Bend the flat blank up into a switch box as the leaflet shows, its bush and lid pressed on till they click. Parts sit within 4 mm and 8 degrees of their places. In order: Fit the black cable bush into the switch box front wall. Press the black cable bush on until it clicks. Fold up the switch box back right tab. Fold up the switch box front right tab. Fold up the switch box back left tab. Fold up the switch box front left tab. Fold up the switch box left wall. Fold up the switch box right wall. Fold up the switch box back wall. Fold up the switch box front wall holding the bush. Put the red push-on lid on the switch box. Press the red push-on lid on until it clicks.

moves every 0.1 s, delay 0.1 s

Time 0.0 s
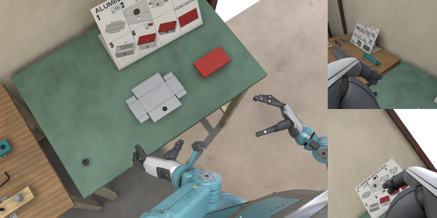C573 R576780329401513502502497600096t515488623i521606624m504606625e665781245 L498744297500575566598488514096t515512623i521394624m504394625e489658230

hold
R495503502500498496500
R486509506500496490500
R481513509500495485500
R479514509500494483500e481514523
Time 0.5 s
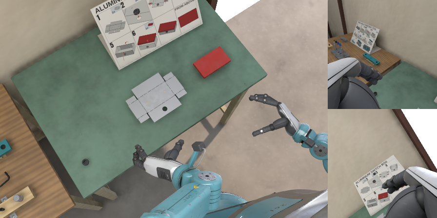C573 R572783330403522499498496600096t515488623i521606624m504606625e661784246 L498744297500575566598488514096t515512623i521394624m504394625e489658230

R479514509500494483500e486511529
R480514510500495483500
R479513510500495484500
R479513509500494484500
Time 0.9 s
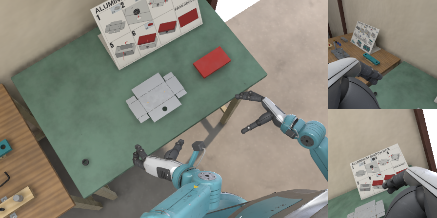C573 R564790334412546491489498599096t515488623i521606624m504606625e653789257 L498744297500575566598488514096t515512623i521394624m504394625e489658230

R485510507500496488500
R494504503500498494500
R499500500
hold
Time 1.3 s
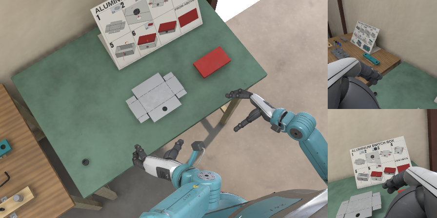C573 R559793336419557486484500599096t515488623i521606624m504606625e646791266 L498744297500575566598488514096t515512623i521394624m504394625e489658230

hold
hold
L502501501501500499500
L506501503502499496500
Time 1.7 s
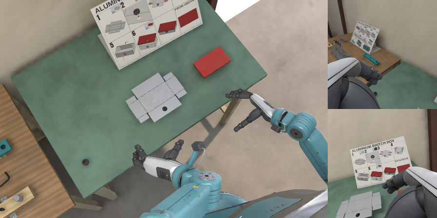C573 R559793336419557486483500599096t515488623i521606624m504606625e646791266 L498744297500575567598487514096t515512623i521394624m504394625e489658230

L510502505503499494500
L513503506505498492500e493507506
L517504508506498489500e491510508
L521503509507497486500e490511508
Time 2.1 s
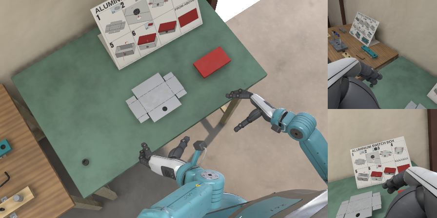C573 R559793336419557486483500599096t515488623i521606624m504606625e646791266 L503745299506570571596477515096t515512623i521394624m504394625e488659232

L524503510508496484500e490513510
L527503510509494481500e488516511
L530501511509493478500e487518511
L531499511509492475500e486520511
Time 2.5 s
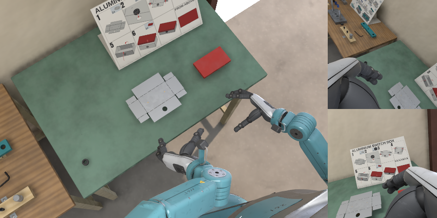C573 R559793336419557486483500599096t515488623i521606624m504606625e646791266 L514745304517558580586452517096t515512623i521394624m504394625e483665236

L532497511509490472500e484523511
L532495510509488469500e484526511
L531493510508486466500e483529510
L529489510507484463500e483531509
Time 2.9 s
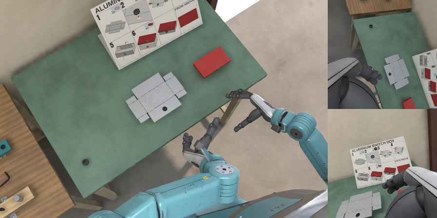C573 R559793336419557486483500599096t515488623i521606624m504606625e646791266 L528743309523538589554419521096t515512623i521394624m504394625e477674241

L527486510505482461500e483534509
L523484509504480458500e483537507
L518483509502478456500e484539505
L513481509499477454500e485541503
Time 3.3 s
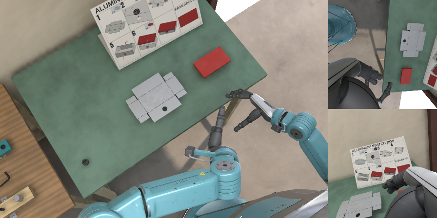C573 R559793336419557486483500599096t515488623i521606624m504606625e646791266 L539736313513520597493402521096t515512623i521394624m504394625e471688245

L508482509497476452500e487545502
L504485509495476451500e487547499
L501489507493477452500e490551498
L498494506491479454500e493553496
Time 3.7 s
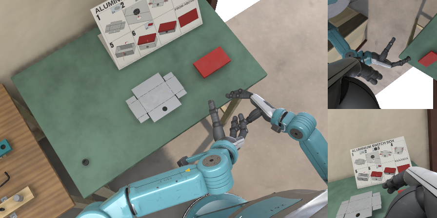C573 R559793336419557486483500599096t515488623i521606624m504606625e646791266 L541729317493524597426434511096t515512623i521394624m504394625e465707246

L497500505490481456500e498553495
L496504504490482457500e500553491
L495507503490483458500e504555489
L492509503489483459500e506553486
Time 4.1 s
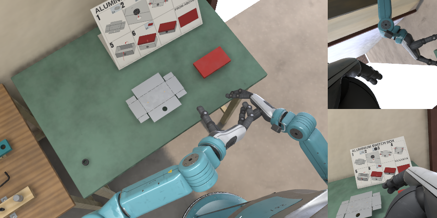C573 R559793336419557486483500599096t515488623i521606624m504606625e646791266 L539730319488546588401494490096t515512623i521394624m504394625e464729244

L489512503488483460500e509552483
L484513502488483461500e511549479
L481515501488482461500e513547475
L477518501488481461500e515545471
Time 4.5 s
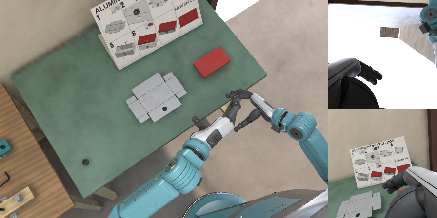C573 R559793336419557486483500599096t515488623i521606624m504606625e646791266 L534735320501564577419545463096t515512623i521394624m504394625e467751237

L473520500488481462500e517542469
L470523498488481463500e518538467
L468526495489480465500e519534465
L467528493489480467500e520530463
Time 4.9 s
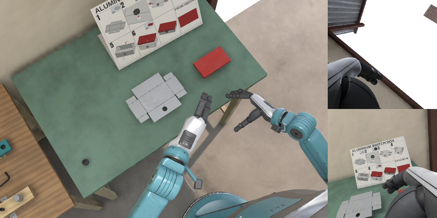C573 R559793336419557486483500599096t515488623i521606624m504606625e646791266 L523745319520572567468569435096t515512623i521394624m504394625e474769224

L466530490490480468500e522526462
L465532487491479470500e522522461
L465534484491479472500e522518461
L466533482492480474500e521514463
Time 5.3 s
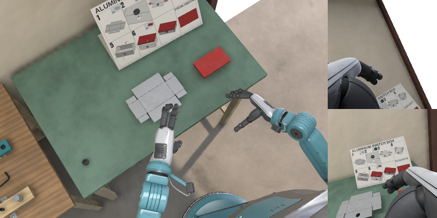C573 R559793336419557486483500599096t515488623i521606624m504606625e646791266 L508758314533568565521562424096t515512623i521394624m504394625e483780207

L467533479493481476500e521510464
L468533477493481478500e521507465
L470531475494481480500e520504466
L473529474494482482500e518502468
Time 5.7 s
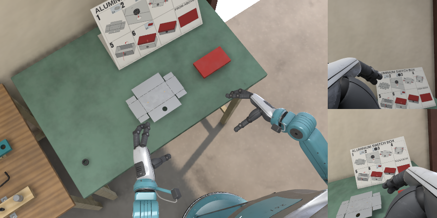C573 R559793336419557486483500599096t515488623i521606624m504606625e646791266 L494772304538562568560539431096t515512623i521394624m504394625e491784191

L475528473495483484500e517500471
L477525473496484487500e516498473
L479523474496486489500e515497475
L481520475496487490500e513496478
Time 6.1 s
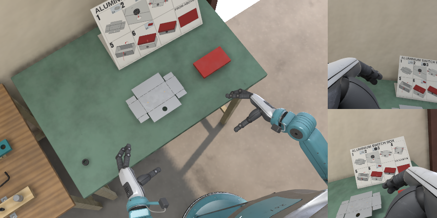C573 R559793336419557486483500599096t515488623i521606624m504606625e646791266 L483783293535559573582519446096t515512623i521394624m504394625e498784178

L484518477497488491500e511496480
L486515479498490493500e510495482
L488513481498491494500e509495485
L491510484498492495500e507496488
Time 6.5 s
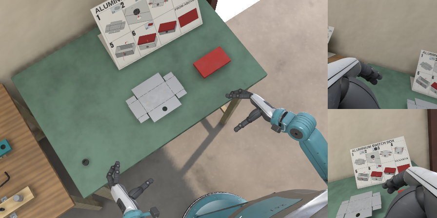C573 R559793336419557486483500599096t515488623i521606624m504606625e646791266 L476790283530557576591506460096t515512623i521394624m504394625e503782169

L493508487498494496500
L495505490499496498500
L496503494500498499500
L498502498500499499500
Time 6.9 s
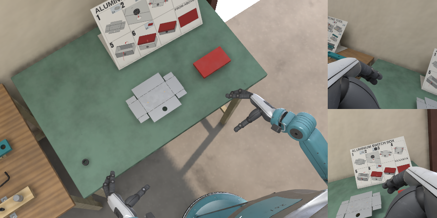C573 R559793336419557486483500599096t515488623i521606624m504606625e646791266 L473793278526557578595501468096t515512623i521394624m504394625e506780164

hold
L500500500
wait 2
Lm500502500
Li498500500m500519499
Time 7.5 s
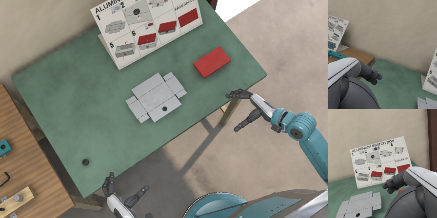C573 R559793336419557486483500599096t515488623i521606624m504606625e646791266 L473793278526557578595500468096t515512623i521394624m504394625e506780164

Li496500500m500544485
Li495500500m501556462
Li496500500m502544456
Lm502520467
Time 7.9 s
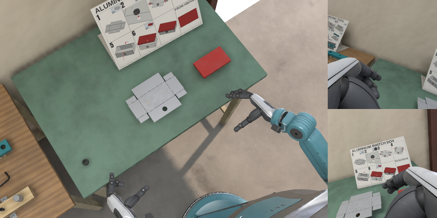C573 R559793336419557486483500599096t515488623i521606624m504606625e646791266 L473793278526557578595500468077t515512623i517394624m505446602e506780164

hold
Lm501502493
Lm500500495
Rm500498500
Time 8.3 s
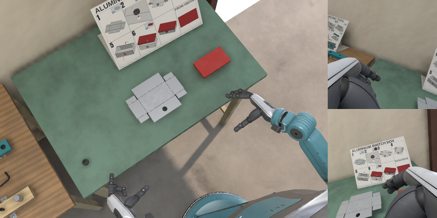C573 R559793336419557486483500599096t515488623i521606624m504606625e646791266 L473793278526557578595500468072t515512623i516395624m506457577e506780164

Ri498500500m500481499
Ri496500500m500456485
Ri495500500m501444462
Ri496500500m502456456
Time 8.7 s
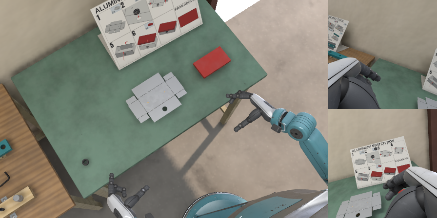C573 R559793336419557486483500599087t515488623i519605624m504575619e646791266 L473793278526557578595500468072t515512623i516395624m506456574e506780164

Rm502480467
hold
Rm501498493
Rm500500495
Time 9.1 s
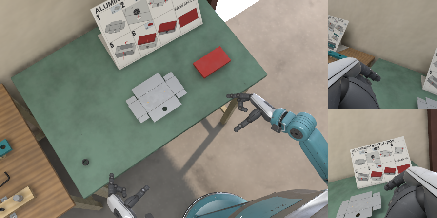C573 R559793336419557486483500599072t515488623i516605624m506544579e646791266 L473793278526557578595500468072t515512623i516395624m506456574e506780164

R500502500m500500496 L500502500
R500508500e501507500 L500507500e506510503
R500515500e501515501 L500515500e511521505
R500521500e501520501 L500521500e511527506
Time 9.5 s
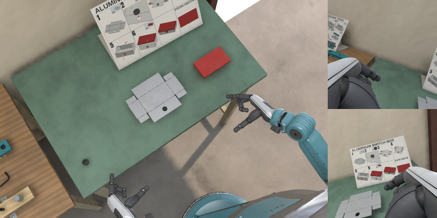C573 R559796336419557486483500599072t515488623i516605624m506544574e647792266 L473796278526557578595500468072t515512623i516395624m506456574e507782164

R500525500e502521500 L500525501e511526505
R500527500e502520499 L500526500e510525505
R500524500e501520500 L500523500e508524504
R500521500e501521501 L500521500e506523503
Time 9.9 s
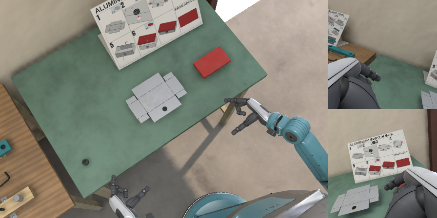C573 R559807336419557486483500599072t515488623i516605624m506544574e647801266 L473806278526557578595500468072t515512623i516395624m506456574e512793167

R500521500e501521501 L500522500e505523503
R500521500e500521501 L500522500e505523503
R500520500e500521501 L500520500e504523503
R500522500e501521501 L500521500e505523503
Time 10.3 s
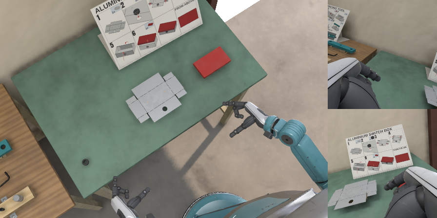C573 R559816336419557486483500599072t515488623i516605624m506544574e648810266 L473816278526557578595500468072t515512623i516395624m506456574e515803168

R500521500e501521501 L500521500e505523503
R500521500e500521501 L500522500e506523503
R500519500e500521501 L500520500e506523504
R500515500e500521503 L500514500e504523504
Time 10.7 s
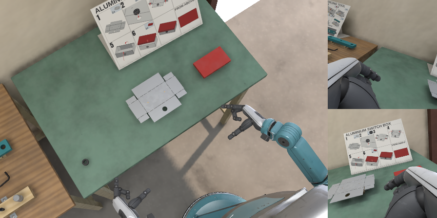C573 R559825336419557486483500599072t515488623i516605624m506544574e648819266 L473825278526557578595500468072t515512623i516395624m506456574e517813169

R500507500e500513502 L500507500e504515504
Re500504501
hold
hold
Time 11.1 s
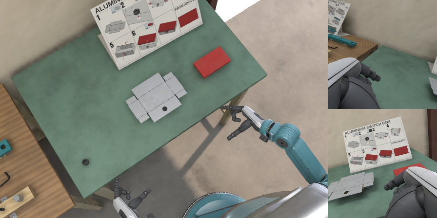C573 R559827336419557487484500599072t515488623i516605624m506544574e648825267 L473827278526557578595500468072t515512623i516395624m506456574e519819171

hold
hold
B504500501
B514499502
B526497503
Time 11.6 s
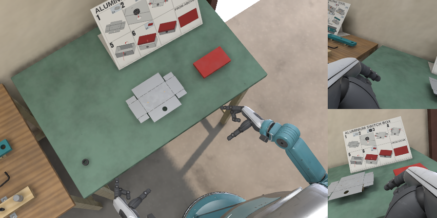C573 R559827336419557486483500599072t515488623i516605624m506544574e648825267 L473827278526557578595500468072t515512623i516395624m506456574e518819171

L499501503 B538496505
B549495507
B556495508
B559495508
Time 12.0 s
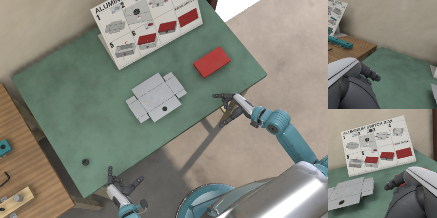C573 R550827350419557485482500598072t515488623i516605624m506544574e640825283 L465827291525557578595500470072t515512623i516395624m506456574e512819185

B559495508
B556495507
B551495507
B543496506
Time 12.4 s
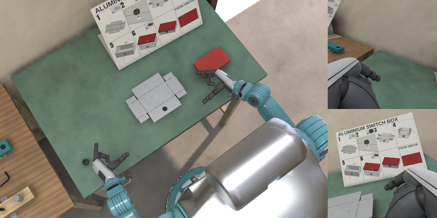C573 R535828374420557483479500598072t515488623i516605624m506544574e627825308 L452828312523557579596500472072t515512623i516395624m506456574e502819207

B533497504
B520498503
B507499501
hold
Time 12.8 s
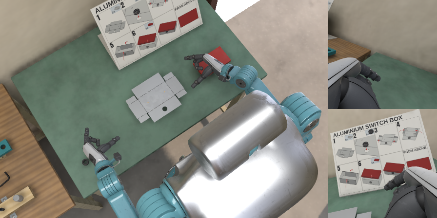C573 R526828387420557482478500598072t515488623i516605624m506544574e619825323 L443828324522557579596500473072t515512623i516395624m506456574e495819220

hold
hold
hold
hold
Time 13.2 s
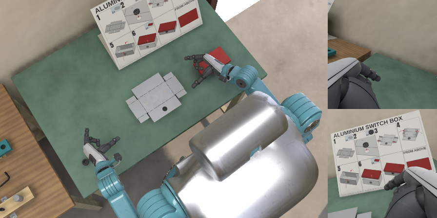C573 R526827387420557482478500598072t515488623i516605624m506544574e619825323 L444827324522557579596500473072t515512623i516395624m506456574e495819219

hold
L493504490500494500500t500497501i500508502
L486508480500487500500t500492501i500513501e522498496
L484511474500483500500t500489501i500516501e523495493
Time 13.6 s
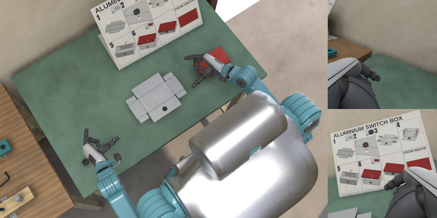C573 R526828387420557482478500598072t515488623i516605624m506544574e619825323 L443828323520557580597500476071t515512623i516396624m506456574e497819219

L483511473500482500500t500489501i500512500e521495493
L482512473500481500500t500488500i500512500e520496496
L481512474500482500500t500488500i500513500e519497500
L482515475499482500500t500489500i500506500e517498503
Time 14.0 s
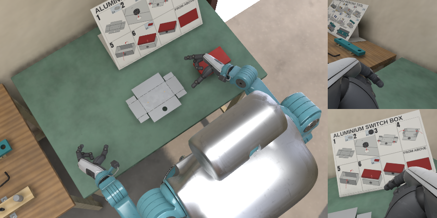C573 R526828387420557482478500598072t515488623i516605624m506544574e619825323 L434833311498557582600500502049t515499625i516414625m506456574e506817217

L483520476499483501500t500489500i500505500e515500504
L487526481500488500500t499500500i500501500e510500502
L491527488500493500500t500502500i500502500m500500499e504500501
L496518494500496500500t500499500m500501500e501500501
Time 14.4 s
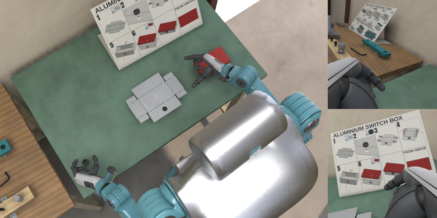C573 R526828387420557482478500598072t515488623i516605624m506544574e619825323 L427841301480557580597500524033t515487625i516422625m506456574e512816217

Lt500496500
hold
Lt500495500
L500501501t500499500i499502500m500499499
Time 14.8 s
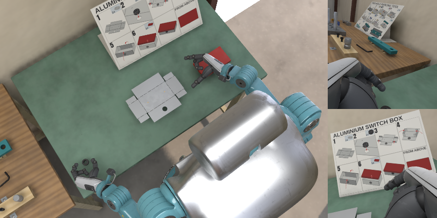C573 R526827387420557482478500598072t515488623i516605624m506544574e619825323 L426846300477557579596500528031t515486625i516423625m506457574e512816217

L500511501i499501500m500499500e498501501
L500520502t500499500i500502500m500500499e497501502
L500520503i500499500m500500501e498503505
L499515504e500504507
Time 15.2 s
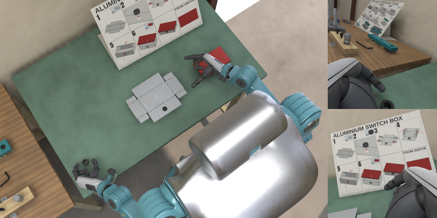C573 R526827387420557482478500598072t515488623i516605624m506544574e619825323 L426851300477557579596500528029t515484625i515424625m506457574e511816218

L499508503i500499500e500503505
Le500501502
L500500500
hold
Lt500497500i500503500
Lt500491500i500508500
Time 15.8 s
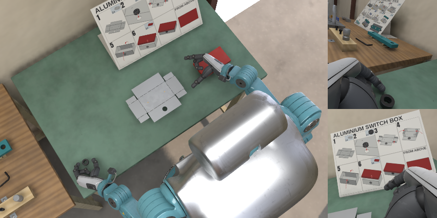C573 R526827387420557482478500598072t515488623i516605624m506544574e619825323 L425854301477557579596500528029t515483625i515423625m506456575e511818220

Lt500487500i500512500
Lt500488500i500512500
Lt500496499i500504499m500500499
Li500501500
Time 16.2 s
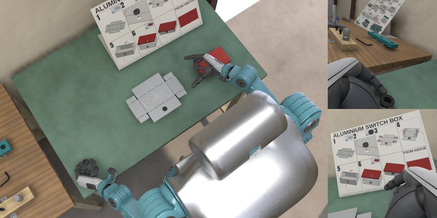C573 R526827387420557482478500598072t515488623i516605624m506544574e619825323 L425854301477557579596500528013t515473625i515434626m506456575e511818220

Lt500497499i500504499
Lt500492498i501508498m500500497
Li501509498
Lm500500497
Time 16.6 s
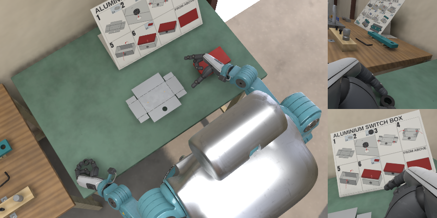C573 R526828387420557482478500598072t515488623i516605624m506544574e619825323 L425854301477557579596500528011t515472624i515435625m506456573e511818220

Lt501492498i501507498m500500497
L501497499m500500497
L501493498m500500497
L501488497
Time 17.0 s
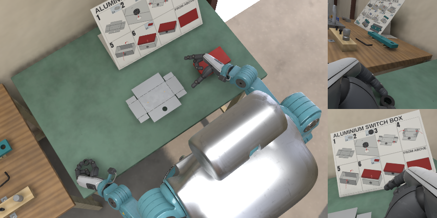C573 R526828387420557482478500598072t515488623i516605624m506544574e619825323 L426853301477557579596500528010t515471624i515436625m506456569e511817220

L501484496m500500497e493494487
L501479496e488491482
L501478497e486490482
L501486499t501493499m500500497e490494489
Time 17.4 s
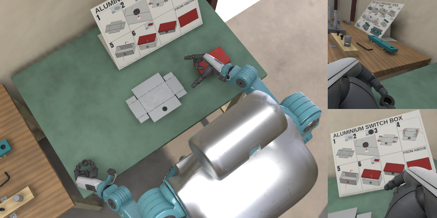C573 R526828387420557482478500598072t515488623i516605624m506544574e619825323 L426847300477557579596500528010t515471624i515436625m506456566e509815215

L500495500
L500499500
Lm500499499
hold
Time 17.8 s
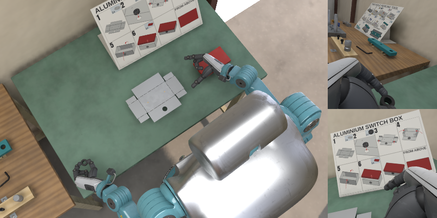C573 R526828387420557482478500598072t515488623i516605624m506544574e619825323 L426843299477557579596500528011t516471624i515436625m507456563e506813212

hold
R493503497501497497500t500505501i500490501 L507492506499503501500
R486505493503494494500t500511501i500484501 L517484513498505501500
R482506491504493492500t500511501i500484501 L526482519497508500500
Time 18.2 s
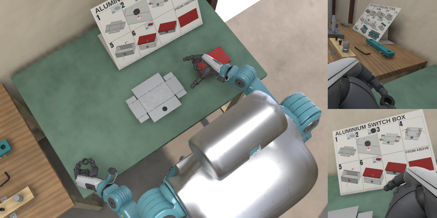C573 R524828386422560480475500597066t515490624i516600625m506544574e618825324 L428841301479558579597501525011t516471624i515436625m507455563e506813211

R482506491504493491500t500513500i500487500 L533485524496510500500
R481507490503492491500t500512500i500493500 L537491527495512500500e495502502
R481507490503492492500t500502500i500497500 L540497529495513501500e495504505
R481507490504492492500t500501500i500497500m500500499 L541500530496513501500e497506508
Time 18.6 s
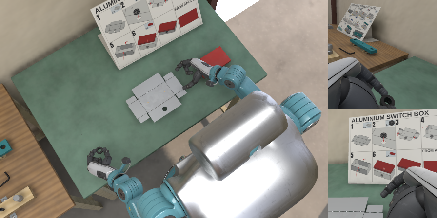C573 R517832382433570476465498593043t515506624i516584625m506544574e613826329 L443836311490563577599502511011t516471624i515436625m507455563e506813212

R481506490504492491500t500504500i500499500m499500500 L541500530496513500500
R481506490503492491500t500503500i500498500m500500499 L541501530495513500500
R481507491503492492500e487498519 L541501530495513500500
R482508491504492492500t500503500i499500500m500500501e491496523 L541500530496514500500e493511519
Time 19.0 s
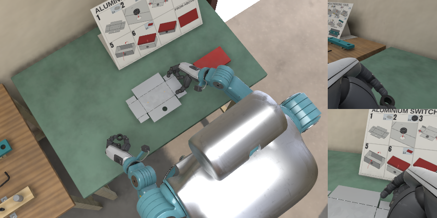C573 R509835377445579473454499589041t515508624i516583625m506544574e606827334 L461836324504568573600503492011t516471624i515436625m507455563e506817217

R484509492503493492500t500501500i500499500m500500501e490497519 L541500530496514500500e482511520
R486510493502494494500t500501500i500501500e488498511 L541501530495513500500e484512524
R488512494502495495500t500501500i500501500e490499504 L540501530495513500500e485512529
R494513496e496500500 L541500531495513500500e483512533
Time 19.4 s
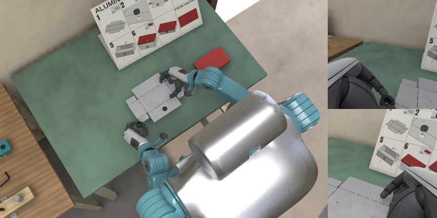C573 R503839374457586472445500583039t515509624i515583625m506544574e601825342 L479837337517573566596503473011t516471624i515436625m507455563e502822226

R498513498 L541501530495513500500e478510535
R500512500500500500500t500501500 L537503527496512500500e482508534
R501511500 L531506524497510500500e483505531
R503511500 L522511520498506499500e484503525
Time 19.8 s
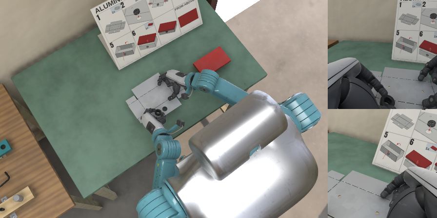C573 R502844373458586472444500583039t516509624i515583625m506544574e601825341 L496838349527577557590501456011t516471624i515436625m507455563e495826241

R503514499 L512514515e486501517
R502514499t497501500 L505510508e492500508
Ri498500500 Le497500502
Rt495501500
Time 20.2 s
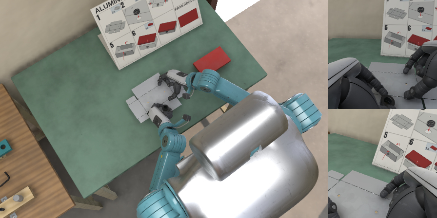C573 R502844373457586472443499582039t518509624i517583625m506544574e602825341 L502842354529578556588500453011t516471624i515436625m507455563e489827248

Rt495502500
Rt494502500i497500500
hold
Rt493502500 L499501501
Ri497500500
Rt493502500
Rt492503501 L499500501
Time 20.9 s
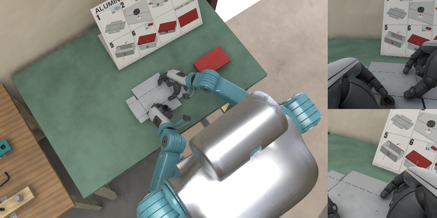C573 R502844373457586472443499582039t517510624i515583625m506544574e602825341 L501842354530578556588500453011t516471624i515436625m507455563e489827248

Ri497500501
Rt492503500
Rt491502499 L499501502
Rt496499499i499500499m500500499 L498502502
Rt498499499i500500499 L498503502
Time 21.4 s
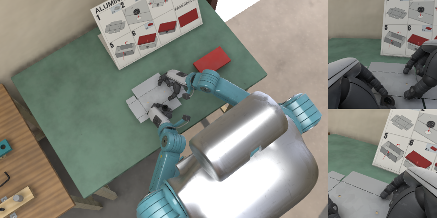C573 R502844373457586472443499582038t517510625i515583626m506544574e602825341 L501842354530578556588500453011t516471624i515436625m507455563e489827248

Rt498499500m500500498 L498503502
Rt498501500i500499500 L500502503
L500502503501500500500
L500502502505500498500
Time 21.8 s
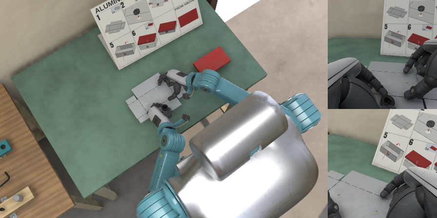C573 R502844374457586472443499582039t519509624i517583625m506544573e602825341 L501843355530578556588500453011t516471624i515436625m507455563e489827248

L498503499510500495500
L497504497513500492500
L497504497514500492500
L498503497512500494500
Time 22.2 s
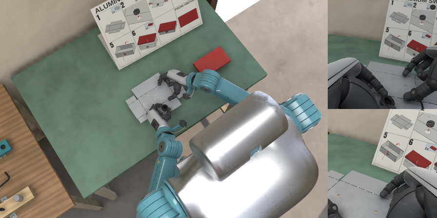C573 R502844374457586472444499583039t519509624i517583625m506544572e602825341 L501844354535566566588500453011t516472624i515436625m507455563e488826242

L498502498507500496500
L499502499503500498500
hold
L499500501
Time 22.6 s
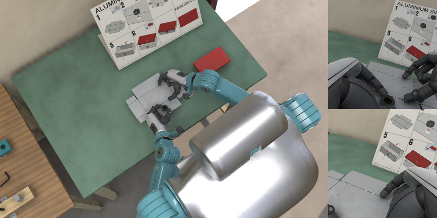C573 R502844374457586472444499583039t519509624i517583625m506544572e602825341 L501844354538558572588500453011t516472624i515436625m507455563e488825237

hold
Lt500492498i501506499
R501514498 Lt500496499i501503499
R501515498 Lt500501500i500501500
R502516498 L499500501i500499500
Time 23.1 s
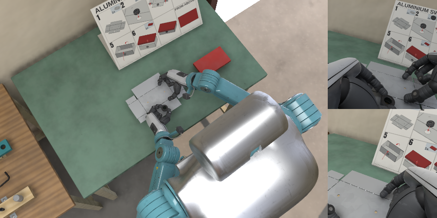C573 R502844374457586472444499583039t519509624i517583625m506544572e602825341 L501844354538558572588500453011t516471624i516435625m507455563e489825237

L499498501t500502500i500499500
L499496501t500502500i500498500
R501516498 L500493501t500503500i500497500e495500502
L500491501t500504500i500496500
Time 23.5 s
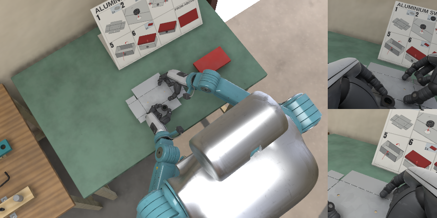C573 R502844374457586472443498582039t520509624i517583625m506544572e602825341 L501843354538558572588500453014t516474625i516434625m507455563e488825237

L499490501t500503500m500501505
L499492501m500500506
Lm500500506
Lm500500506
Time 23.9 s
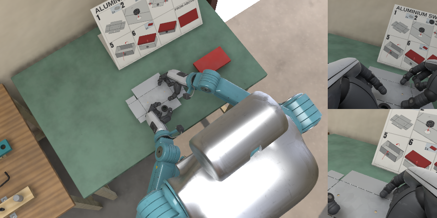C573 R502844374457586472443498582039t520509624i517583625m506544572e602825341 L501839354538558572588500453019t515477625i515430625m507456567e487825238

Li500499500m500501505
Lm500500502
L499500501498503502500t500493500i500505500m500500503
L499500502494507505500t500488500i500511500
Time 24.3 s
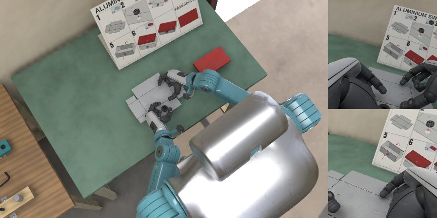C573 R502844374457586472443498582039t520509624i517583625m506544572e602825341 L501839354538558572588500453020t515477625i516429625m507456573e487825238

L499500503490510508500t500488500i500511500
L499500503489511510500t500498500i500501500m499500500
L499499503490511510500t500498500i500501500m500500499
L499500503490511509500i500502500m499500500
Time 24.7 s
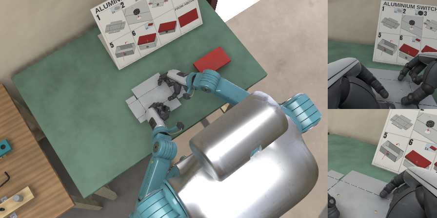C573 R502844374457586472443498582039t520509624i517583625m506544572e602825341 L501839354540570560581503442004t515467625i516439625m506456574e479824243

L500500503489511509500i500503500m500500499
L500500503489510509500t500498499
L500499503489510509500m501500500e484495524
L500500503490511509500t500498500i500501500
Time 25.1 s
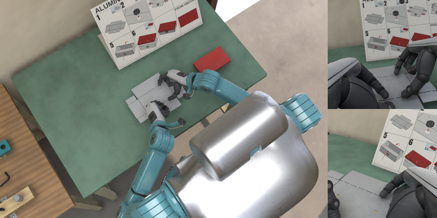C573 R502844374457586472443498582039t520509624i517583625m506544572e602825341 L501839354537583542571504430003t516466625i516440625m506456574e472823252

L499500504490511509500t500499500m500500499
L500500504489511509500
L500502503491509507500i500501500m499500500
L500506502i500501500
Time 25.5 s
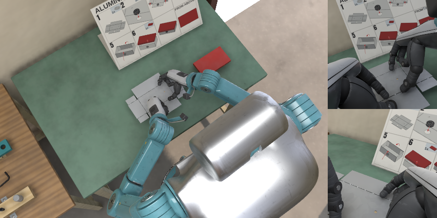C573 R502844374457586472444498582039t520509624i517583625m506544572e602825341 L501839354530592523558501419001t516465624i516441625m506456573e466820263

L499509501
L499510501i500501500
L499510501m500500501
L500512500t499500500
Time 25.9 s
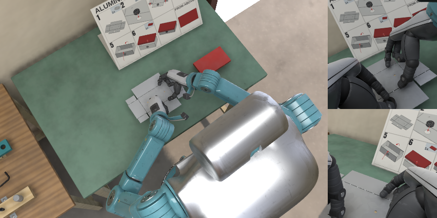C573 R502844374457586472444498583039t520509624i517583625m506544572e602825341 L501842355528594519555501417000t516465624i516443625m506456574e466820264

L500513499t499499500
L500513499
L500509499t499498500i499497501
L500503499t499497500
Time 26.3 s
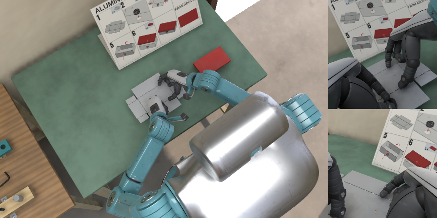C573 R502844374457586472444498583039t520509624i517583625m506544572e602825341 L501842355528594521555502417001t516466625i516445625m506456574e466820263

L500496499
L500489500t500499500i499497501
L499487501i500499500
L499493502t500501500i500501500
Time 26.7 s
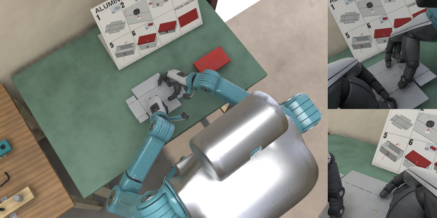C573 R502844374457586472443498582039t520509624i517583625m506544572e602825341 L501840354528594519555500417000t515463625i516441626m506456574e466820265

hold
hold
hold
R501507499i498500500 L497500504501500499500t500505500i499495500e495498501
R500498500t495499500i498502500m500500501 L494499507502500497500t500510500i499490500
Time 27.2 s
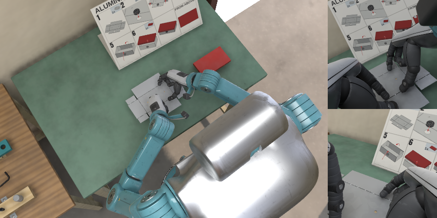C573 R502844374457586472443498582039t520509624i517583625m506544572e602825341 L501838354528594519555500417000t515464625i516442626m506456574e466820266

R500488503498499498500t496495500i498504500m500500502 L492498508502500496500t500515500i499485500
R502480506495498500500t498494500i499505500 L493498508502500497500t501518500i500482500
R506484512490495501500 L496499509502500497500t501519500i500481500
R508492517486492502500i500502500 L498500511502500497500t500515500i500485500
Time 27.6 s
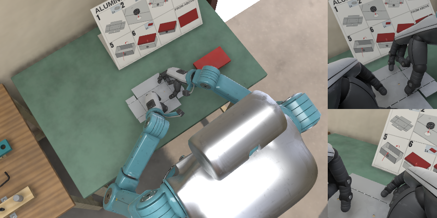C573 R503840374459586469442502582044t516506624i515587625m506544574e600825344 L498837358533592521555500417021t515478625i515429626m506456575e464819266

R508496521484491503500 L499501513502500497500
R508497521484491503500 L501502514502500497500
R509498520484491503500 L502502515502500497500
R508498519484491503500 L502502515502499497500
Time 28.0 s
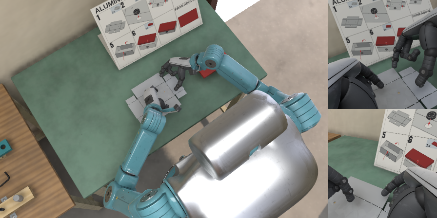C573 R506837382462575446432517572047t515504624i515589625m506544574e601820355 L498837363537590524555500417042t515492625i515414626m506456574e464819268

R508499520484491503500 L502503513502499498500
R508501518485492503500 L502504511501500498500
R506511513489494502500 L503504510501500498500
R503519507493496501500 L503505509501500499500
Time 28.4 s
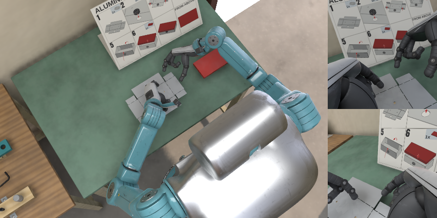C573 R510836389467558426423529557047t515504624i515589625m506544574e598816364 L499838369540588526555500417043t515493625i515414626m506456574e466819271

R501515502 L502506507501500499500
L502506506501500499500
R500501500 L501506503
L500507501
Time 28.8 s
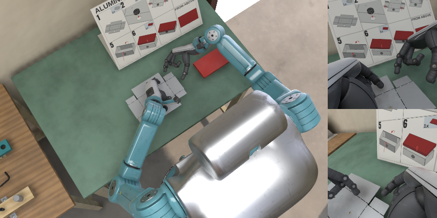C573 R511841391469553421421532552047t515504624i515589625m506544574e596815365 L500840372541587527555500417043t515493625i515414626m506456574e468819273

L500508500
L500508500
L500509499
L500510499
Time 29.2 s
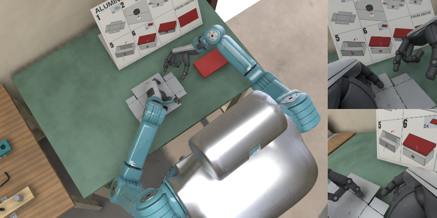C573 R511841391469553421421532552047t515504624i515589625m506544574e596815365 L500843373541587527556500417043t515493625i515414626m506456574e468820272

L499512498500500500500t500501500i500499500
L499515497m500500499
hold
Lt498500500m500500498
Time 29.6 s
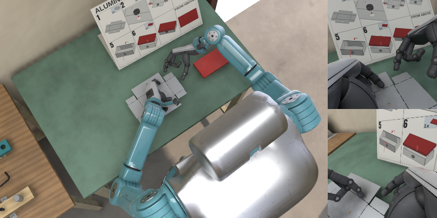C573 R511841390469553421421532552047t515504624i515589625m506544574e596815365 L500844372542586529555501416044t518494625i517414626m506456574e468820271

Lt497500500
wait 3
R500501502
hold
R499500502
hold
hold
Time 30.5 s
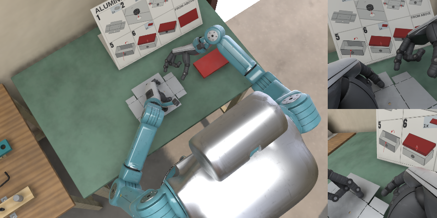C573 R511841391469553421421532552047t515504624i515589625m506544574e596815365 L500844372542586529555501416044t518494625i517414626m506456572e468820271

R500501501
R501506500 L501515498
R502514497 L501516498
R503517494499499500500 L501517498
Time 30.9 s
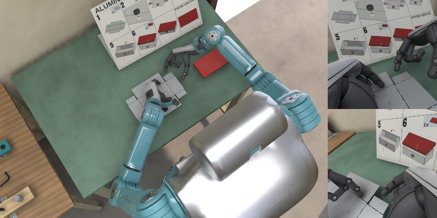C573 R511842390469553421421532552047t515504624i515589625m506544574e596815365 L500844372543586529555501416044t519494625i517414626m506456572e468820271

R505514493
R506507492
R506501492
R504497494
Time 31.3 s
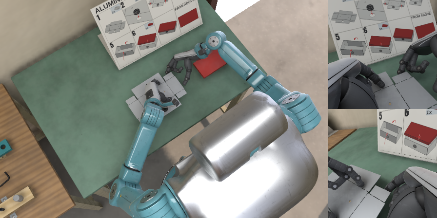C573 R513847387470553421420532551047t515504624i515589625m506544574e598817362 L500844372543586529555501416044t519494625i517414626m506456572e468820270

R502494496
R500491497
R499489498i501493501
R498489498i502491501
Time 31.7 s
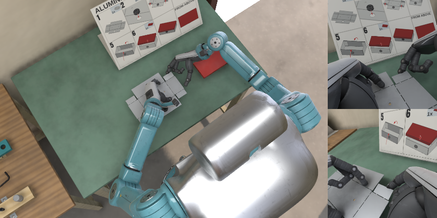C573 R514844385470553421421532552051t515504624i514595624m506544574e600817361 L500844372543586529555501416044t519494624i517415626m506456572e468820270

R497490497i502490501
R497491496i503491501
R497491495i503491501
R498492495i504490502
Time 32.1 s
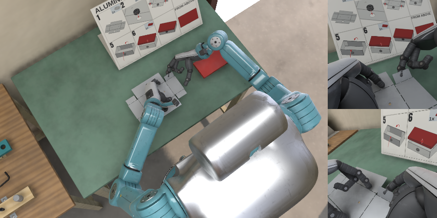C573 R514841384470553421421533552049t515504624i513593624m506544574e600817362 L500844372542586529555501416044t519494624i517415626m506456572e468820270

R500495495i504489502
R501497495i504488502
R501498494i503487501
R501499495i503486501
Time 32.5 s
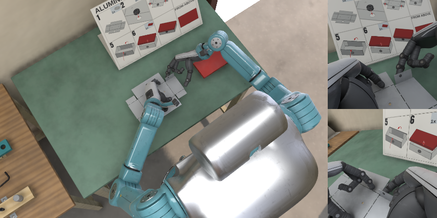C573 R514839383470553421421532552050t515504624i515593625m506544574e601817361 L500844372543586529555501416044t519494624i517415626m506456572e468820270

Ri502486501
Ri502486501
Ri501486501
R497501503
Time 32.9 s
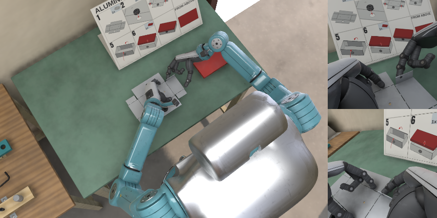C573 R514839382469553421421532552048t515504624i516591626m506544574e601818361 L500844372543586529555501416044t519494624i517415626m506456572e468820270

R492501511i501487500
R490500513
R494500509i500497499
Ri499508500
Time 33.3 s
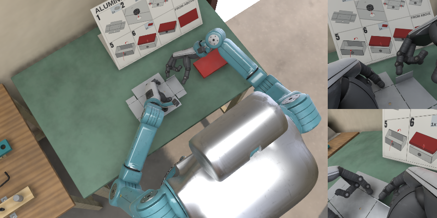C573 R511839386470553420420532551042t515504624i517578626m506544574e598816363 L500844372543586529555501416044t519494624i517414626m506456572e468820270

Ri498511500
hold
hold
R499489501
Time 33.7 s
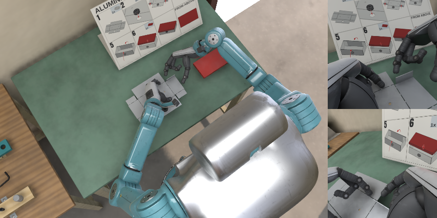C573 R511839386470553420420532551047t515504624i515588626m506544574e597816364 L500844372543586529555501416044t519494624i517414626m506456572e468820270

R499479502501502500500
R496482504505506502500
R493491506508510504500i500501500
R492499506509512506500
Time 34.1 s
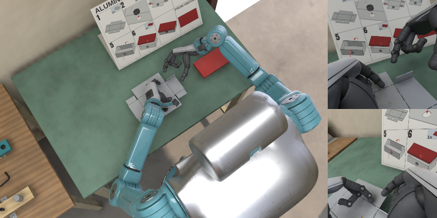C573 R510832387464556425423528557047t515504624i515588626m506544574e599816364 L500844372543586529555501416044t519494624i517414626m506456572e468820270

R491504507510513506500
R491507507511514506500
R491507506511514506500
R492511505510512505500
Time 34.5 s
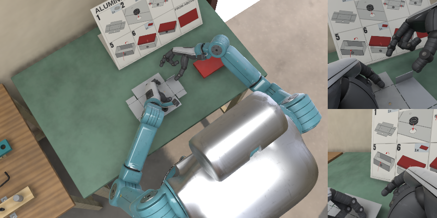C573 R505834390446562443434511574047t515504624i515589626m506544574e601820356 L500844372543586529555501416044t519494624i517414626m506456572e468820270

R493516505508510504500
R495521504505506503500
R498521502
R500513501500501500500
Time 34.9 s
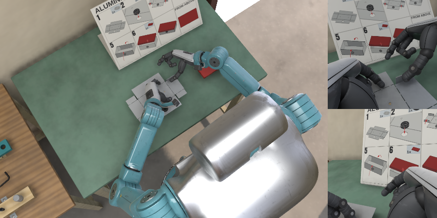C573 R503841392437564457443500582047t515504624i515589626m506544574e602823348 L500844372543586529555501416044t519494624i517414626m506456572e468820270

R500505501
hold
hold
R497501504
R495501507
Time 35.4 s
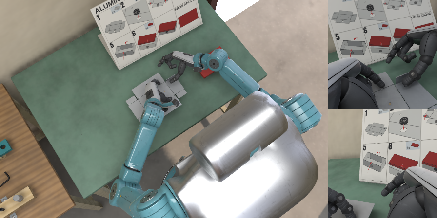C573 R503843392437564457444500583047t515504624i515589626m506544574e602824347 L500844372543586529555501416044t519494624i517414626m506456572e468820270

R494501509
R494501510
R495500508
R497500507t500505501
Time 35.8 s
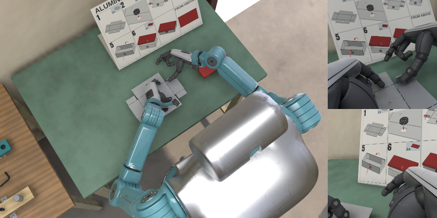C573 R501843395437564457444500583052t515500624i515589626m506544574e600823349 L500844372542586529555501416044t520494625i517414626m506456572e468820270

Rt500507501
Rt500509501
Rt500511501
Rt500513501
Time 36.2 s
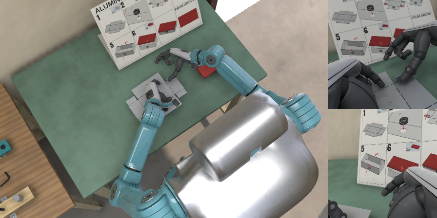C573 R500843396437564457444500583054t515497624i515589626m506544574e599823350 L500844372542586530555502417043t520493625i517413626m506456572e468820270

Rt500514501
R499500502t500515501
R503500497t500515501
R507499491500500500500t500515501
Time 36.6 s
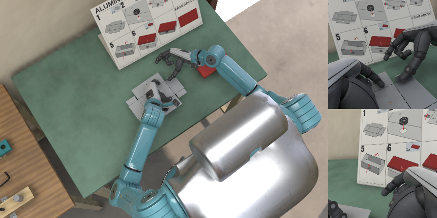C573 R500843395437564457444500583051t515500624i515589626m506544574e599823350 L500844372542586530555502417043t521493625i517413626m506456572e468820270

R507489492499499500500t501512500
R504479497498498499500
R505480498495494497500t500498500
R507486497491489495500t500492500
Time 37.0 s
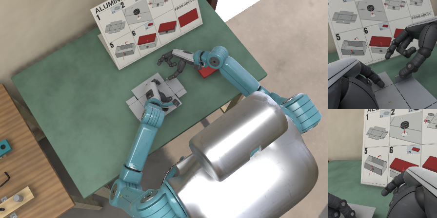C573 R503838392438564455443501582037t515514625i515589626m506544574e602823349 L500844372542586530555502417043t521493625i517413626m506456572e468820270

R508492495489486494500t500490500
R508494495489486494500
R509495495488486494500
R509497496489487495500
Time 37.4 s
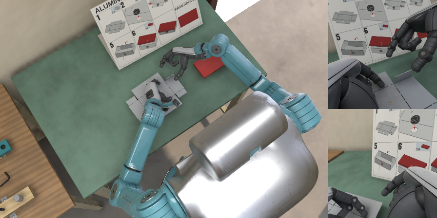C573 R507833389452561437430517569046t515506625i515589626m506544574e601819359 L500844372542586530555502417043t521493625i517413626m506456572e468820270

R507503497491488496500
R505511497492491496500
R503518499495495497500
R501520500
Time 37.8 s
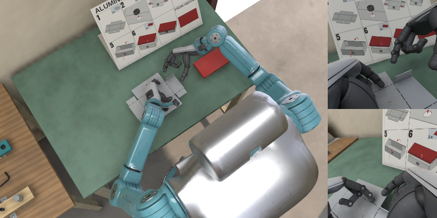C573 R511834386468554422421531553047t516505625i515589626m506544574e599815365 L500844372542586530555502417043t521493625i517413626m506456572e468820270

R500514501
R499506501
hold
hold
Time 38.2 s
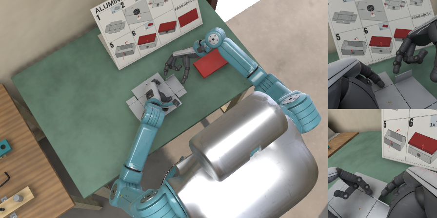C573 R511839386470553421421532552047t516505625i515589626m506544574e598816364 L500844372542586530555502417043t521493625i517413626m506456572e468820270

R502494502505506502500
R505488503509512504500
R507487502510514505500
R507489500510514505500
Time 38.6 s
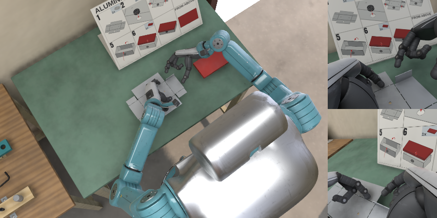C573 R512836387459558429426524563047t516505625i515589626m506544574e603817361 L500844372542586530555502417043t521493625i517413626m506456572e468820270

R507494496510514505500
R506499493510514506500e517512464
R506503491511514506500e514512458
R506505489511515505500
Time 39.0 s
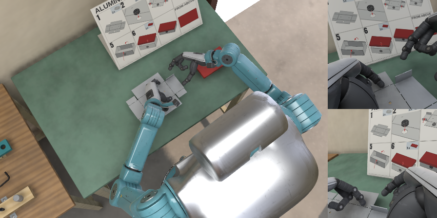C573 R514834385442563449439508579047t516505625i515589626m506544574e611822349 L500844372542586530555502417043t521493625i517413626m506456572e468820270

R506506489510515505500
R506506489510514505500
R506507489510514505500e507502452
R506507489510514505500e507499454
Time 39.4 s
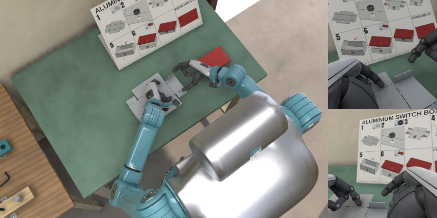C573 R517836381428565474458490590047t516505625i515589626m506544574e615825329 L500844372542586530555502417043t521493625i517413626m506456572e468820270

R506506488510514505500e504496454
R505506488511515505500e499494451
R505507489511515506500e491491448
R504509490510513505500
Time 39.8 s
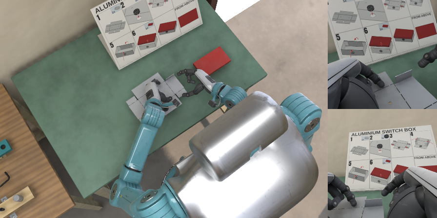C573 R519838377421561500480473594047t516505625i515589626m506544574e617824309 L500844372542586530555502417043t521493625i517413626m506456572e468820270

R501516496506508503500
R497523503
R495520508
R494513509
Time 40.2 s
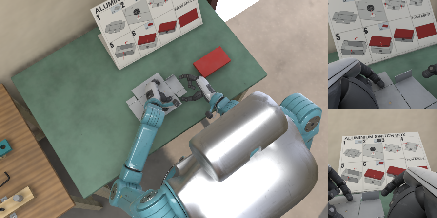C573 R519845376419557513490465593047t516505625i515589626m506544574e613821297 L500844372542586530555502417043t521493625i517413626m506456572e468820270

R494505509
R495500508
R497495505
R499491502
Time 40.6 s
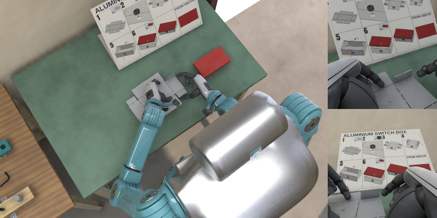C573 R517846379419557512490465593047t515504625i515589626m506544574e611823301 L500844372542586530555502417043t521493625i517413626m506456572e468820270

R499489502
R499488502
R499488503t504505501
R498489504t505506501
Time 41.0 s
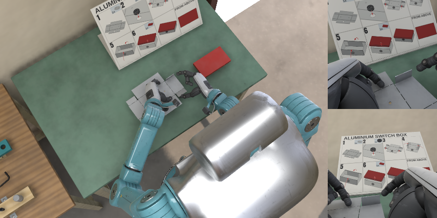C573 R517842379419557513490465593051t512500624i515589626m506544574e610823300 L500844372542586530555502417043t521493625i517413626m506456572e468820270

R497491505t506507501
R496493506
R497495505t508509501
R498496504t509510500e499502503
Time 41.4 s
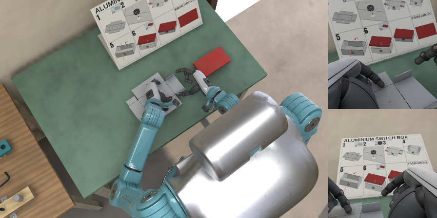C573 R516839380419557513490465593052t511500624i515589626m506544574e609823301 L500844372542586530555502417043t521493625i517413626m506456572e468820270

R497498504t509511500e500502505
R497499505t509512500e499502506
R497500504e499501503
Rt506511501e498500501
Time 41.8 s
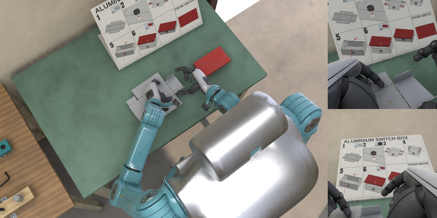C573 R516838381419557512490465593049t516502624i515589626m506544574e609824303 L500844372542586530555502417043t521492625i517413626m506456572e468820270

hold
R500502501t502510501
R504504495t499506500
R508503489t497504500
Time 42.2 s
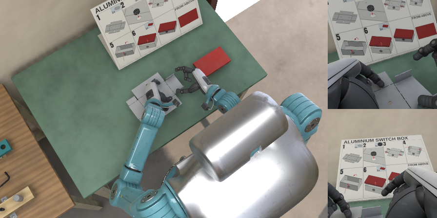C573 R516838381419557512490465593042t522509625i515589626m506544574e609824303 L500844372542586530555502417043t521492625i517413626m506456572e468820270

R507502491t496500500
Rt496494500
R500502501t496493500
Rt497493500
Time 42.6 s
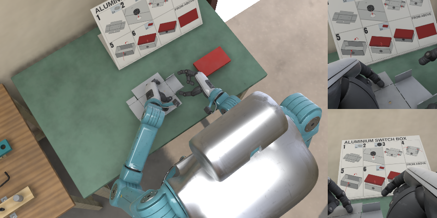C573 R518838378419557512490465593042t517510625i515589626m506544574e611822299 L500844372542586530555502417043t521492625i517413626m506456572e468820270

hold
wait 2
R500502501
hold
hold
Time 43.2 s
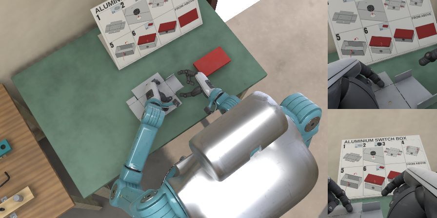C573 R518838378419557512490465593047t515504625i515589626m506544574e612822299 L500844372542586530555502417043t521492625i517413626m506456572e468820270

hold
R498495503498496495500 L500508499
R496489505496492491500e511507534 L499499501m500500501
R496485507496490489500e515507548 L498489501498500500500t495503500i498499500e493496507
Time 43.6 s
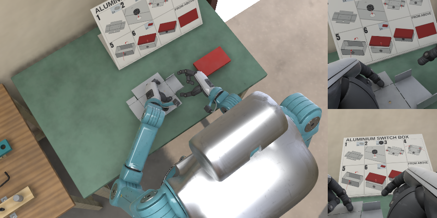C573 R518837378421561508485468593047t515504625i515589626m506544574e612823301 L500844372542586529555501417043t520492625i517412626m506456572e468820270

R497485506496490489500e511505549 L494479498499500498500t497503500m500500502
R498485505496490489500 L483479490500501493500
R498487504496490490500 L473486483500501488500
R498492503497494493500 L471491482501501488500
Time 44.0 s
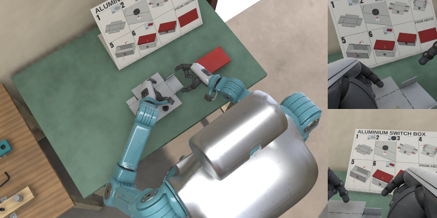C573 R517831380432573494467477592047t515504625i515589626m506544574e616825321 L495837370548583528555497416047t516495625i515411626m506456574e463818270

R499498501499498497500 L476494485501501490500
L486496491501501494500
hold
hold
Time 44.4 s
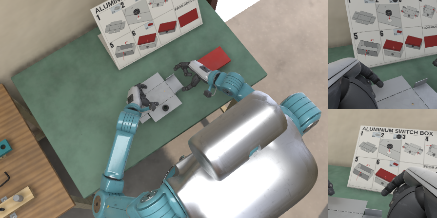C573 R517830380435576490463480591047t515504625i515589626m506544574e616825328 L487834364558577528553491416047t516496625i515411626m506456574e456815261

L500501500
hold
R500500500
R500499500
R500499499 L501501499
hold
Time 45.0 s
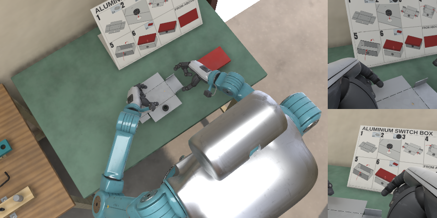C573 R517830381435576490463480591047t515504625i515589626m506544574e616825328 L487834364558577528553491416047t516496625i515411626m506456574e455815261

hold
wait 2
Rt500495500i500507499m500501505
Rt500482497i502521494m499512524
Rt499469491i504533487m498546540
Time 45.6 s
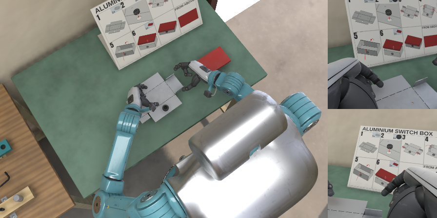C573 R517830380435576490463480591048t515503625i515590626m506544575e616825328 L487835364558577528553491416047t516496625i515411626m506456574e456815261

Rt498467484i505531484m498577530
Rt498476485i504522486m499576510
Rt500487489
Rt502494494
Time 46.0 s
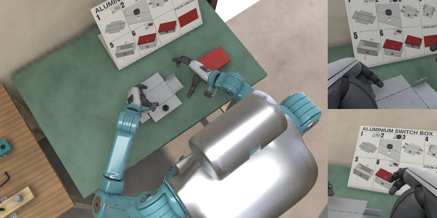C573 R517830380435576490463480591096t513469613i520625610m504611615e616825328 L487835364558577528553491416047t516496625i515411626m506456574e456815261

hold
R499500500t501503503i501498502m500497502 L498500500499500499500
R494501497499498498500t500511509i501492508m500491508 L487501497498504494500
R488501494498496496500t500512510i500488510m500488510 L475502495497508489500
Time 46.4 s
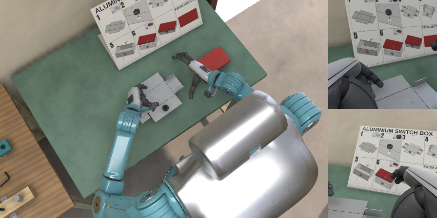C573 R517830380435576490463480591096t515464607i521629607m504630609e615825328 L487835364558577528553490416047t516496625i515411626m506456574e455815261

R483502492498496496500t500511507i500487509m500489509 L467502494496511486500
R482502491498496495500t500507504i500486509m500488508 L466502493495511486500
R481502490498495495500t500505502i500487508m500487507 L466502493495511486500
R480502489498494494500i500489506m500487505e483500518 L468504494496510486500
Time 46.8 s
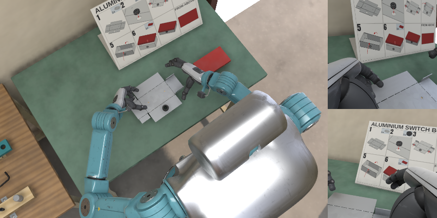C573 R511831377441579484457485589096t515477617i521615618m504616620e609826331 L476835361574566514538477410047t516496625i515411626m506456574e446807260

R479502489498494494500t500503502i500487504m500488503e485498523 L476512495498508489500
R479503489498494494500t500504503i500488502m500489501e483497521 L487520497499505493500
R479502489498494494500t500508504m500494500e481496520 L495516499
R479502488498495495500t500508504i500495500m500495500e482495522 L499506499499501499500
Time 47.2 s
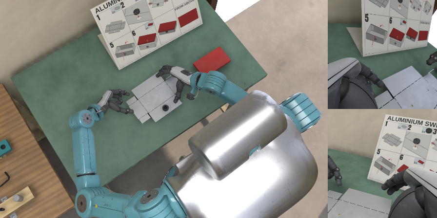C573 R502832372450583478448492585096t515481620i521600625m504601625e601826339 L466840359584553503523469408047t516496625i515411626m506456574e445805263

R479504488498496496500t500511503m500496500e484495521
R479506488499496497500t500511502e486495517 L500500500
R480507488500497498500e488494514
R482508488501498499500e490494512
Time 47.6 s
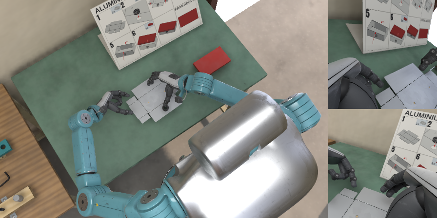C573 R493834367457586472442497582086t515493624i521594625m504595625e594824347 L466841358585553501521468408047t516496625i515411626m506456574e445806264

R485509490t500501500i500499500e494496511
R488510491501500501500t500502500i500499500e497497508
R492510494501500501500i500500501e499499503
R495510496501500501500i500501500 L500500500
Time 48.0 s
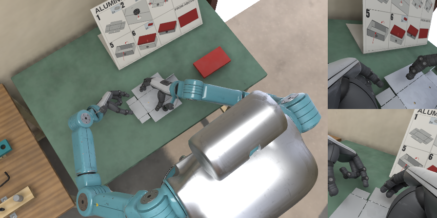C573 R487838362458587473441496581081t515498624i521594625m504594625e591822352 L465841358585553501522468408047t516496625i515411626m506456574e445806264

R497511497
R499511499
R501511500
R502511500
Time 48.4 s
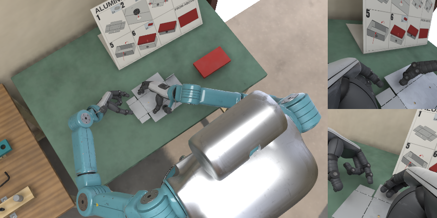C573 R485842361457586474441495581080t515499624i521595625m504594625e591822350 L465841358585553501522468408047t516496625i515411626m506456574e445806264

R502512500
R502514499m499500501
R502514499
hold
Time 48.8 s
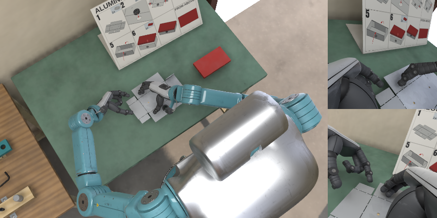C573 R485843361456586474441494580080t517499624i521595625m506594624e592823350 L466841358585553502522468408047t516496625i515411626m506456574e445806264

Rt497501500
Rt496501500m497501501
Rm496501502
Rt495501500
Rm496501502 L498500501
Rt495501500 L498500502
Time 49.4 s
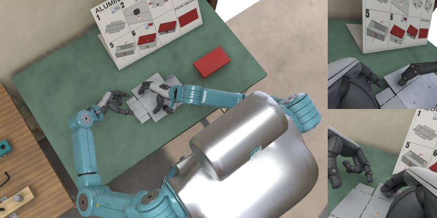C573 R485843361456586474441493580080t517499624i521595625m505594625e593823350 L466841358585553502522468408047t516496625i515411626m506456574e445806264

Rt494501500m496501501
hold
Rt494501500m495501501
R502515499t494501500
Rt494501500 L500505500
R502516499m496501501 L501514498
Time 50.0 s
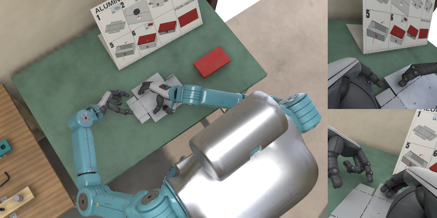C573 R485843361455586474441493580080t516499625i521595625m504594625e593823350 L465841358585553502522468408047t516496625i515411626m506456574e445806265

R502517500t494501499 L503517495
L505513493
Rt493501499 L505507492
Rt493501500 L505502492
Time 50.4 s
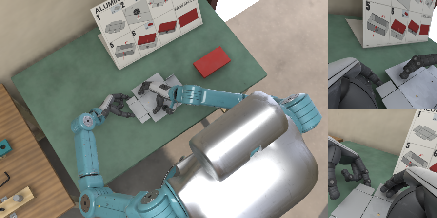C573 R485843361455586474441493580080t516499624i521595625m504594625e593823350 L467846356585553501521468408047t516496625i515411626m506456574e447807263

L505497494
R503517500499500497500m496502501 L504493497500500500500
L503491499i501503500
R503517499t492502500 L503489500i502506500
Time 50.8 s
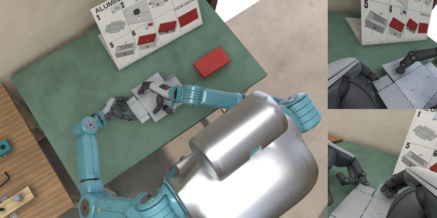C573 R485843361455585474441493580080t516499624i521595625m504594625e593823350 L469846354585553502522468408050t516496625i514406625m506456574e446808259

L503489501i502508501
L504490502i503508501
L505490502i503508501
L506491501i503508501
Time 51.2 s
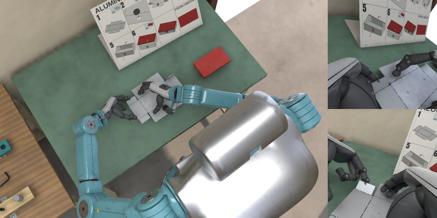C573 R485843361455586474440493580080t516499625i521595625m504594625e593823350 L470842353585553502522467408049t515496625i514408625m506456574e445807259

Rt491501499m496502502 L505492501i503509501
L504494500i503510501
Rm496503502 L504497499i503511501
Rt491502499 L504499498i503512501
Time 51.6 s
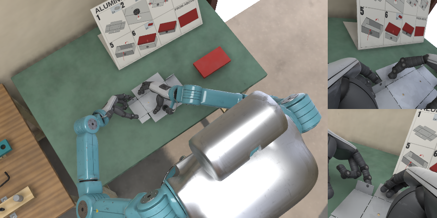C573 R485843361455586474441493580080t516499624i521595625m504594625e593823350 L471840354585553502523468408049t516496625i514407625m506456574e445806258

Rm496503501 L503499498i503512501
Li503513501
Li503513501
Rt491502500 Li502514501
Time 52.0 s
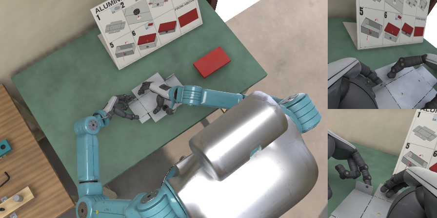C573 R485843361455585475441493580080t516499624i521595625m504594626e593823350 L471839353584553502523468408049t516496625i515408625m506456574e445806257

L500500504
L494500511i501513501
Rt491502499 L492500512
Rt490501499m497503501 L495500508i500505500
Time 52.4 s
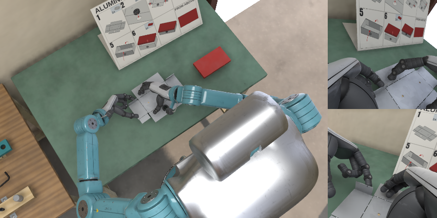C573 R485843361455585474441493580080t516500625i521595625m504595625e593823350 L471839355585553502522468408044t516496625i517417626m506456574e445806260

Li499494500
Li498490499
Li498490499
hold
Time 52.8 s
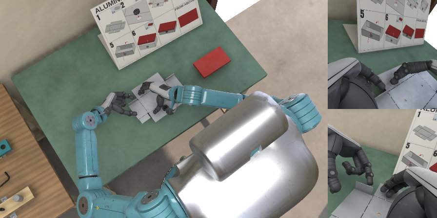C573 R485843361455585474441493580080t515500624i521595625m504595625e593823350 L470839356585553502522468408044t515496625i516416626m506456574e445806262

hold
L498501502
Rm497502500
hold
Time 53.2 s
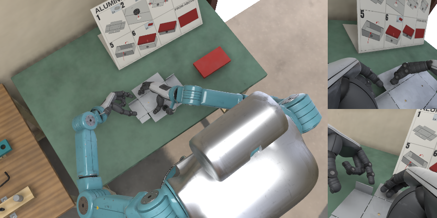C573 R485843361455585474441493580080t515500624i521595625m504595625e593823350 L469839357585553502522468408047t515496625i515411625m506456574e445806262

hold
Rt490500499m497502501 L498495498503493504500
L496489496507487507500
L497486494509485508500
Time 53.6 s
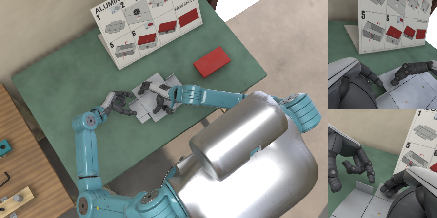C573 R485843361455585474440494580080t515499624i521595625m504595625e593823350 L469838357583555506526470408047t515496625i515411625m506456574e445806260

L499488494508485508500
L502494493508485508500
Rm497501501 L505499491508486508500
Rt489500500m497501502 L508503490509486508500
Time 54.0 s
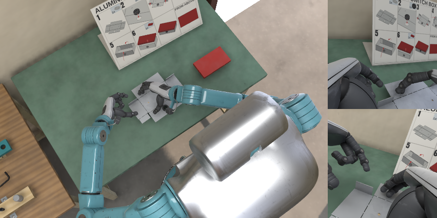C573 R485843361455585474441493580080t515499624i521595625m504595625e593823350 L468834354572563531549486414047t515496625i515411625m506456574e446806246

L510505491509485508500
L510506491508485508500
L509506491508485508500
Rt496497499i500499500m499501500 L509507491508485509500
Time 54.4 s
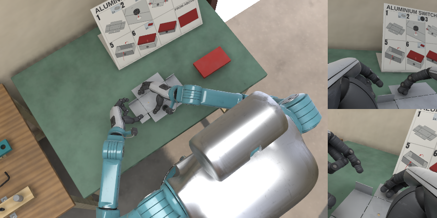C573 R485843361455585474441493580080t515500625i521595625m504594626e593823350 L472835351555565552567503426047t515496625i515411625m506456574e459814235

Rt499497499m500500499 L510507491508485509500
L510507491508485509500
Rt498498499m499500500 L509507491508484509500
Rt497500499 L510507490509484509500
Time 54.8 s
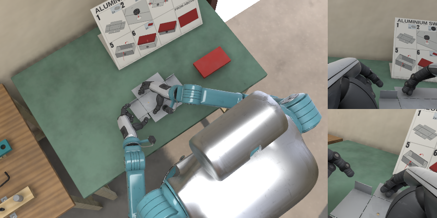C573 R485844361456586474440494580080t518499625i521594625m506594624e593823350 L475837347533563570580521443047t515496625i515411625m506456574e487822228

L509509491508486508500
L504517497504491505500
Rt496501500 L498523504
L494520508
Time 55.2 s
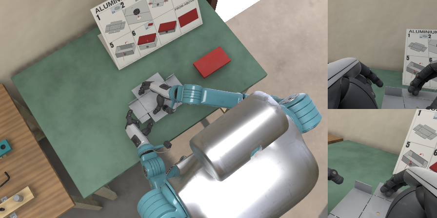C573 R486844361456586474440494580080t519499624i521594625m507595624e593823350 L478841344512557581586535462047t515496625i515411625m506456574e517820228

L493512509
L494505508
L494500507
L496495504
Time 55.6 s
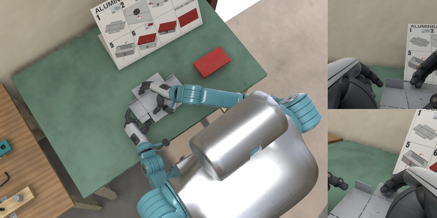C573 R486844361456586474440494580081t519498624i521594625m507594624e593823350 L476847347512557581586535463047t515496625i515411625m506456574e516822232

L498491502
L499488501
L499488501t503496500
L498488502t504495500
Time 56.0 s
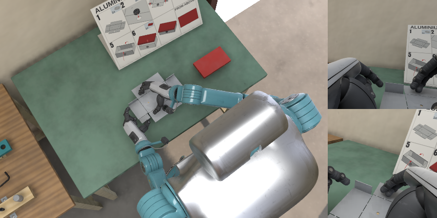C573 R486844361456586474440494580081t519499624i521594625m507594624e593823350 L475844348512558581586535463051t512500624i515411625m506456574e515822232

L497490503t505494500
L496491505t506493500
L496493505t507492501
L497494504t508491501
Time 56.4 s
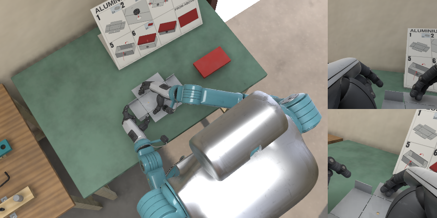C573 R486844361456586474440494580080t519499624i521594625m507594624e593823350 L474840349512558581586535463051t511500624i515411625m506456574e513823233

L497496504
L497498504t508490501
L497499504t508489501
Lt508488501
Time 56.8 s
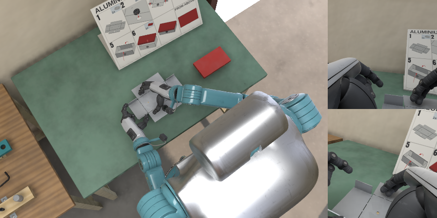C573 R486844361456586474441493580080t520499624i521594625m507595624e593823350 L473839350512558581586535462051t513500624i515411625m506456574e512823233

Lt508488501
Lt507488500
L499500502t507488500
L503500496
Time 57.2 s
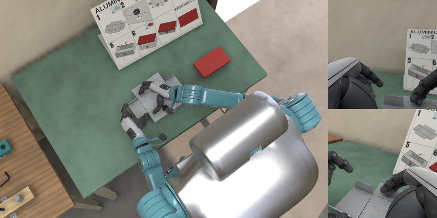C573 R486844361455586474441493580080t520499624i521594625m507595624e593823350 L473838350512558581586535462049t516497624i515411625m506456574e512823234

L508501490t504490500
L506503491t500495500
L502502496t495506500
Lt494508500
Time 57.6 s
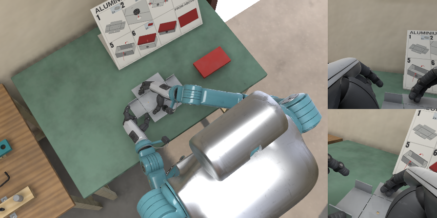C573 R486844361455586474441493580080t520499624i521594625m507595624e593823350 L476838347512557581586535463038t521487624i515411625m506456574e515822231

Lt495508500
hold
hold
hold
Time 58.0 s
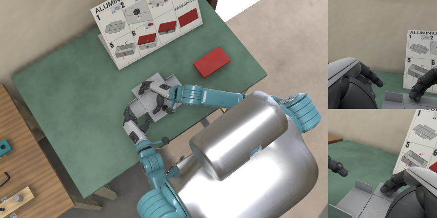C573 R486844361455586474441493580080t520499624i521594625m507595624e593823350 L476838347512557581586535463046t516495624i515411625m506456574e515822231

L500501500
hold
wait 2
L494502499498504498500t499494500i500507500
L489503497497509495500t499488500i500512500
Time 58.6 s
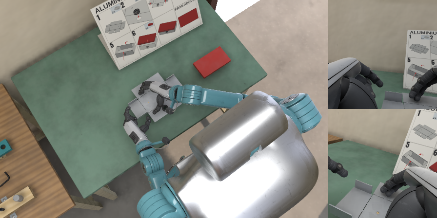C573 R486844361455586474441493580080t520499624i521594625m507595624e593823350 L476838347512557581586535463047t516495624i515411625m506456574e515822231

L485503496497511494500t500488500i500513500
L486504497496511494500t500489500i500512500
L487504497496510494500t500491500i500511500
L487504497496510494500t500492500i500505500
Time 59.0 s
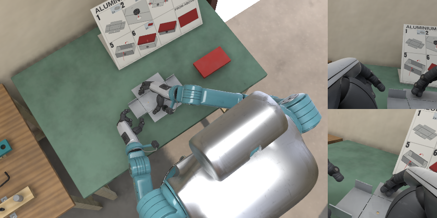C573 R486844361455586474441493580080t520499624i521594625m507595624e593823350 L472840345528560575582526449028t515483624i515424625m506456574e492821225

L488505499496511494500t500498500i500504500
L489506501496511495500t500497500i500502500
L492508503496510494500t500501500
L494510505496510494500t501500500m500500499
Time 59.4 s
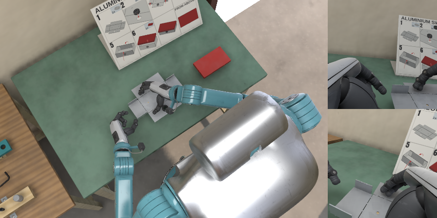C573 R486844361455586474441493580080t520499624i521594625m507595624e593823350 L468842344544561566575517436019t515477624i515430625m506456574e469815224

L495511507496511494500t500499500m501500500
L497512508496511494500i500501500m500500499
L498513509496511494500t500498500m500500501
L499513510496509495500i500501500m499500500
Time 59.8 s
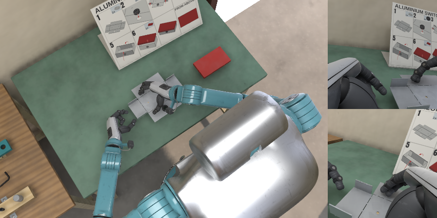C573 R486844361455586474441493580080t520499624i521594625m507595624e593823350 L467846346558560555565506424018t515477624i515431625m507456574e450806230

L502510510497505497500m500500501
L509506510t500499500
L512502509
L509499507
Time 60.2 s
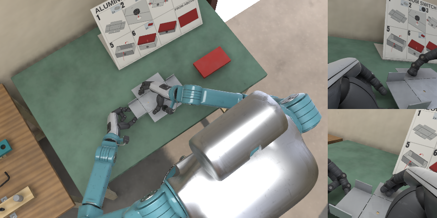C573 R486844361455586474441493580080t520499624i521594625m507595624e593823350 L469850350566559548558500419016t515475624i515432625m506457574e443802239

L504494504
L502489503
L503485503
L503484504501501500500i501500500
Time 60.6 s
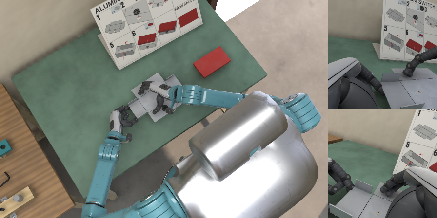C573 R485844361456586474441493580080t520499624i521594625m507595624e593823350 L470849351565559547559500419016t513475624i515432625m506456574e445804239

L504484504t503499500
L505484505
L507486506
L508487507t503500500
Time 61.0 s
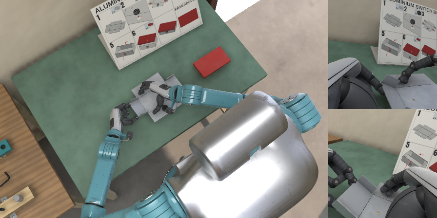C573 R486844361455586474441493580080t520499624i521594625m507595624e593823350 L472843352566559547558500419016t514475624i515431625m506456575e444803238

L509488508t504500500
L510489509
L511490509
L512491510e504506508
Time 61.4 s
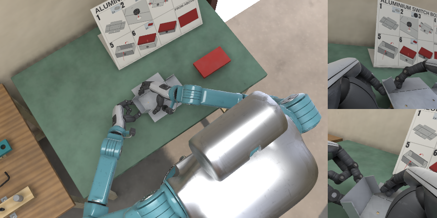C573 R485844361456586474441493580080t520499624i521594625m507595624e593823350 L474840354565560547558500419016t514475624i515431625m506456575e446805240

L511493509t505500500e503505507
L509495507i502501500
hold
L504498503
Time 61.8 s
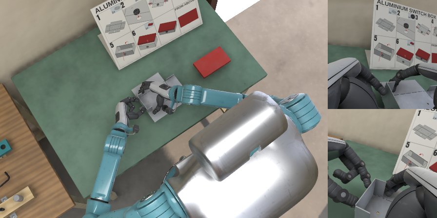C573 R486844361456586474441493580080t520499624i521594625m506595624e593823350 L477838356565560547558500419016t514475624i515431625m506456575e447807242

L497501499t505499500
L492503495t501499500i500501500m500500499
L492504495i499500500
Lt497500500m500500498
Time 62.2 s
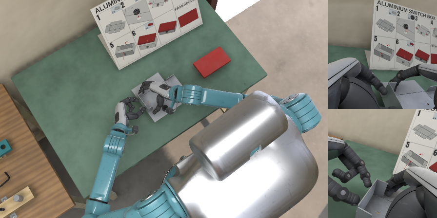C573 R486844361455586474441493580080t520499624i521594625m507595624e593823350 L476838355566559547558500419015t518474624i516432625m506456575e446806241

L498501500m500500501
Lm500500501
R501513498 L499499501500501501500t500504500i500496500
R501507499t495500500i500501500m498500501 L499494500501505505500t500506500i500495500
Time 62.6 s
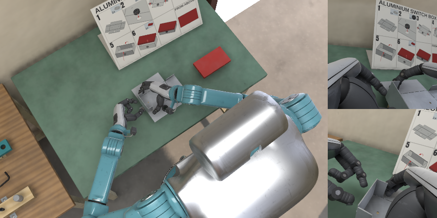C573 R486844361455586474441493580080t520499624i521594625m507595624e593823350 L475839354566559547558500419015t516474624i515432625m506456574e445805240

R501500500t495498500i500502500m498501501 L497488500502510510500
R503494503498500501500t495497500i500503500m498502501 L496484500502512512500
R506488505496500504500t497497500m498502501 L497484499502513513500
R508485505495500505500 L499485499502513513500
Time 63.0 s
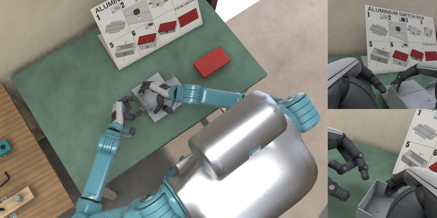C573 R486843362456586473441495580083t516498624i521596625m505596625e593823350 L474834354563566541548509412023t515480624i515427625m506456574e439799242

R509486505495500505500 L500487500502513513500
R511490507495500505500 L502491502502513513500
R514494508495500505500 L505494504502513513500
R518496509495500504500 L508497506502512512500
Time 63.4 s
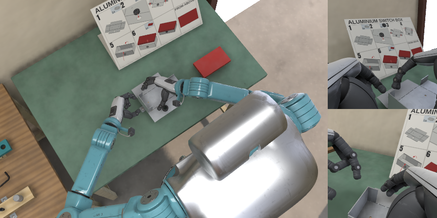C573 R490837364450580467441496581086t515496624i521597625m504598625e598822352 L474829354556576532527519406023t515480624i515427625m506456574e433791246

R520498510496500504500e526494507 L509499508502512512500
R520499510496500505500e527493507 L509499508502513513500
R520500511496500505500e526493505 L510500508502513513500
R520500510496500504500e525492504 L510500508502513513500
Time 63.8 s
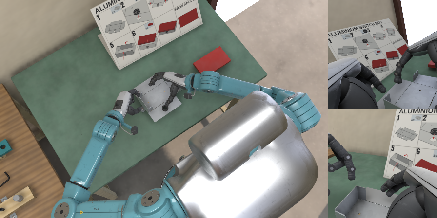C573 R498835368445574462441497581086t515496624i521597625m504598625e609820355 L477829356546585525505525403023t515480624i515427625m506456574e431788253

R520500510496500504500e525490504 L510500508502513512500
R520501510496500504500e525490504 L510500508502512512500
R520501511496500504500e525489505 L510500507502512513500
R521502510496500504500e524488505 L510500507502513513500
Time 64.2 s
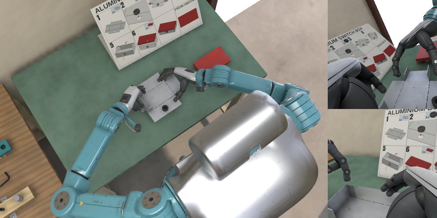C573 R506835372440568458441498581086t515496624i521597625m504598625e620816357 L481829360534592520482527405023t515480624i515427625m506456574e431787261

R521502510497500503500e524486505 L510500507502513513500
R520503510497500503500e523485505 L510501507502512513500
R519503510497500504500e521484506 L510500507502512513500
R518506508497501503500 L510500507502513512500
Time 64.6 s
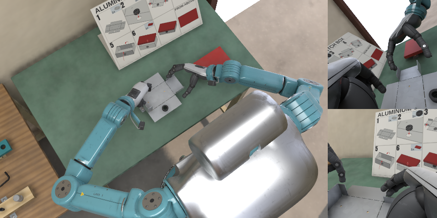C573 R515836376437563455442499581086t515496624i521597625m504598625e630810359 L485829363518597518460524412023t515480624i515427625m506456574e431785270

R517510507498501502500 L510501507502513512500
R516513506498500501500 L510501508502512513500
R514514504 L509502508502512513500
R512515504 L508504509502513513500
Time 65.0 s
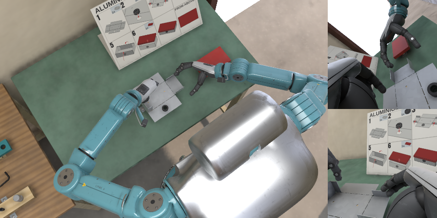C573 R522839379434559453442500582086t515496624i521597625m504598625e637804361 L488830366503598519440517422023t515480624i515427625m506456574e433783278

R510515502 L507507510502513513500
R505515501 L507509510502512512500
R502515500 L505512510502512512500
R500515499 L504517508502509509500
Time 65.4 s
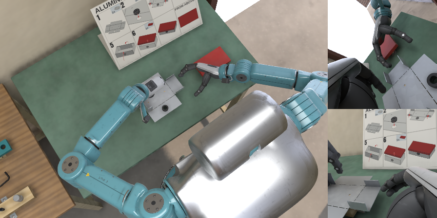C573 R526845380434559453442500582086t515496624i521597625m504598625e639802362 L491832370489597522424506435023t515480624i515427625m506456574e435782287

R500513500 L502520505501505505500
R499508500 L501521502
L500520500e504506500
L500517499e502505499
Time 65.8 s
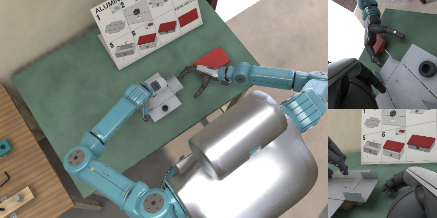C573 R526851380434559453442500581086t515496624i521597625m504598625e638803362 L492840373482595525418500442023t515480624i515427625m506456574e439784290

L499513499
L499512499
L497515499
R500501501 L497515499t501499501i500498501
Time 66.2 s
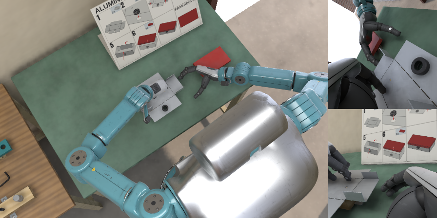C573 R526850380434559453442500581086t515496624i521597625m504598625e638803362 L492844373482595526418501442023t515481624i515428625m506456574e439785290

L497515499499500500500t501498501
Li500497501
hold
Li500496501
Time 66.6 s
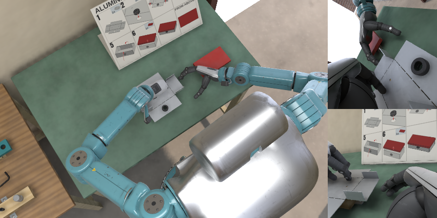C573 R526851380434559453442500581086t515496624i521597625m504598625e638803362 L492844372482595526419500442023t514481624i515428625m506456574e439785290

Lt502498501
R498501502
R498501503 Lt502497501i501495501
hold
Lt502498500i501495500
Lt502498500
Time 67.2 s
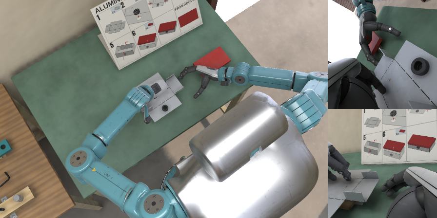C573 R526851380434559453442500581086t515496624i521597625m504598625e637803362 L492844372481595526419500442023t515480625i515428626m506456574e439785290

hold
R496502500500500501500 Lt502498500i500495501
R490504496
R487503494
R489501495 L497516499
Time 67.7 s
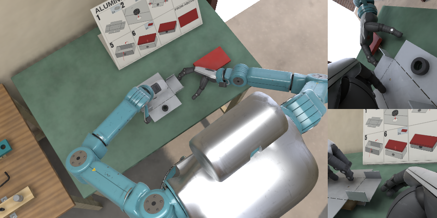C573 R523851379434559453442500581086t515496624i521597625m504598625e636804361 L492844372481595526419500442023t515480625i515427625m506456574e439785290

R493497497
R496492500 Lt503498500
R498488501
R497485501 Lt503498500
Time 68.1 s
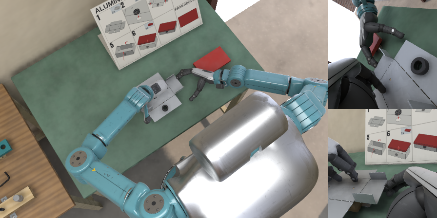C573 R521850377434559453442500582086t515496624i519597625m504598625e634808359 L492844372482595526419500442023t515480624i515427625m506456574e439785290

R497485500
R495486499
R494487498i504501500
R493488497i504501501 Li500494501
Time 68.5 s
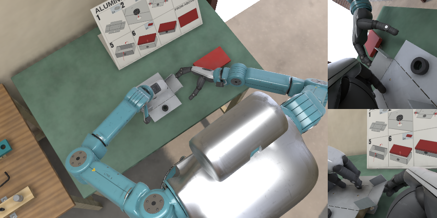C573 R520844377434559453442501582086t515496624i518597625m504598625e635808358 L492844372482595526419500442023t515480624i515427625m506456574e439785290

R491489496i505501501
R490490495
R488492494
R486493492i506500500
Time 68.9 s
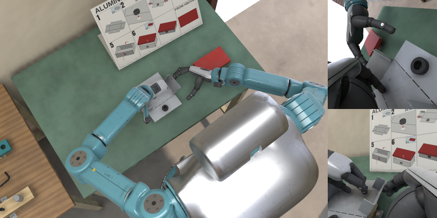C573 R518840375434559453443501582086t515496624i518597626m504598625e633810356 L492844373482595526419500442023t515480624i515427625m506456574e439785290

R487495492 Lt503498500
R489497494i507500499
R492499496
Ri507500500 L498516499t504497501
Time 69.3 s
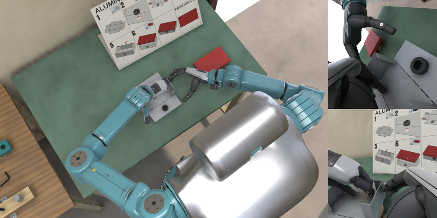C573 R514839373434559454443500582087t515496624i520598625m504598625e630813354 L492844373482595526419500442023t515480624i515428625m506456574e439785290

R500501500 Li501493501
R507503505i506498501
R509505507
R505505506i499499500
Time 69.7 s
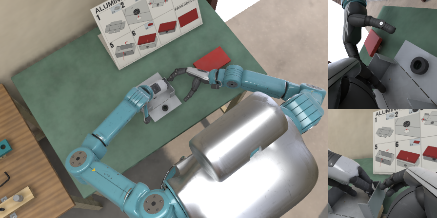C573 R516839373433559454443499582087t515496624i526598625m504598625e631812355 L491844372481595526419500442023t515479625i515426626m506456574e439785290

R501503503i495500500
hold
Lt504499500i500495500
hold
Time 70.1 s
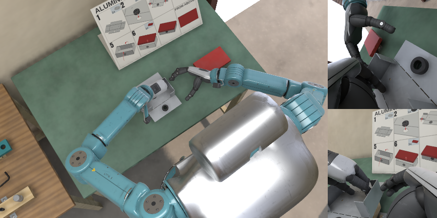C573 R517839374434559453442499581086t515496624i522597625m504598625e632811356 L491844373481595526419500442023t515479625i515426626m506456574e439785290

hold
R500502502
Li500496501
Lt501499500i500499500m500500499
Li500500501
Lt500498500m500500498
R499501503499499499500t500503500i500497500m500497500 Lt501498500i501500500
R496502511496493498500t500505500i500495500m500495500
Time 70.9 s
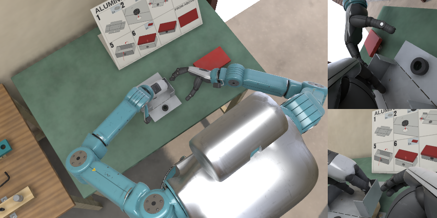C573 R517840374434559453442500581086t515496624i522597625m504598625e632810356 L492844373482595526419500442024t514481624i515427625m506456573e439785290

R494503522492487496500t500505500i500495500m500495500
R493502530491485495500t500505500i500495500m500495500
R493501531491485494500t500502500i500499500m500499500
R492500529490484495500t500502500i500499500m500499500
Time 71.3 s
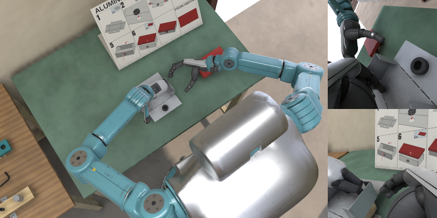C573 R515841382448557436429512569074t515502624i521591625m504592625e627803370 L492844373481595526419500442024t514480624i515427625m506456572e439785290

R491502527490484495500i500499500
R490506523491484495500m500499500
R489511519491485495500t500501500m500498500
R489515514492486496500t500502500m500499500
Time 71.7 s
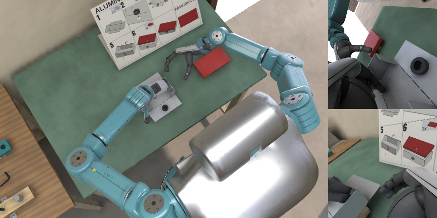C573 R513842392469549419416525548073t515503624i521590625m504591625e609802379 L492844373482595527419500442024t513480624i515427625m506456572e439785290

R490518510493487496500t500501500i500499500m500498500
R489517504495490496500
R486513497497495497500
R484509491
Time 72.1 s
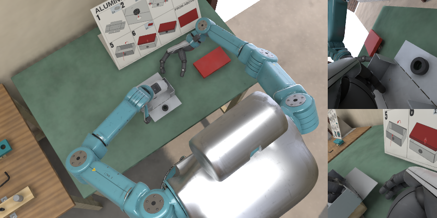C573 R508847394485542410411533530070t515504624i521589625m504589625e586799382 L492844373482595527419501442024t513480624i515427625m506456572e439785290

R483505489
R483502489
R486499490
R489496492
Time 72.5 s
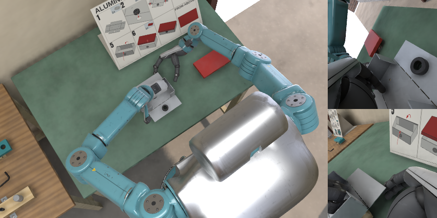C573 R502849388486542410411534530070t515504624i521589625m504589625e580799380 L492844373482595527419501442024t513480624i515427625m506456572e439785290

R494493497
R497490500
R498487500
R499485500
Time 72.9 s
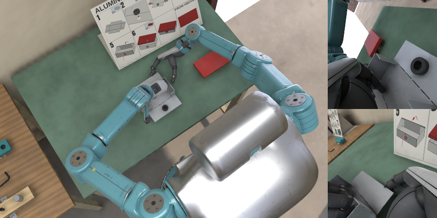C573 R500846387486542410411535530072t515504624i519593625m504589625e582800380 L492844373482595526419501442024t513480624i515427625m506456572e439785290

R500484499500498502500i502495501
R501485499500496502500i503494501
R502486498500493502500i503493501
R503487497500491502500i504492501
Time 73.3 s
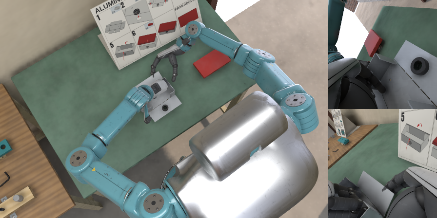C573 R501840386489542410410535527072t515504624i517594625m504589625e584799381 L492844373482595526419501442024t513480624i515427625m506456572e439785290

R503489496500490502500i504491501
R504490495500490502500i505489501
R505491493500490502500i506488501
R505493491500491502500
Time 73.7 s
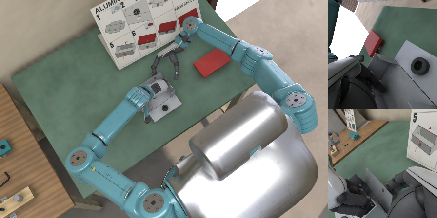C573 R503837385500542409408535516074t515504624i517597624m504590625e581796383 L492844373482595526418501442024t513480624i515427625m506456572e439785290

R506495489499492502500i506486501
R507498487i506485501
R507500486i506484501
R507501487i506485501
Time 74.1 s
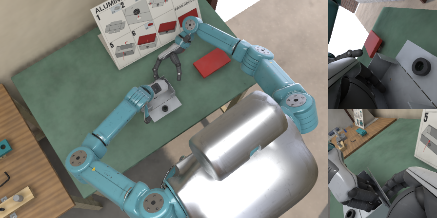C573 R505835382506543410407534510074t515504624i521594624m504592625e582796383 L492844373482595527418501442024t513480624i516427624m506456572e439785290

R507502488i504485501m501496500e509502500
R506503490i502485501e506501500
Ri502484501m501494500e502502499
Ri501483501
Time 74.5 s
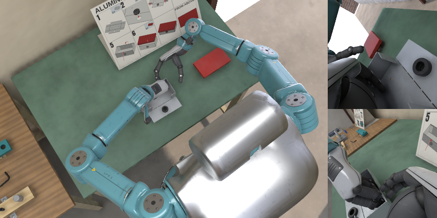C573 R507834380504543410406533511074t515504624i524593625m504593625e586796383 L493844372483595527418501443023t513480624i515427624m506457572e439785290

R503503491i501482501m501493500
Ri500482501
R503503492i500482501
R503503493498497499500t500502500i499492501m500498500 Lt502500501i500500501
R502503496498502499500i498496500m500499500 Lt502502501i500499501
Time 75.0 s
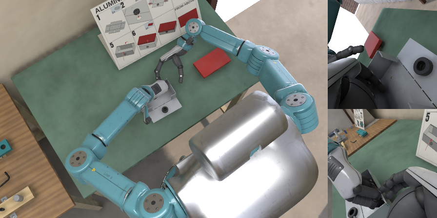C573 R507834380504543410406533512072t515504624i523591625m504590625e587797383 L492844372483595527418501443022t513478623i515427624m506457571e439785290

R501504499499506500500i499497500 L495512500t502504501i500498501m500500502
R498504504499507500500 L497505500t502505501i500497501
R498504508500508499500t500499500i500497500m500498500 L499498498497499500500t503506501i500496501m500500502
R502501510504512498500m500499500 L501493494496500498500t503506501m500499502
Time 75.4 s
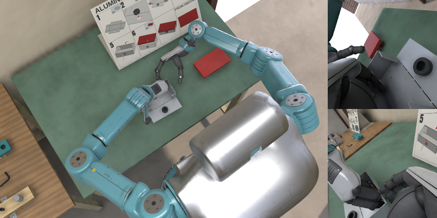C573 R506834380497542409408533519069t515506624i521590625m504589625e590798382 L492844372483595527418501443023t513479624i515426625m506457573e439785290

R508499508507515498500 L502490491493501496500t502503500i500497500m500499502
R511497507507516498500 L503492491489502494500t500501500i500500499m500499501
R511497506507516498500 L503497493486502492500t499499500i500501500
R510498506507516498500 L503499494486502491500i500501500
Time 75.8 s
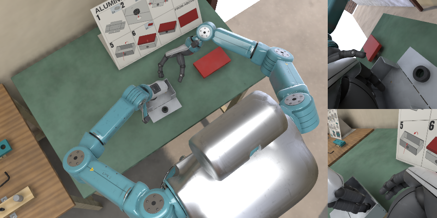C573 R508834384480550415414533540068t515505624i521588625m504589625e602799382 L493841368488598517417499444030t516485625i515422625m506456575e438782290

R510498504507516498500 L503499493486503490500
R510499501507516498500 L504499492485503490500
R510500499507517498500 L504502493486502491500
R510501496507517498500 L503507495490502494500
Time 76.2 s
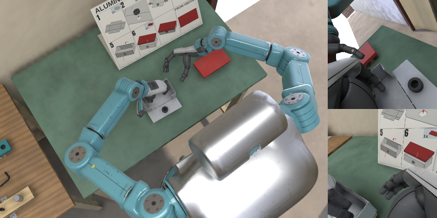C573 R511833386463559428428530562068t515505624i521588625m504589625e615797381 L495841365502600496415500447029t515484625i515423626m506456575e440782294

R510501493507516498500 L501511496494501496500
R510502492507516498500 L500512497497500498500
R509502492507516498500 L500512498
R509503491508516499500 L500513498
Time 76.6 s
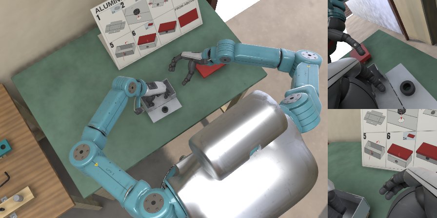C573 R515834385449567446446524581068t515505624i521588625m504589625e625796377 L496844363509599485414500449029t515484625i515423626m506456575e442785295

R509504491508516499500 L500516497
R508504490508516500500e507518479 Lt500498500
R507504488508516502500e506520474 Le500505498
R507505486508516505500e506523467 Lt500497500i500499500
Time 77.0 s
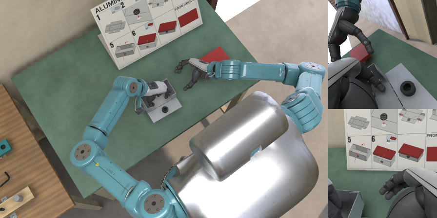C573 R519835381440573467467515593068t515505624i521588625m504589625e629803369 L496844363508599486414500448030t515485624i515424625m506456575e443785296

R506505484508515506500 Lt500496500
R506506483508514507500
R505507482509514508500 Lt500497500
R504507482509514508500 Lt500498500i500501500m500500499
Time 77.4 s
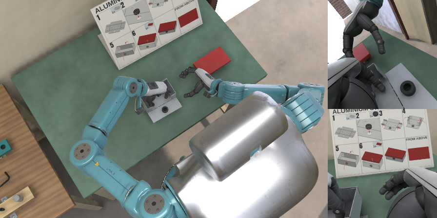C573 R521837375429569490488502599068t515505624i521588625m504589625e631812353 L496844363508599486414500448030t515485624i515424625m506456575e442784296

R503508482509514508500 Lm500500498
R500511482509515508500e492514448
R496513480509515507500
R492515479508514507500
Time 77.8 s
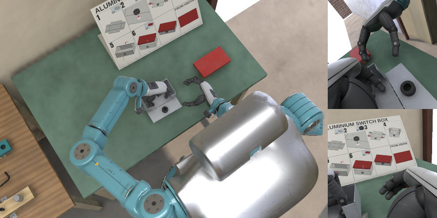C573 R523840368421560515510489599068t515505624i521588625m504589625e630820331 L496844363508599486414500449031t515486624i515424625m506456573e442784296

R490517479508514508500
R488518480509513508500
R489514483508511506500
R493507491504506503500
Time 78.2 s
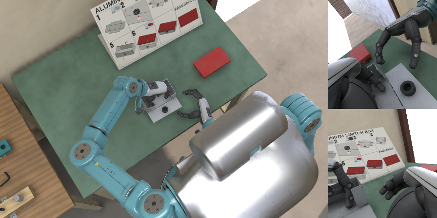C573 R519847359421548538532479593068t515505624i521588625m504589625e621823313 L496844363508599486414500449031t515486624i515424625m506456573e442784296

hold
hold
hold
R500501502500500500500
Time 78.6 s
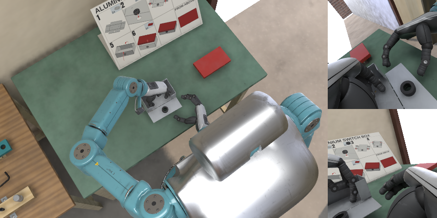C573 R517848357422544544537477590068t515505624i521588625m504589625e617824310 L496844363508599486414500449031t515486624i515424625m506456573e442784296

Re501501506
R499500501e501502519
Re500503530
Re498503535
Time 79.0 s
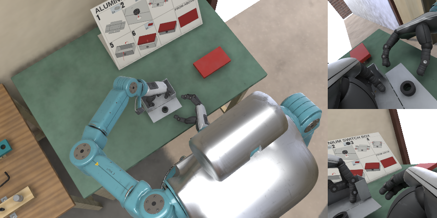C573 R517848357421544544537477590068t515505624i521588625m504589625e617825313 L496844363508599486414500449031t515486624i515424625m506456573e442784296

Re496502535
R499501503e495501532
R497504508e495500522 L498516496
R495506513
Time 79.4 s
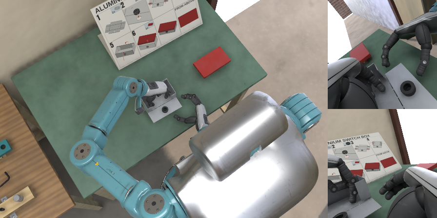C573 R517848358421544544537477590068t515505624i521588625m504589625e615825328 L496844363508599486414500449031t515486624i515424625m506456573e442784296

R493503514
R492500513
R494496509
R497494506
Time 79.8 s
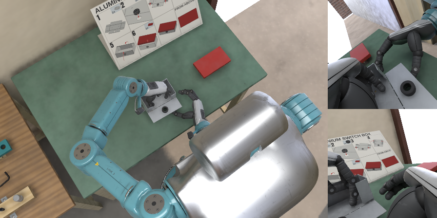C573 R515849363421544544537477590068t515505624i521588625m504589625e613826331 L496844363508599486414500449031t516486624i516424625m506456573e442784296

R499491502
R500489500
R500488500t502501500
R499487502
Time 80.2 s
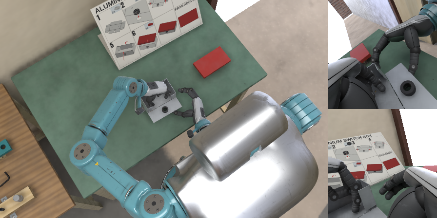C573 R515846363422544544537477590071t509502624i521588625m504589625e613826332 L496844363508599486414500449031t516486624i516424625m506456573e442784296

R498486503t508505501
R497486504t509506501
R497487505t510507501
R496488507t512508501
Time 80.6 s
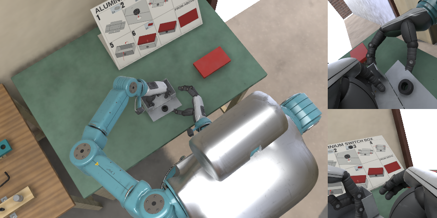C573 R514841364422544544537476590072t506501623i521588625m504589625e613825332 L496844363508599486414500448031t516485624i515424625m506456573e442784296

R495489508499501501500t513509502e495500506
R495490508499503501500t514509502
R495490507499507501500t515510502
R495491506499511502500t516511501
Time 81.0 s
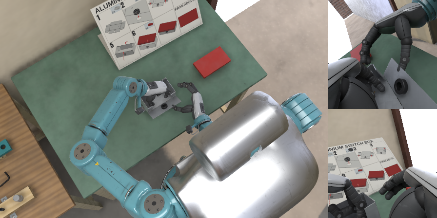C573 R514838366423545546539476589071t506502623i521588625m504589625e612825333 L496844363508599486414500448030t515485624i515424625m506456573e442784296

R494492507499513502500t517512501
R493493508499514501500t518511501
R493494508499513501500t519510501
R493496508500511502500t519509501
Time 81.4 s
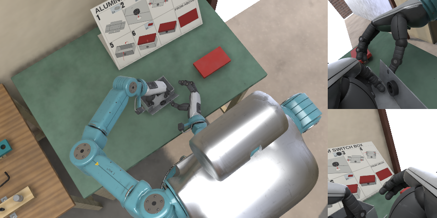C573 R513836368432545558553476581067t508506624i521588625m504589625e604827328 L496844364508599487415500448029t514484624i515424625m506456573e442784296

R492498510500507502500t520508500
R491498511t521508500
R492499511t522508500
R493498510t521507500
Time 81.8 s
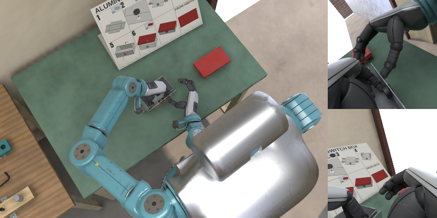C573 R512835371436545562558476578067t512507624i521588625m504589625e599828326 L496844364508599487415500448029t513483624i514424625m506456573e442784296

Rt520507500
R495499506t517508500
hold
hold
R496499504t515505500i500503500m500503500
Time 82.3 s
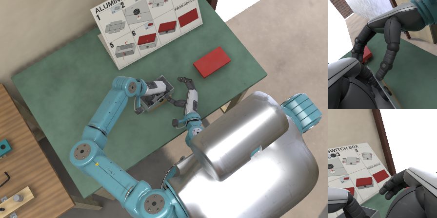C573 R511835372435545562558476578068t518506625i521588625m504589625e599828327 L496844364508599487415500447028t513483624i514424625m506456573e442784296

R497499502t515498500i500509500m500508500 L501515494t502501501i501499501
R500500499500503501500t515490500i500514500m500514500 L500508498t502503501i501497501m500500501
R503499498500502501500t512483497i500516498m500516499 L498499502t502504501i501495501
R511494505498497498500t506483496i500510498e516499509 L496487504500501499500t501505500i501494500
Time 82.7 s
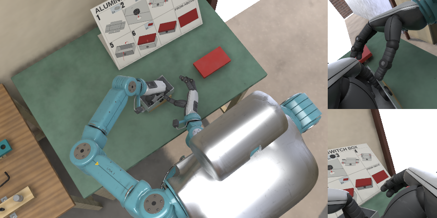C573 R512834371436544562559476577085t530499625i521600625m504599625e599828327 L496844364509599485415500448029t514484624i515424625m506456573e442784296

R520488513497490495500t493488497m500506500e533496521 L495474504503499498500i501495500m500500501
R524486518497485494500t487495499m500502500e543491529 L493468500505497496500i500498500
R523489518496484493500t486500500e545486532 L489470495507495495500i499500500
R520494518496483492500t489501500 L483478488510493493500i500501500
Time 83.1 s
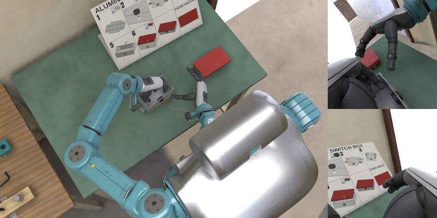C573 R520830376430551550544476587096t523485622i521607624m504607625e611826334 L493833365513599491416506446036t515488624i515418626m506456574e439781294

R518499518496483493500t494501500 L480486482512492491500
R517501518497483493500 L479491479512491490500
R516502518497483493500 L479492479512491490500
R516503518496483492500 L480495479513492491500
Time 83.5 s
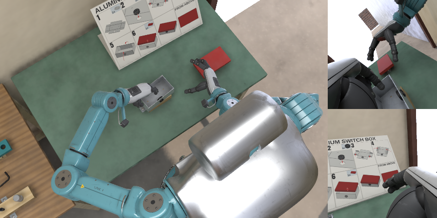C573 R527829383426561528518478596096t515487622i521607624m504607625e628816349 L485827358525596510425526439036t515488624i515419626m506456574e431782276

R516503518496483492500 L482498480513492491500
R516502519496483493500 L484500482512491491500
R516503518496483493500 L485502483512491491500
R516503518496483492500 L486505484513491491500
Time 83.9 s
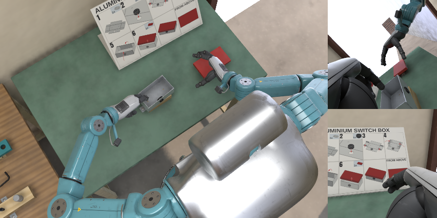C573 R534831390429570506491483598096t515487622i521607624m504607625e642799362 L478825351534589531438546437036t515488624i515419626m506456574e429785255

R516503519496483492500 L487506484513491490500
R516504519496483493500 L487506484512492490500e515516467
R516506519496484493500 L487506485512492492500e517515471
R518509520496485493500 L492504491508494495500
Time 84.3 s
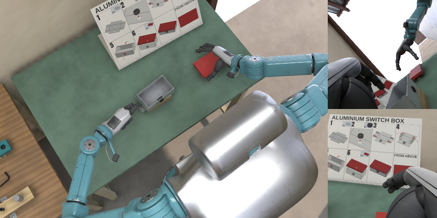C573 R541833397439578485465491593096t515487622i521607624m504607625e648780371 L472827344541576551454565440036t515488624i515419626m506456574e434791239

R519513520496486494500
R519515520497488495500
R517516518498491496500 L500500501
R513514514499494497500
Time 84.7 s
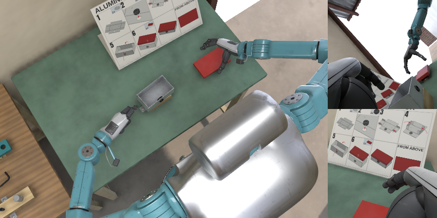C573 R549839405450581470447498585096t515487622i521607624m504607625e648770376 L471827343541572557458570442036t515488624i515419626m506456574e438793235

R507508507e496493506
hold
hold
hold
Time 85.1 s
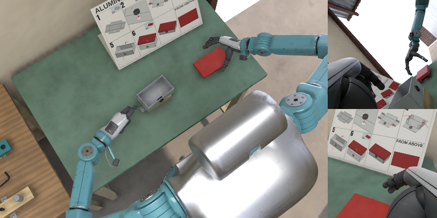C573 R552842408452582468444500583096t515487622i521607624m504607625e646767379 L471827343541572556458570442036t515488624i515419626m506456574e438793235

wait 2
R500499499
R500499498 L501500500
R500499499
hold
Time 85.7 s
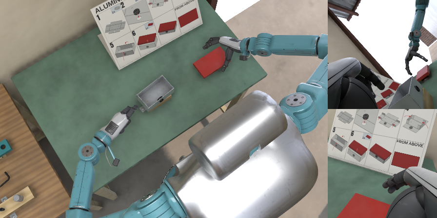C573 R552841407452582468444500583096t515487622i521607624m504607625e647767378 L471827343541572556458570442036t515488624i515419626m506456574e438793235

hold
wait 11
R499508500t500504502i500496502m500496501
R498516500500499500500
R498517501
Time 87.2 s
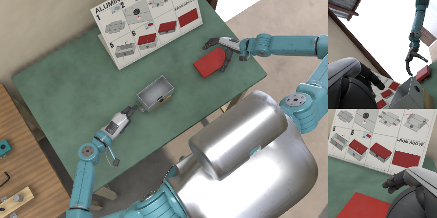C573 R551843407453582468444500583096t515488623i521605624m504606625e646768379 L471827343541572556458570442036t515488624i515419626m506456574e438793235

R499514501
R500512500
R501510500
R500506500
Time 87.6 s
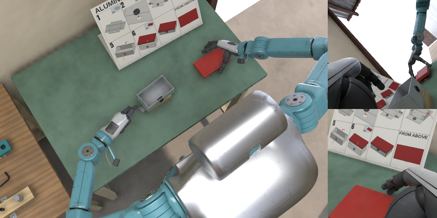C573 R551849407453582467443500582096t515491624i521603625m504604626e644771380 L471827343541572556458570442036t515488624i515419626m506456574e438793235

hold
hold
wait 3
R501500501
hold
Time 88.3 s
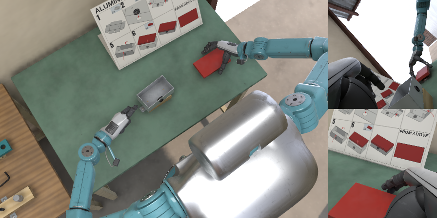C573 R551850407453582468443500582096t515491624i521603625m504604626e643772380 L471827343541572556458570442036t515488624i515419626m506456574e438793235

hold
hold
Rt500507500i500494500m500495499
Rt500512500i500488500m500490499
Rt500511500i500489500m500488500
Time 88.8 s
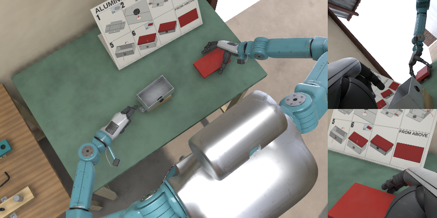C573 R551850407453582468443500582095t515492624i521601626m504603625e643772380 L471827343541572556458570442036t515488624i515419626m506456574e438793235

Rt500503500i500499500m500499500
Rt500508501i500496501m500497501
Rt500514501i500492501m500496500
Rt500518500i500488500m500493500
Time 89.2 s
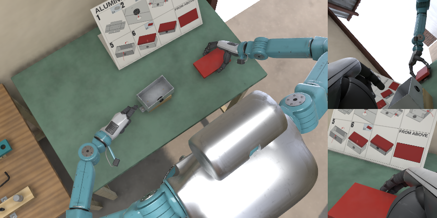C573 R551850407453582468443500582078t515501624i521594626m504595625e643772380 L471827343541572556458570442036t515488624i515419626m506456574e438793235

hold
Rt501516500
hold
R500498500
R500496500
R500492500
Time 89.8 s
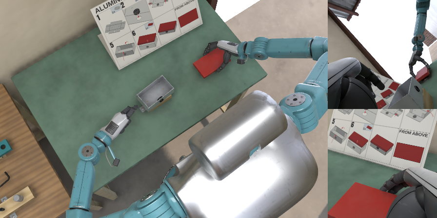C573 R551850407453582467443500582074t515504625i521592625m504593625e643771380 L471827343541572556458570442036t515488624i515419626m506456574e438793235

R500488500
R500484500
R500481500
R499484499
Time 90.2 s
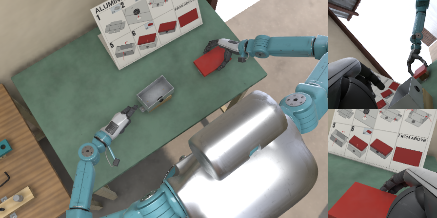C573 R551845408453582468443500583074t515504625i521592625m504593625e645769379 L471827343541572556458570442036t515488624i515419626m506456574e438793235

R500492500
hold
R500500500
hold
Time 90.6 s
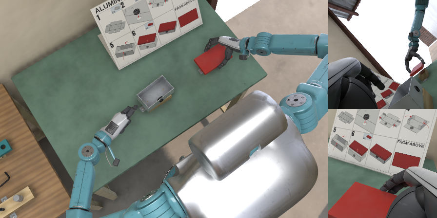C573 R551841408453582468443500582074t515504625i521592625m504593625e646767379 L471827343541572556458570442036t515488624i515419626m506456574e438793235

hold
hold
R491491495
R482481489500499500500
R475472483500498500500
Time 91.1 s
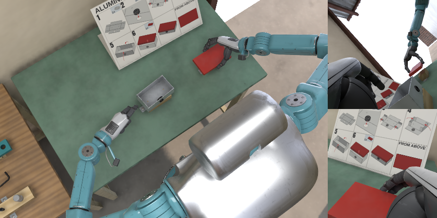C573 R549839406453582467443500582074t515504625i521592625m504593625e646767379 L471827343541572556458570442036t515488624i515419626m506456574e438793235

R470469480500498499500
R464472477501498499500
R460479475501498500500
R457489473501498500500
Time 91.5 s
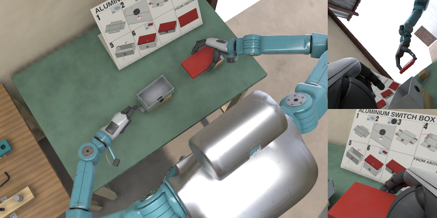C573 R535827397455583467441500581074t515504625i521592625m504593625e643769381 L471827343541572556458570442036t515488624i515419626m506456574e438793235

R456497472500498500500e463524514
R455501472500498500500e459524513
R455501471501498499500
R456502471501498499500
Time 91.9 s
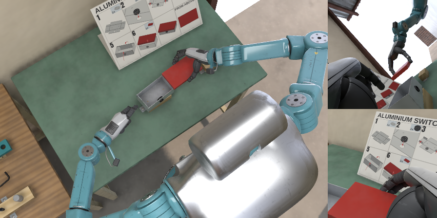C573 R517826385456583466439500579074t515504625i521592625m504593625e628779387 L471827343541572556458570442036t515488624i515419626m506456574e438793235

R457502472501498500500
R461503475501498500500
R467505478e462514499
R476509483500499500500
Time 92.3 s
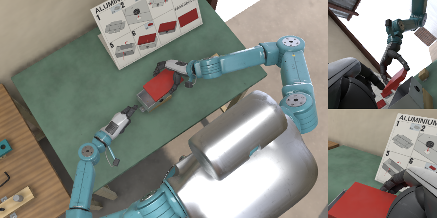C573 R499827374458584466436500577074t515504625i521592625m504593625e609789388 L471827343541572556458570442036t515488624i515419626m506456574e438793235

R484511487
R492508493 L500499500
hold
hold
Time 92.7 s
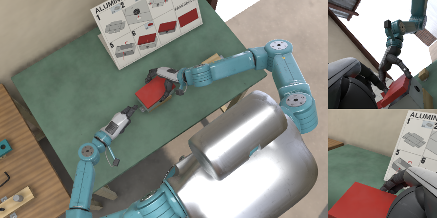C573 R493830369458584466436500577074t515504625i521592625m504593625e600793387 L471827343541572556458570442036t515488624i515419626m506456574e438793235

hold
R500502500
R500505500499500500500
R500505500
R500505501
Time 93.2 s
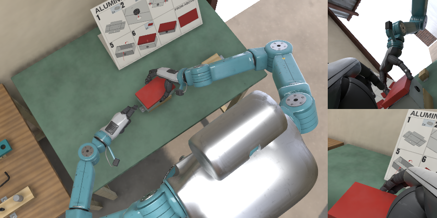C573 R493832369458584465436500577074t515504625i521592625m504593625e600793386 L471827343541572556458570442036t515488624i515419626m506456574e438793235

R500505501
R500505500
R500505499
R500505500
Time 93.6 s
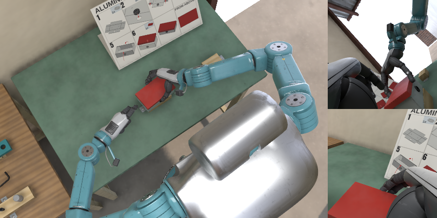C573 R493834369458584465436500577074t515504625i521592625m504593625e600794386 L471827343541572556458570442036t515488624i515419626m506456574e438793235

hold
hold
hold
R500500500t501508500i499495500m500497500 L504499505497502503500t500494501i500505500
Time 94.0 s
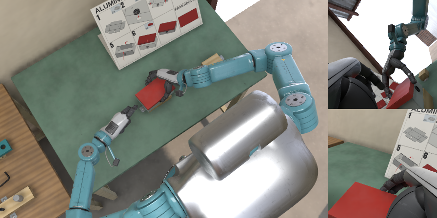C573 R493835369458584465436500577074t515504625i521592625m504593625e601795385 L471827343541572556458570442036t515488624i515419626m506456574e438793235

Rt499500500i500499500m500499500 L509498511493503506500t500489501i500511500
Rt500499500i500501500m500501500 L510497514492503508500t500488500i500512500
Rt500499500i500502500m500502500 L509497513492503508500t500489500i500512500
Rt500499500i500503500m500503500 L509497512492503508500t500491500i500506500
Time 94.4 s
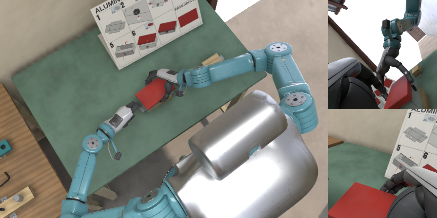C573 R493835369458584465436500577077t515501625i521593625m504594625e601795385 L475827347536580548450560438020t515478625i515429626m506456574e433789241

Rt500498500i500503500m500503500 L510498513492504507500t500497500i500505500
R500498500t500491500i500508500m500508500 L510498514492504507500t500497500
R500496500t500489499m500510500 L510497514492503507500t500500499i500503499m500500499
R500492500t500491499i500507499m500508500 L510497513492503508500t500498500i500501500m499500500
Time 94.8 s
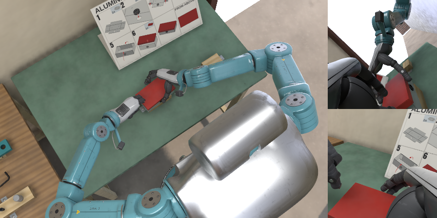C573 R493834369458584465436500577089t515496625i521600625m504600626e601795385 L478826352529588536440547435012t515472625i516435626m506456574e429783252

R501489500t500495499 L510498513492503508500m500500501
R505484503499501501500 L510498513492503507500m500500501e499488532
R510482507498503502500i500501500 L511499513492503507500
R521488514497506505500 L511499514492503508500
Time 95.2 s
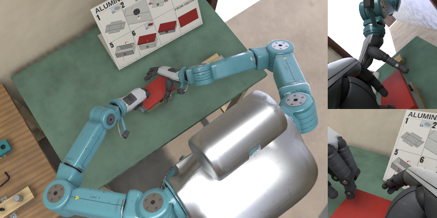C573 R494829370457583465437500578096t515489623i521604624m504606625e601793386 L482826358521595524433532433010t515471625i516435626m506456575e427778265

R532496520496509508500e544495495 L511500514492503508500
R539500524495511509500e551493491 L512501513493503507500
R541500525494511509500e551490488 L512502513493503507500
R540500525495511509500e548489486 L512503513493503506500
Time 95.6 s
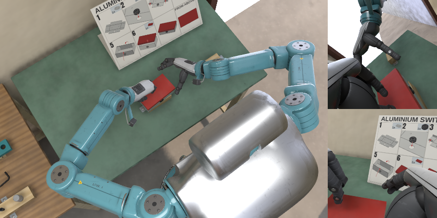C573 R508826379443575467448499586096t515489623i521605625m504606625e618790385 L487826363511599513427516433010t515471625i516436626m506456575e429775278

R537500524495511508500 L511503513493503506500
R531501520496509507500 L511504512494503506500
R525500515497506506500 L510503511495503506500
R514500508498504503500 L507502506496502504500
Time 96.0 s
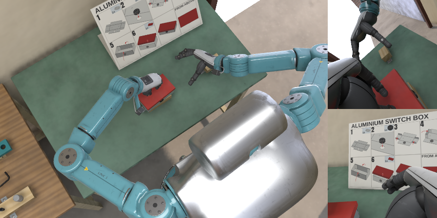C573 R522826388431566471461500592096t515489623i521605625m504606625e636786379 L491828368502600502424503436010t515471625i516436626m506456575e434773290

hold
hold
R500501500
hold
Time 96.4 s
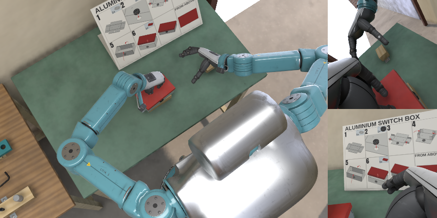C573 R524826390429564472463500593096t515489623i521605625m504606625e639784377 L492828369500600500423500437010t515471625i516436626m506456575e436772295

L500501500
L500505500
L499509500500499499500
L500510500
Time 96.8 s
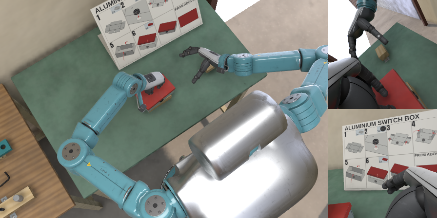C573 R524826390429564472463500593096t515489623i521605625m504606625e639784377 L492830369500600500423500436010t515471625i516436626m506456575e436773294

L500509500
L500508500
L500508500
L500510500
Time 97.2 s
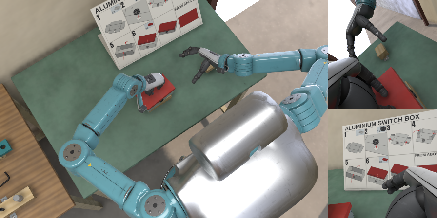C573 R524826390429564472463500593096t515489623i521605625m504606625e639784377 L492832369501600500423501436010t515471625i516436626m506456575e437774294

R499500501 L499511499i499499500
L499511499
hold
Lt500498500
L499511500500500500500i499498500
L499510500t500501500i499495500
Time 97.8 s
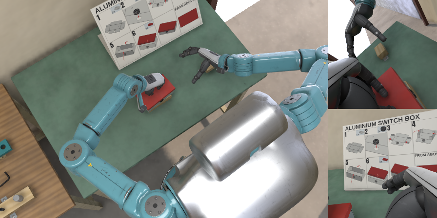C573 R524826390429564472463500593096t515489623i521605625m504606625e639784377 L492832369500600500423500436010t515472625i515437625m506456575e437775294

L500505500t500507500i499488500
L500498500501500499500t499515499i499481499
L499488498504499496500t499524499i499474499
L496479495508497493500t500524499i501477499e487496479
L490482488511496490500t500513500i501490500e483500466
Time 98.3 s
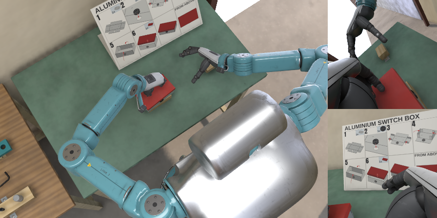C573 R524826390429564472463500593096t515489623i521605625m504606625e639784377 L492830369502600502424503436031t515484624i514419625m506456575e436774293

L484490482512495488500t500504501i501499501
L481497477512495488500i500504501
L481498477512496488500
L481499477512496488500t500499500
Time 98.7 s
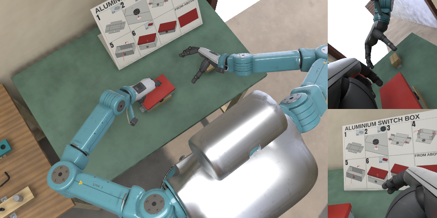C573 R524826390429564472463500593096t515489623i521605625m504606625e639784377 L487825363517597519430526433049t515497624i515409625m506456575e429776275

L481499477512496488500
L481500477512495488500
L481500477512495489500
L481500477512496489500
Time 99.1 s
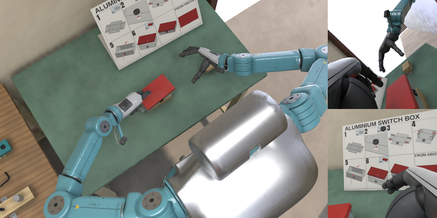C573 R524826390429564472463500593096t515489623i521605625m504606625e639784377 L479824353531587538441549435047t515496625i515411625m506456575e428782254

L481500478513496488500
L482500478513495488500
L483500480511496489500
L489500487507498493500
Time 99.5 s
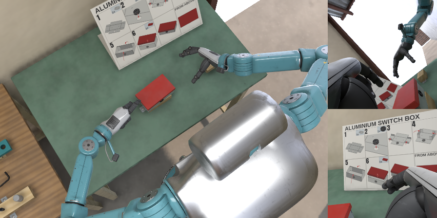C573 R524826390429564472463500593096t515489623i521605625m504606625e639784377 L472823344541573555455569442047t515496625i515411625m506456575e435790236

hold
hold
L501501501500500500500
hold
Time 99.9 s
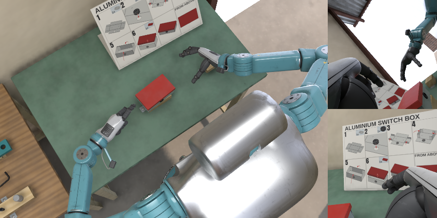C573 R524826390429564472463500593096t515489623i521605625m504606625e639784377 L469822341544567560461575446047t515496625i515411625m506456575e438793232

L500500500
hold
hold
hold
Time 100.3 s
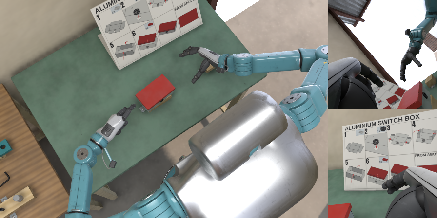C573 R524826390429564472463500593096t515489623i521605625m504606625e639784377 L469822341544567560461575446047t515496625i515411625m506456575e438793232

hold
hold
hold
hold
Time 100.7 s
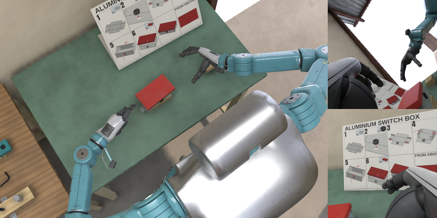C573 R524826390429564472463500593096t515489623i521605625m504606625e639784377 L469822341544567560461575446047t515496625i515411625m506456575e438793232

done
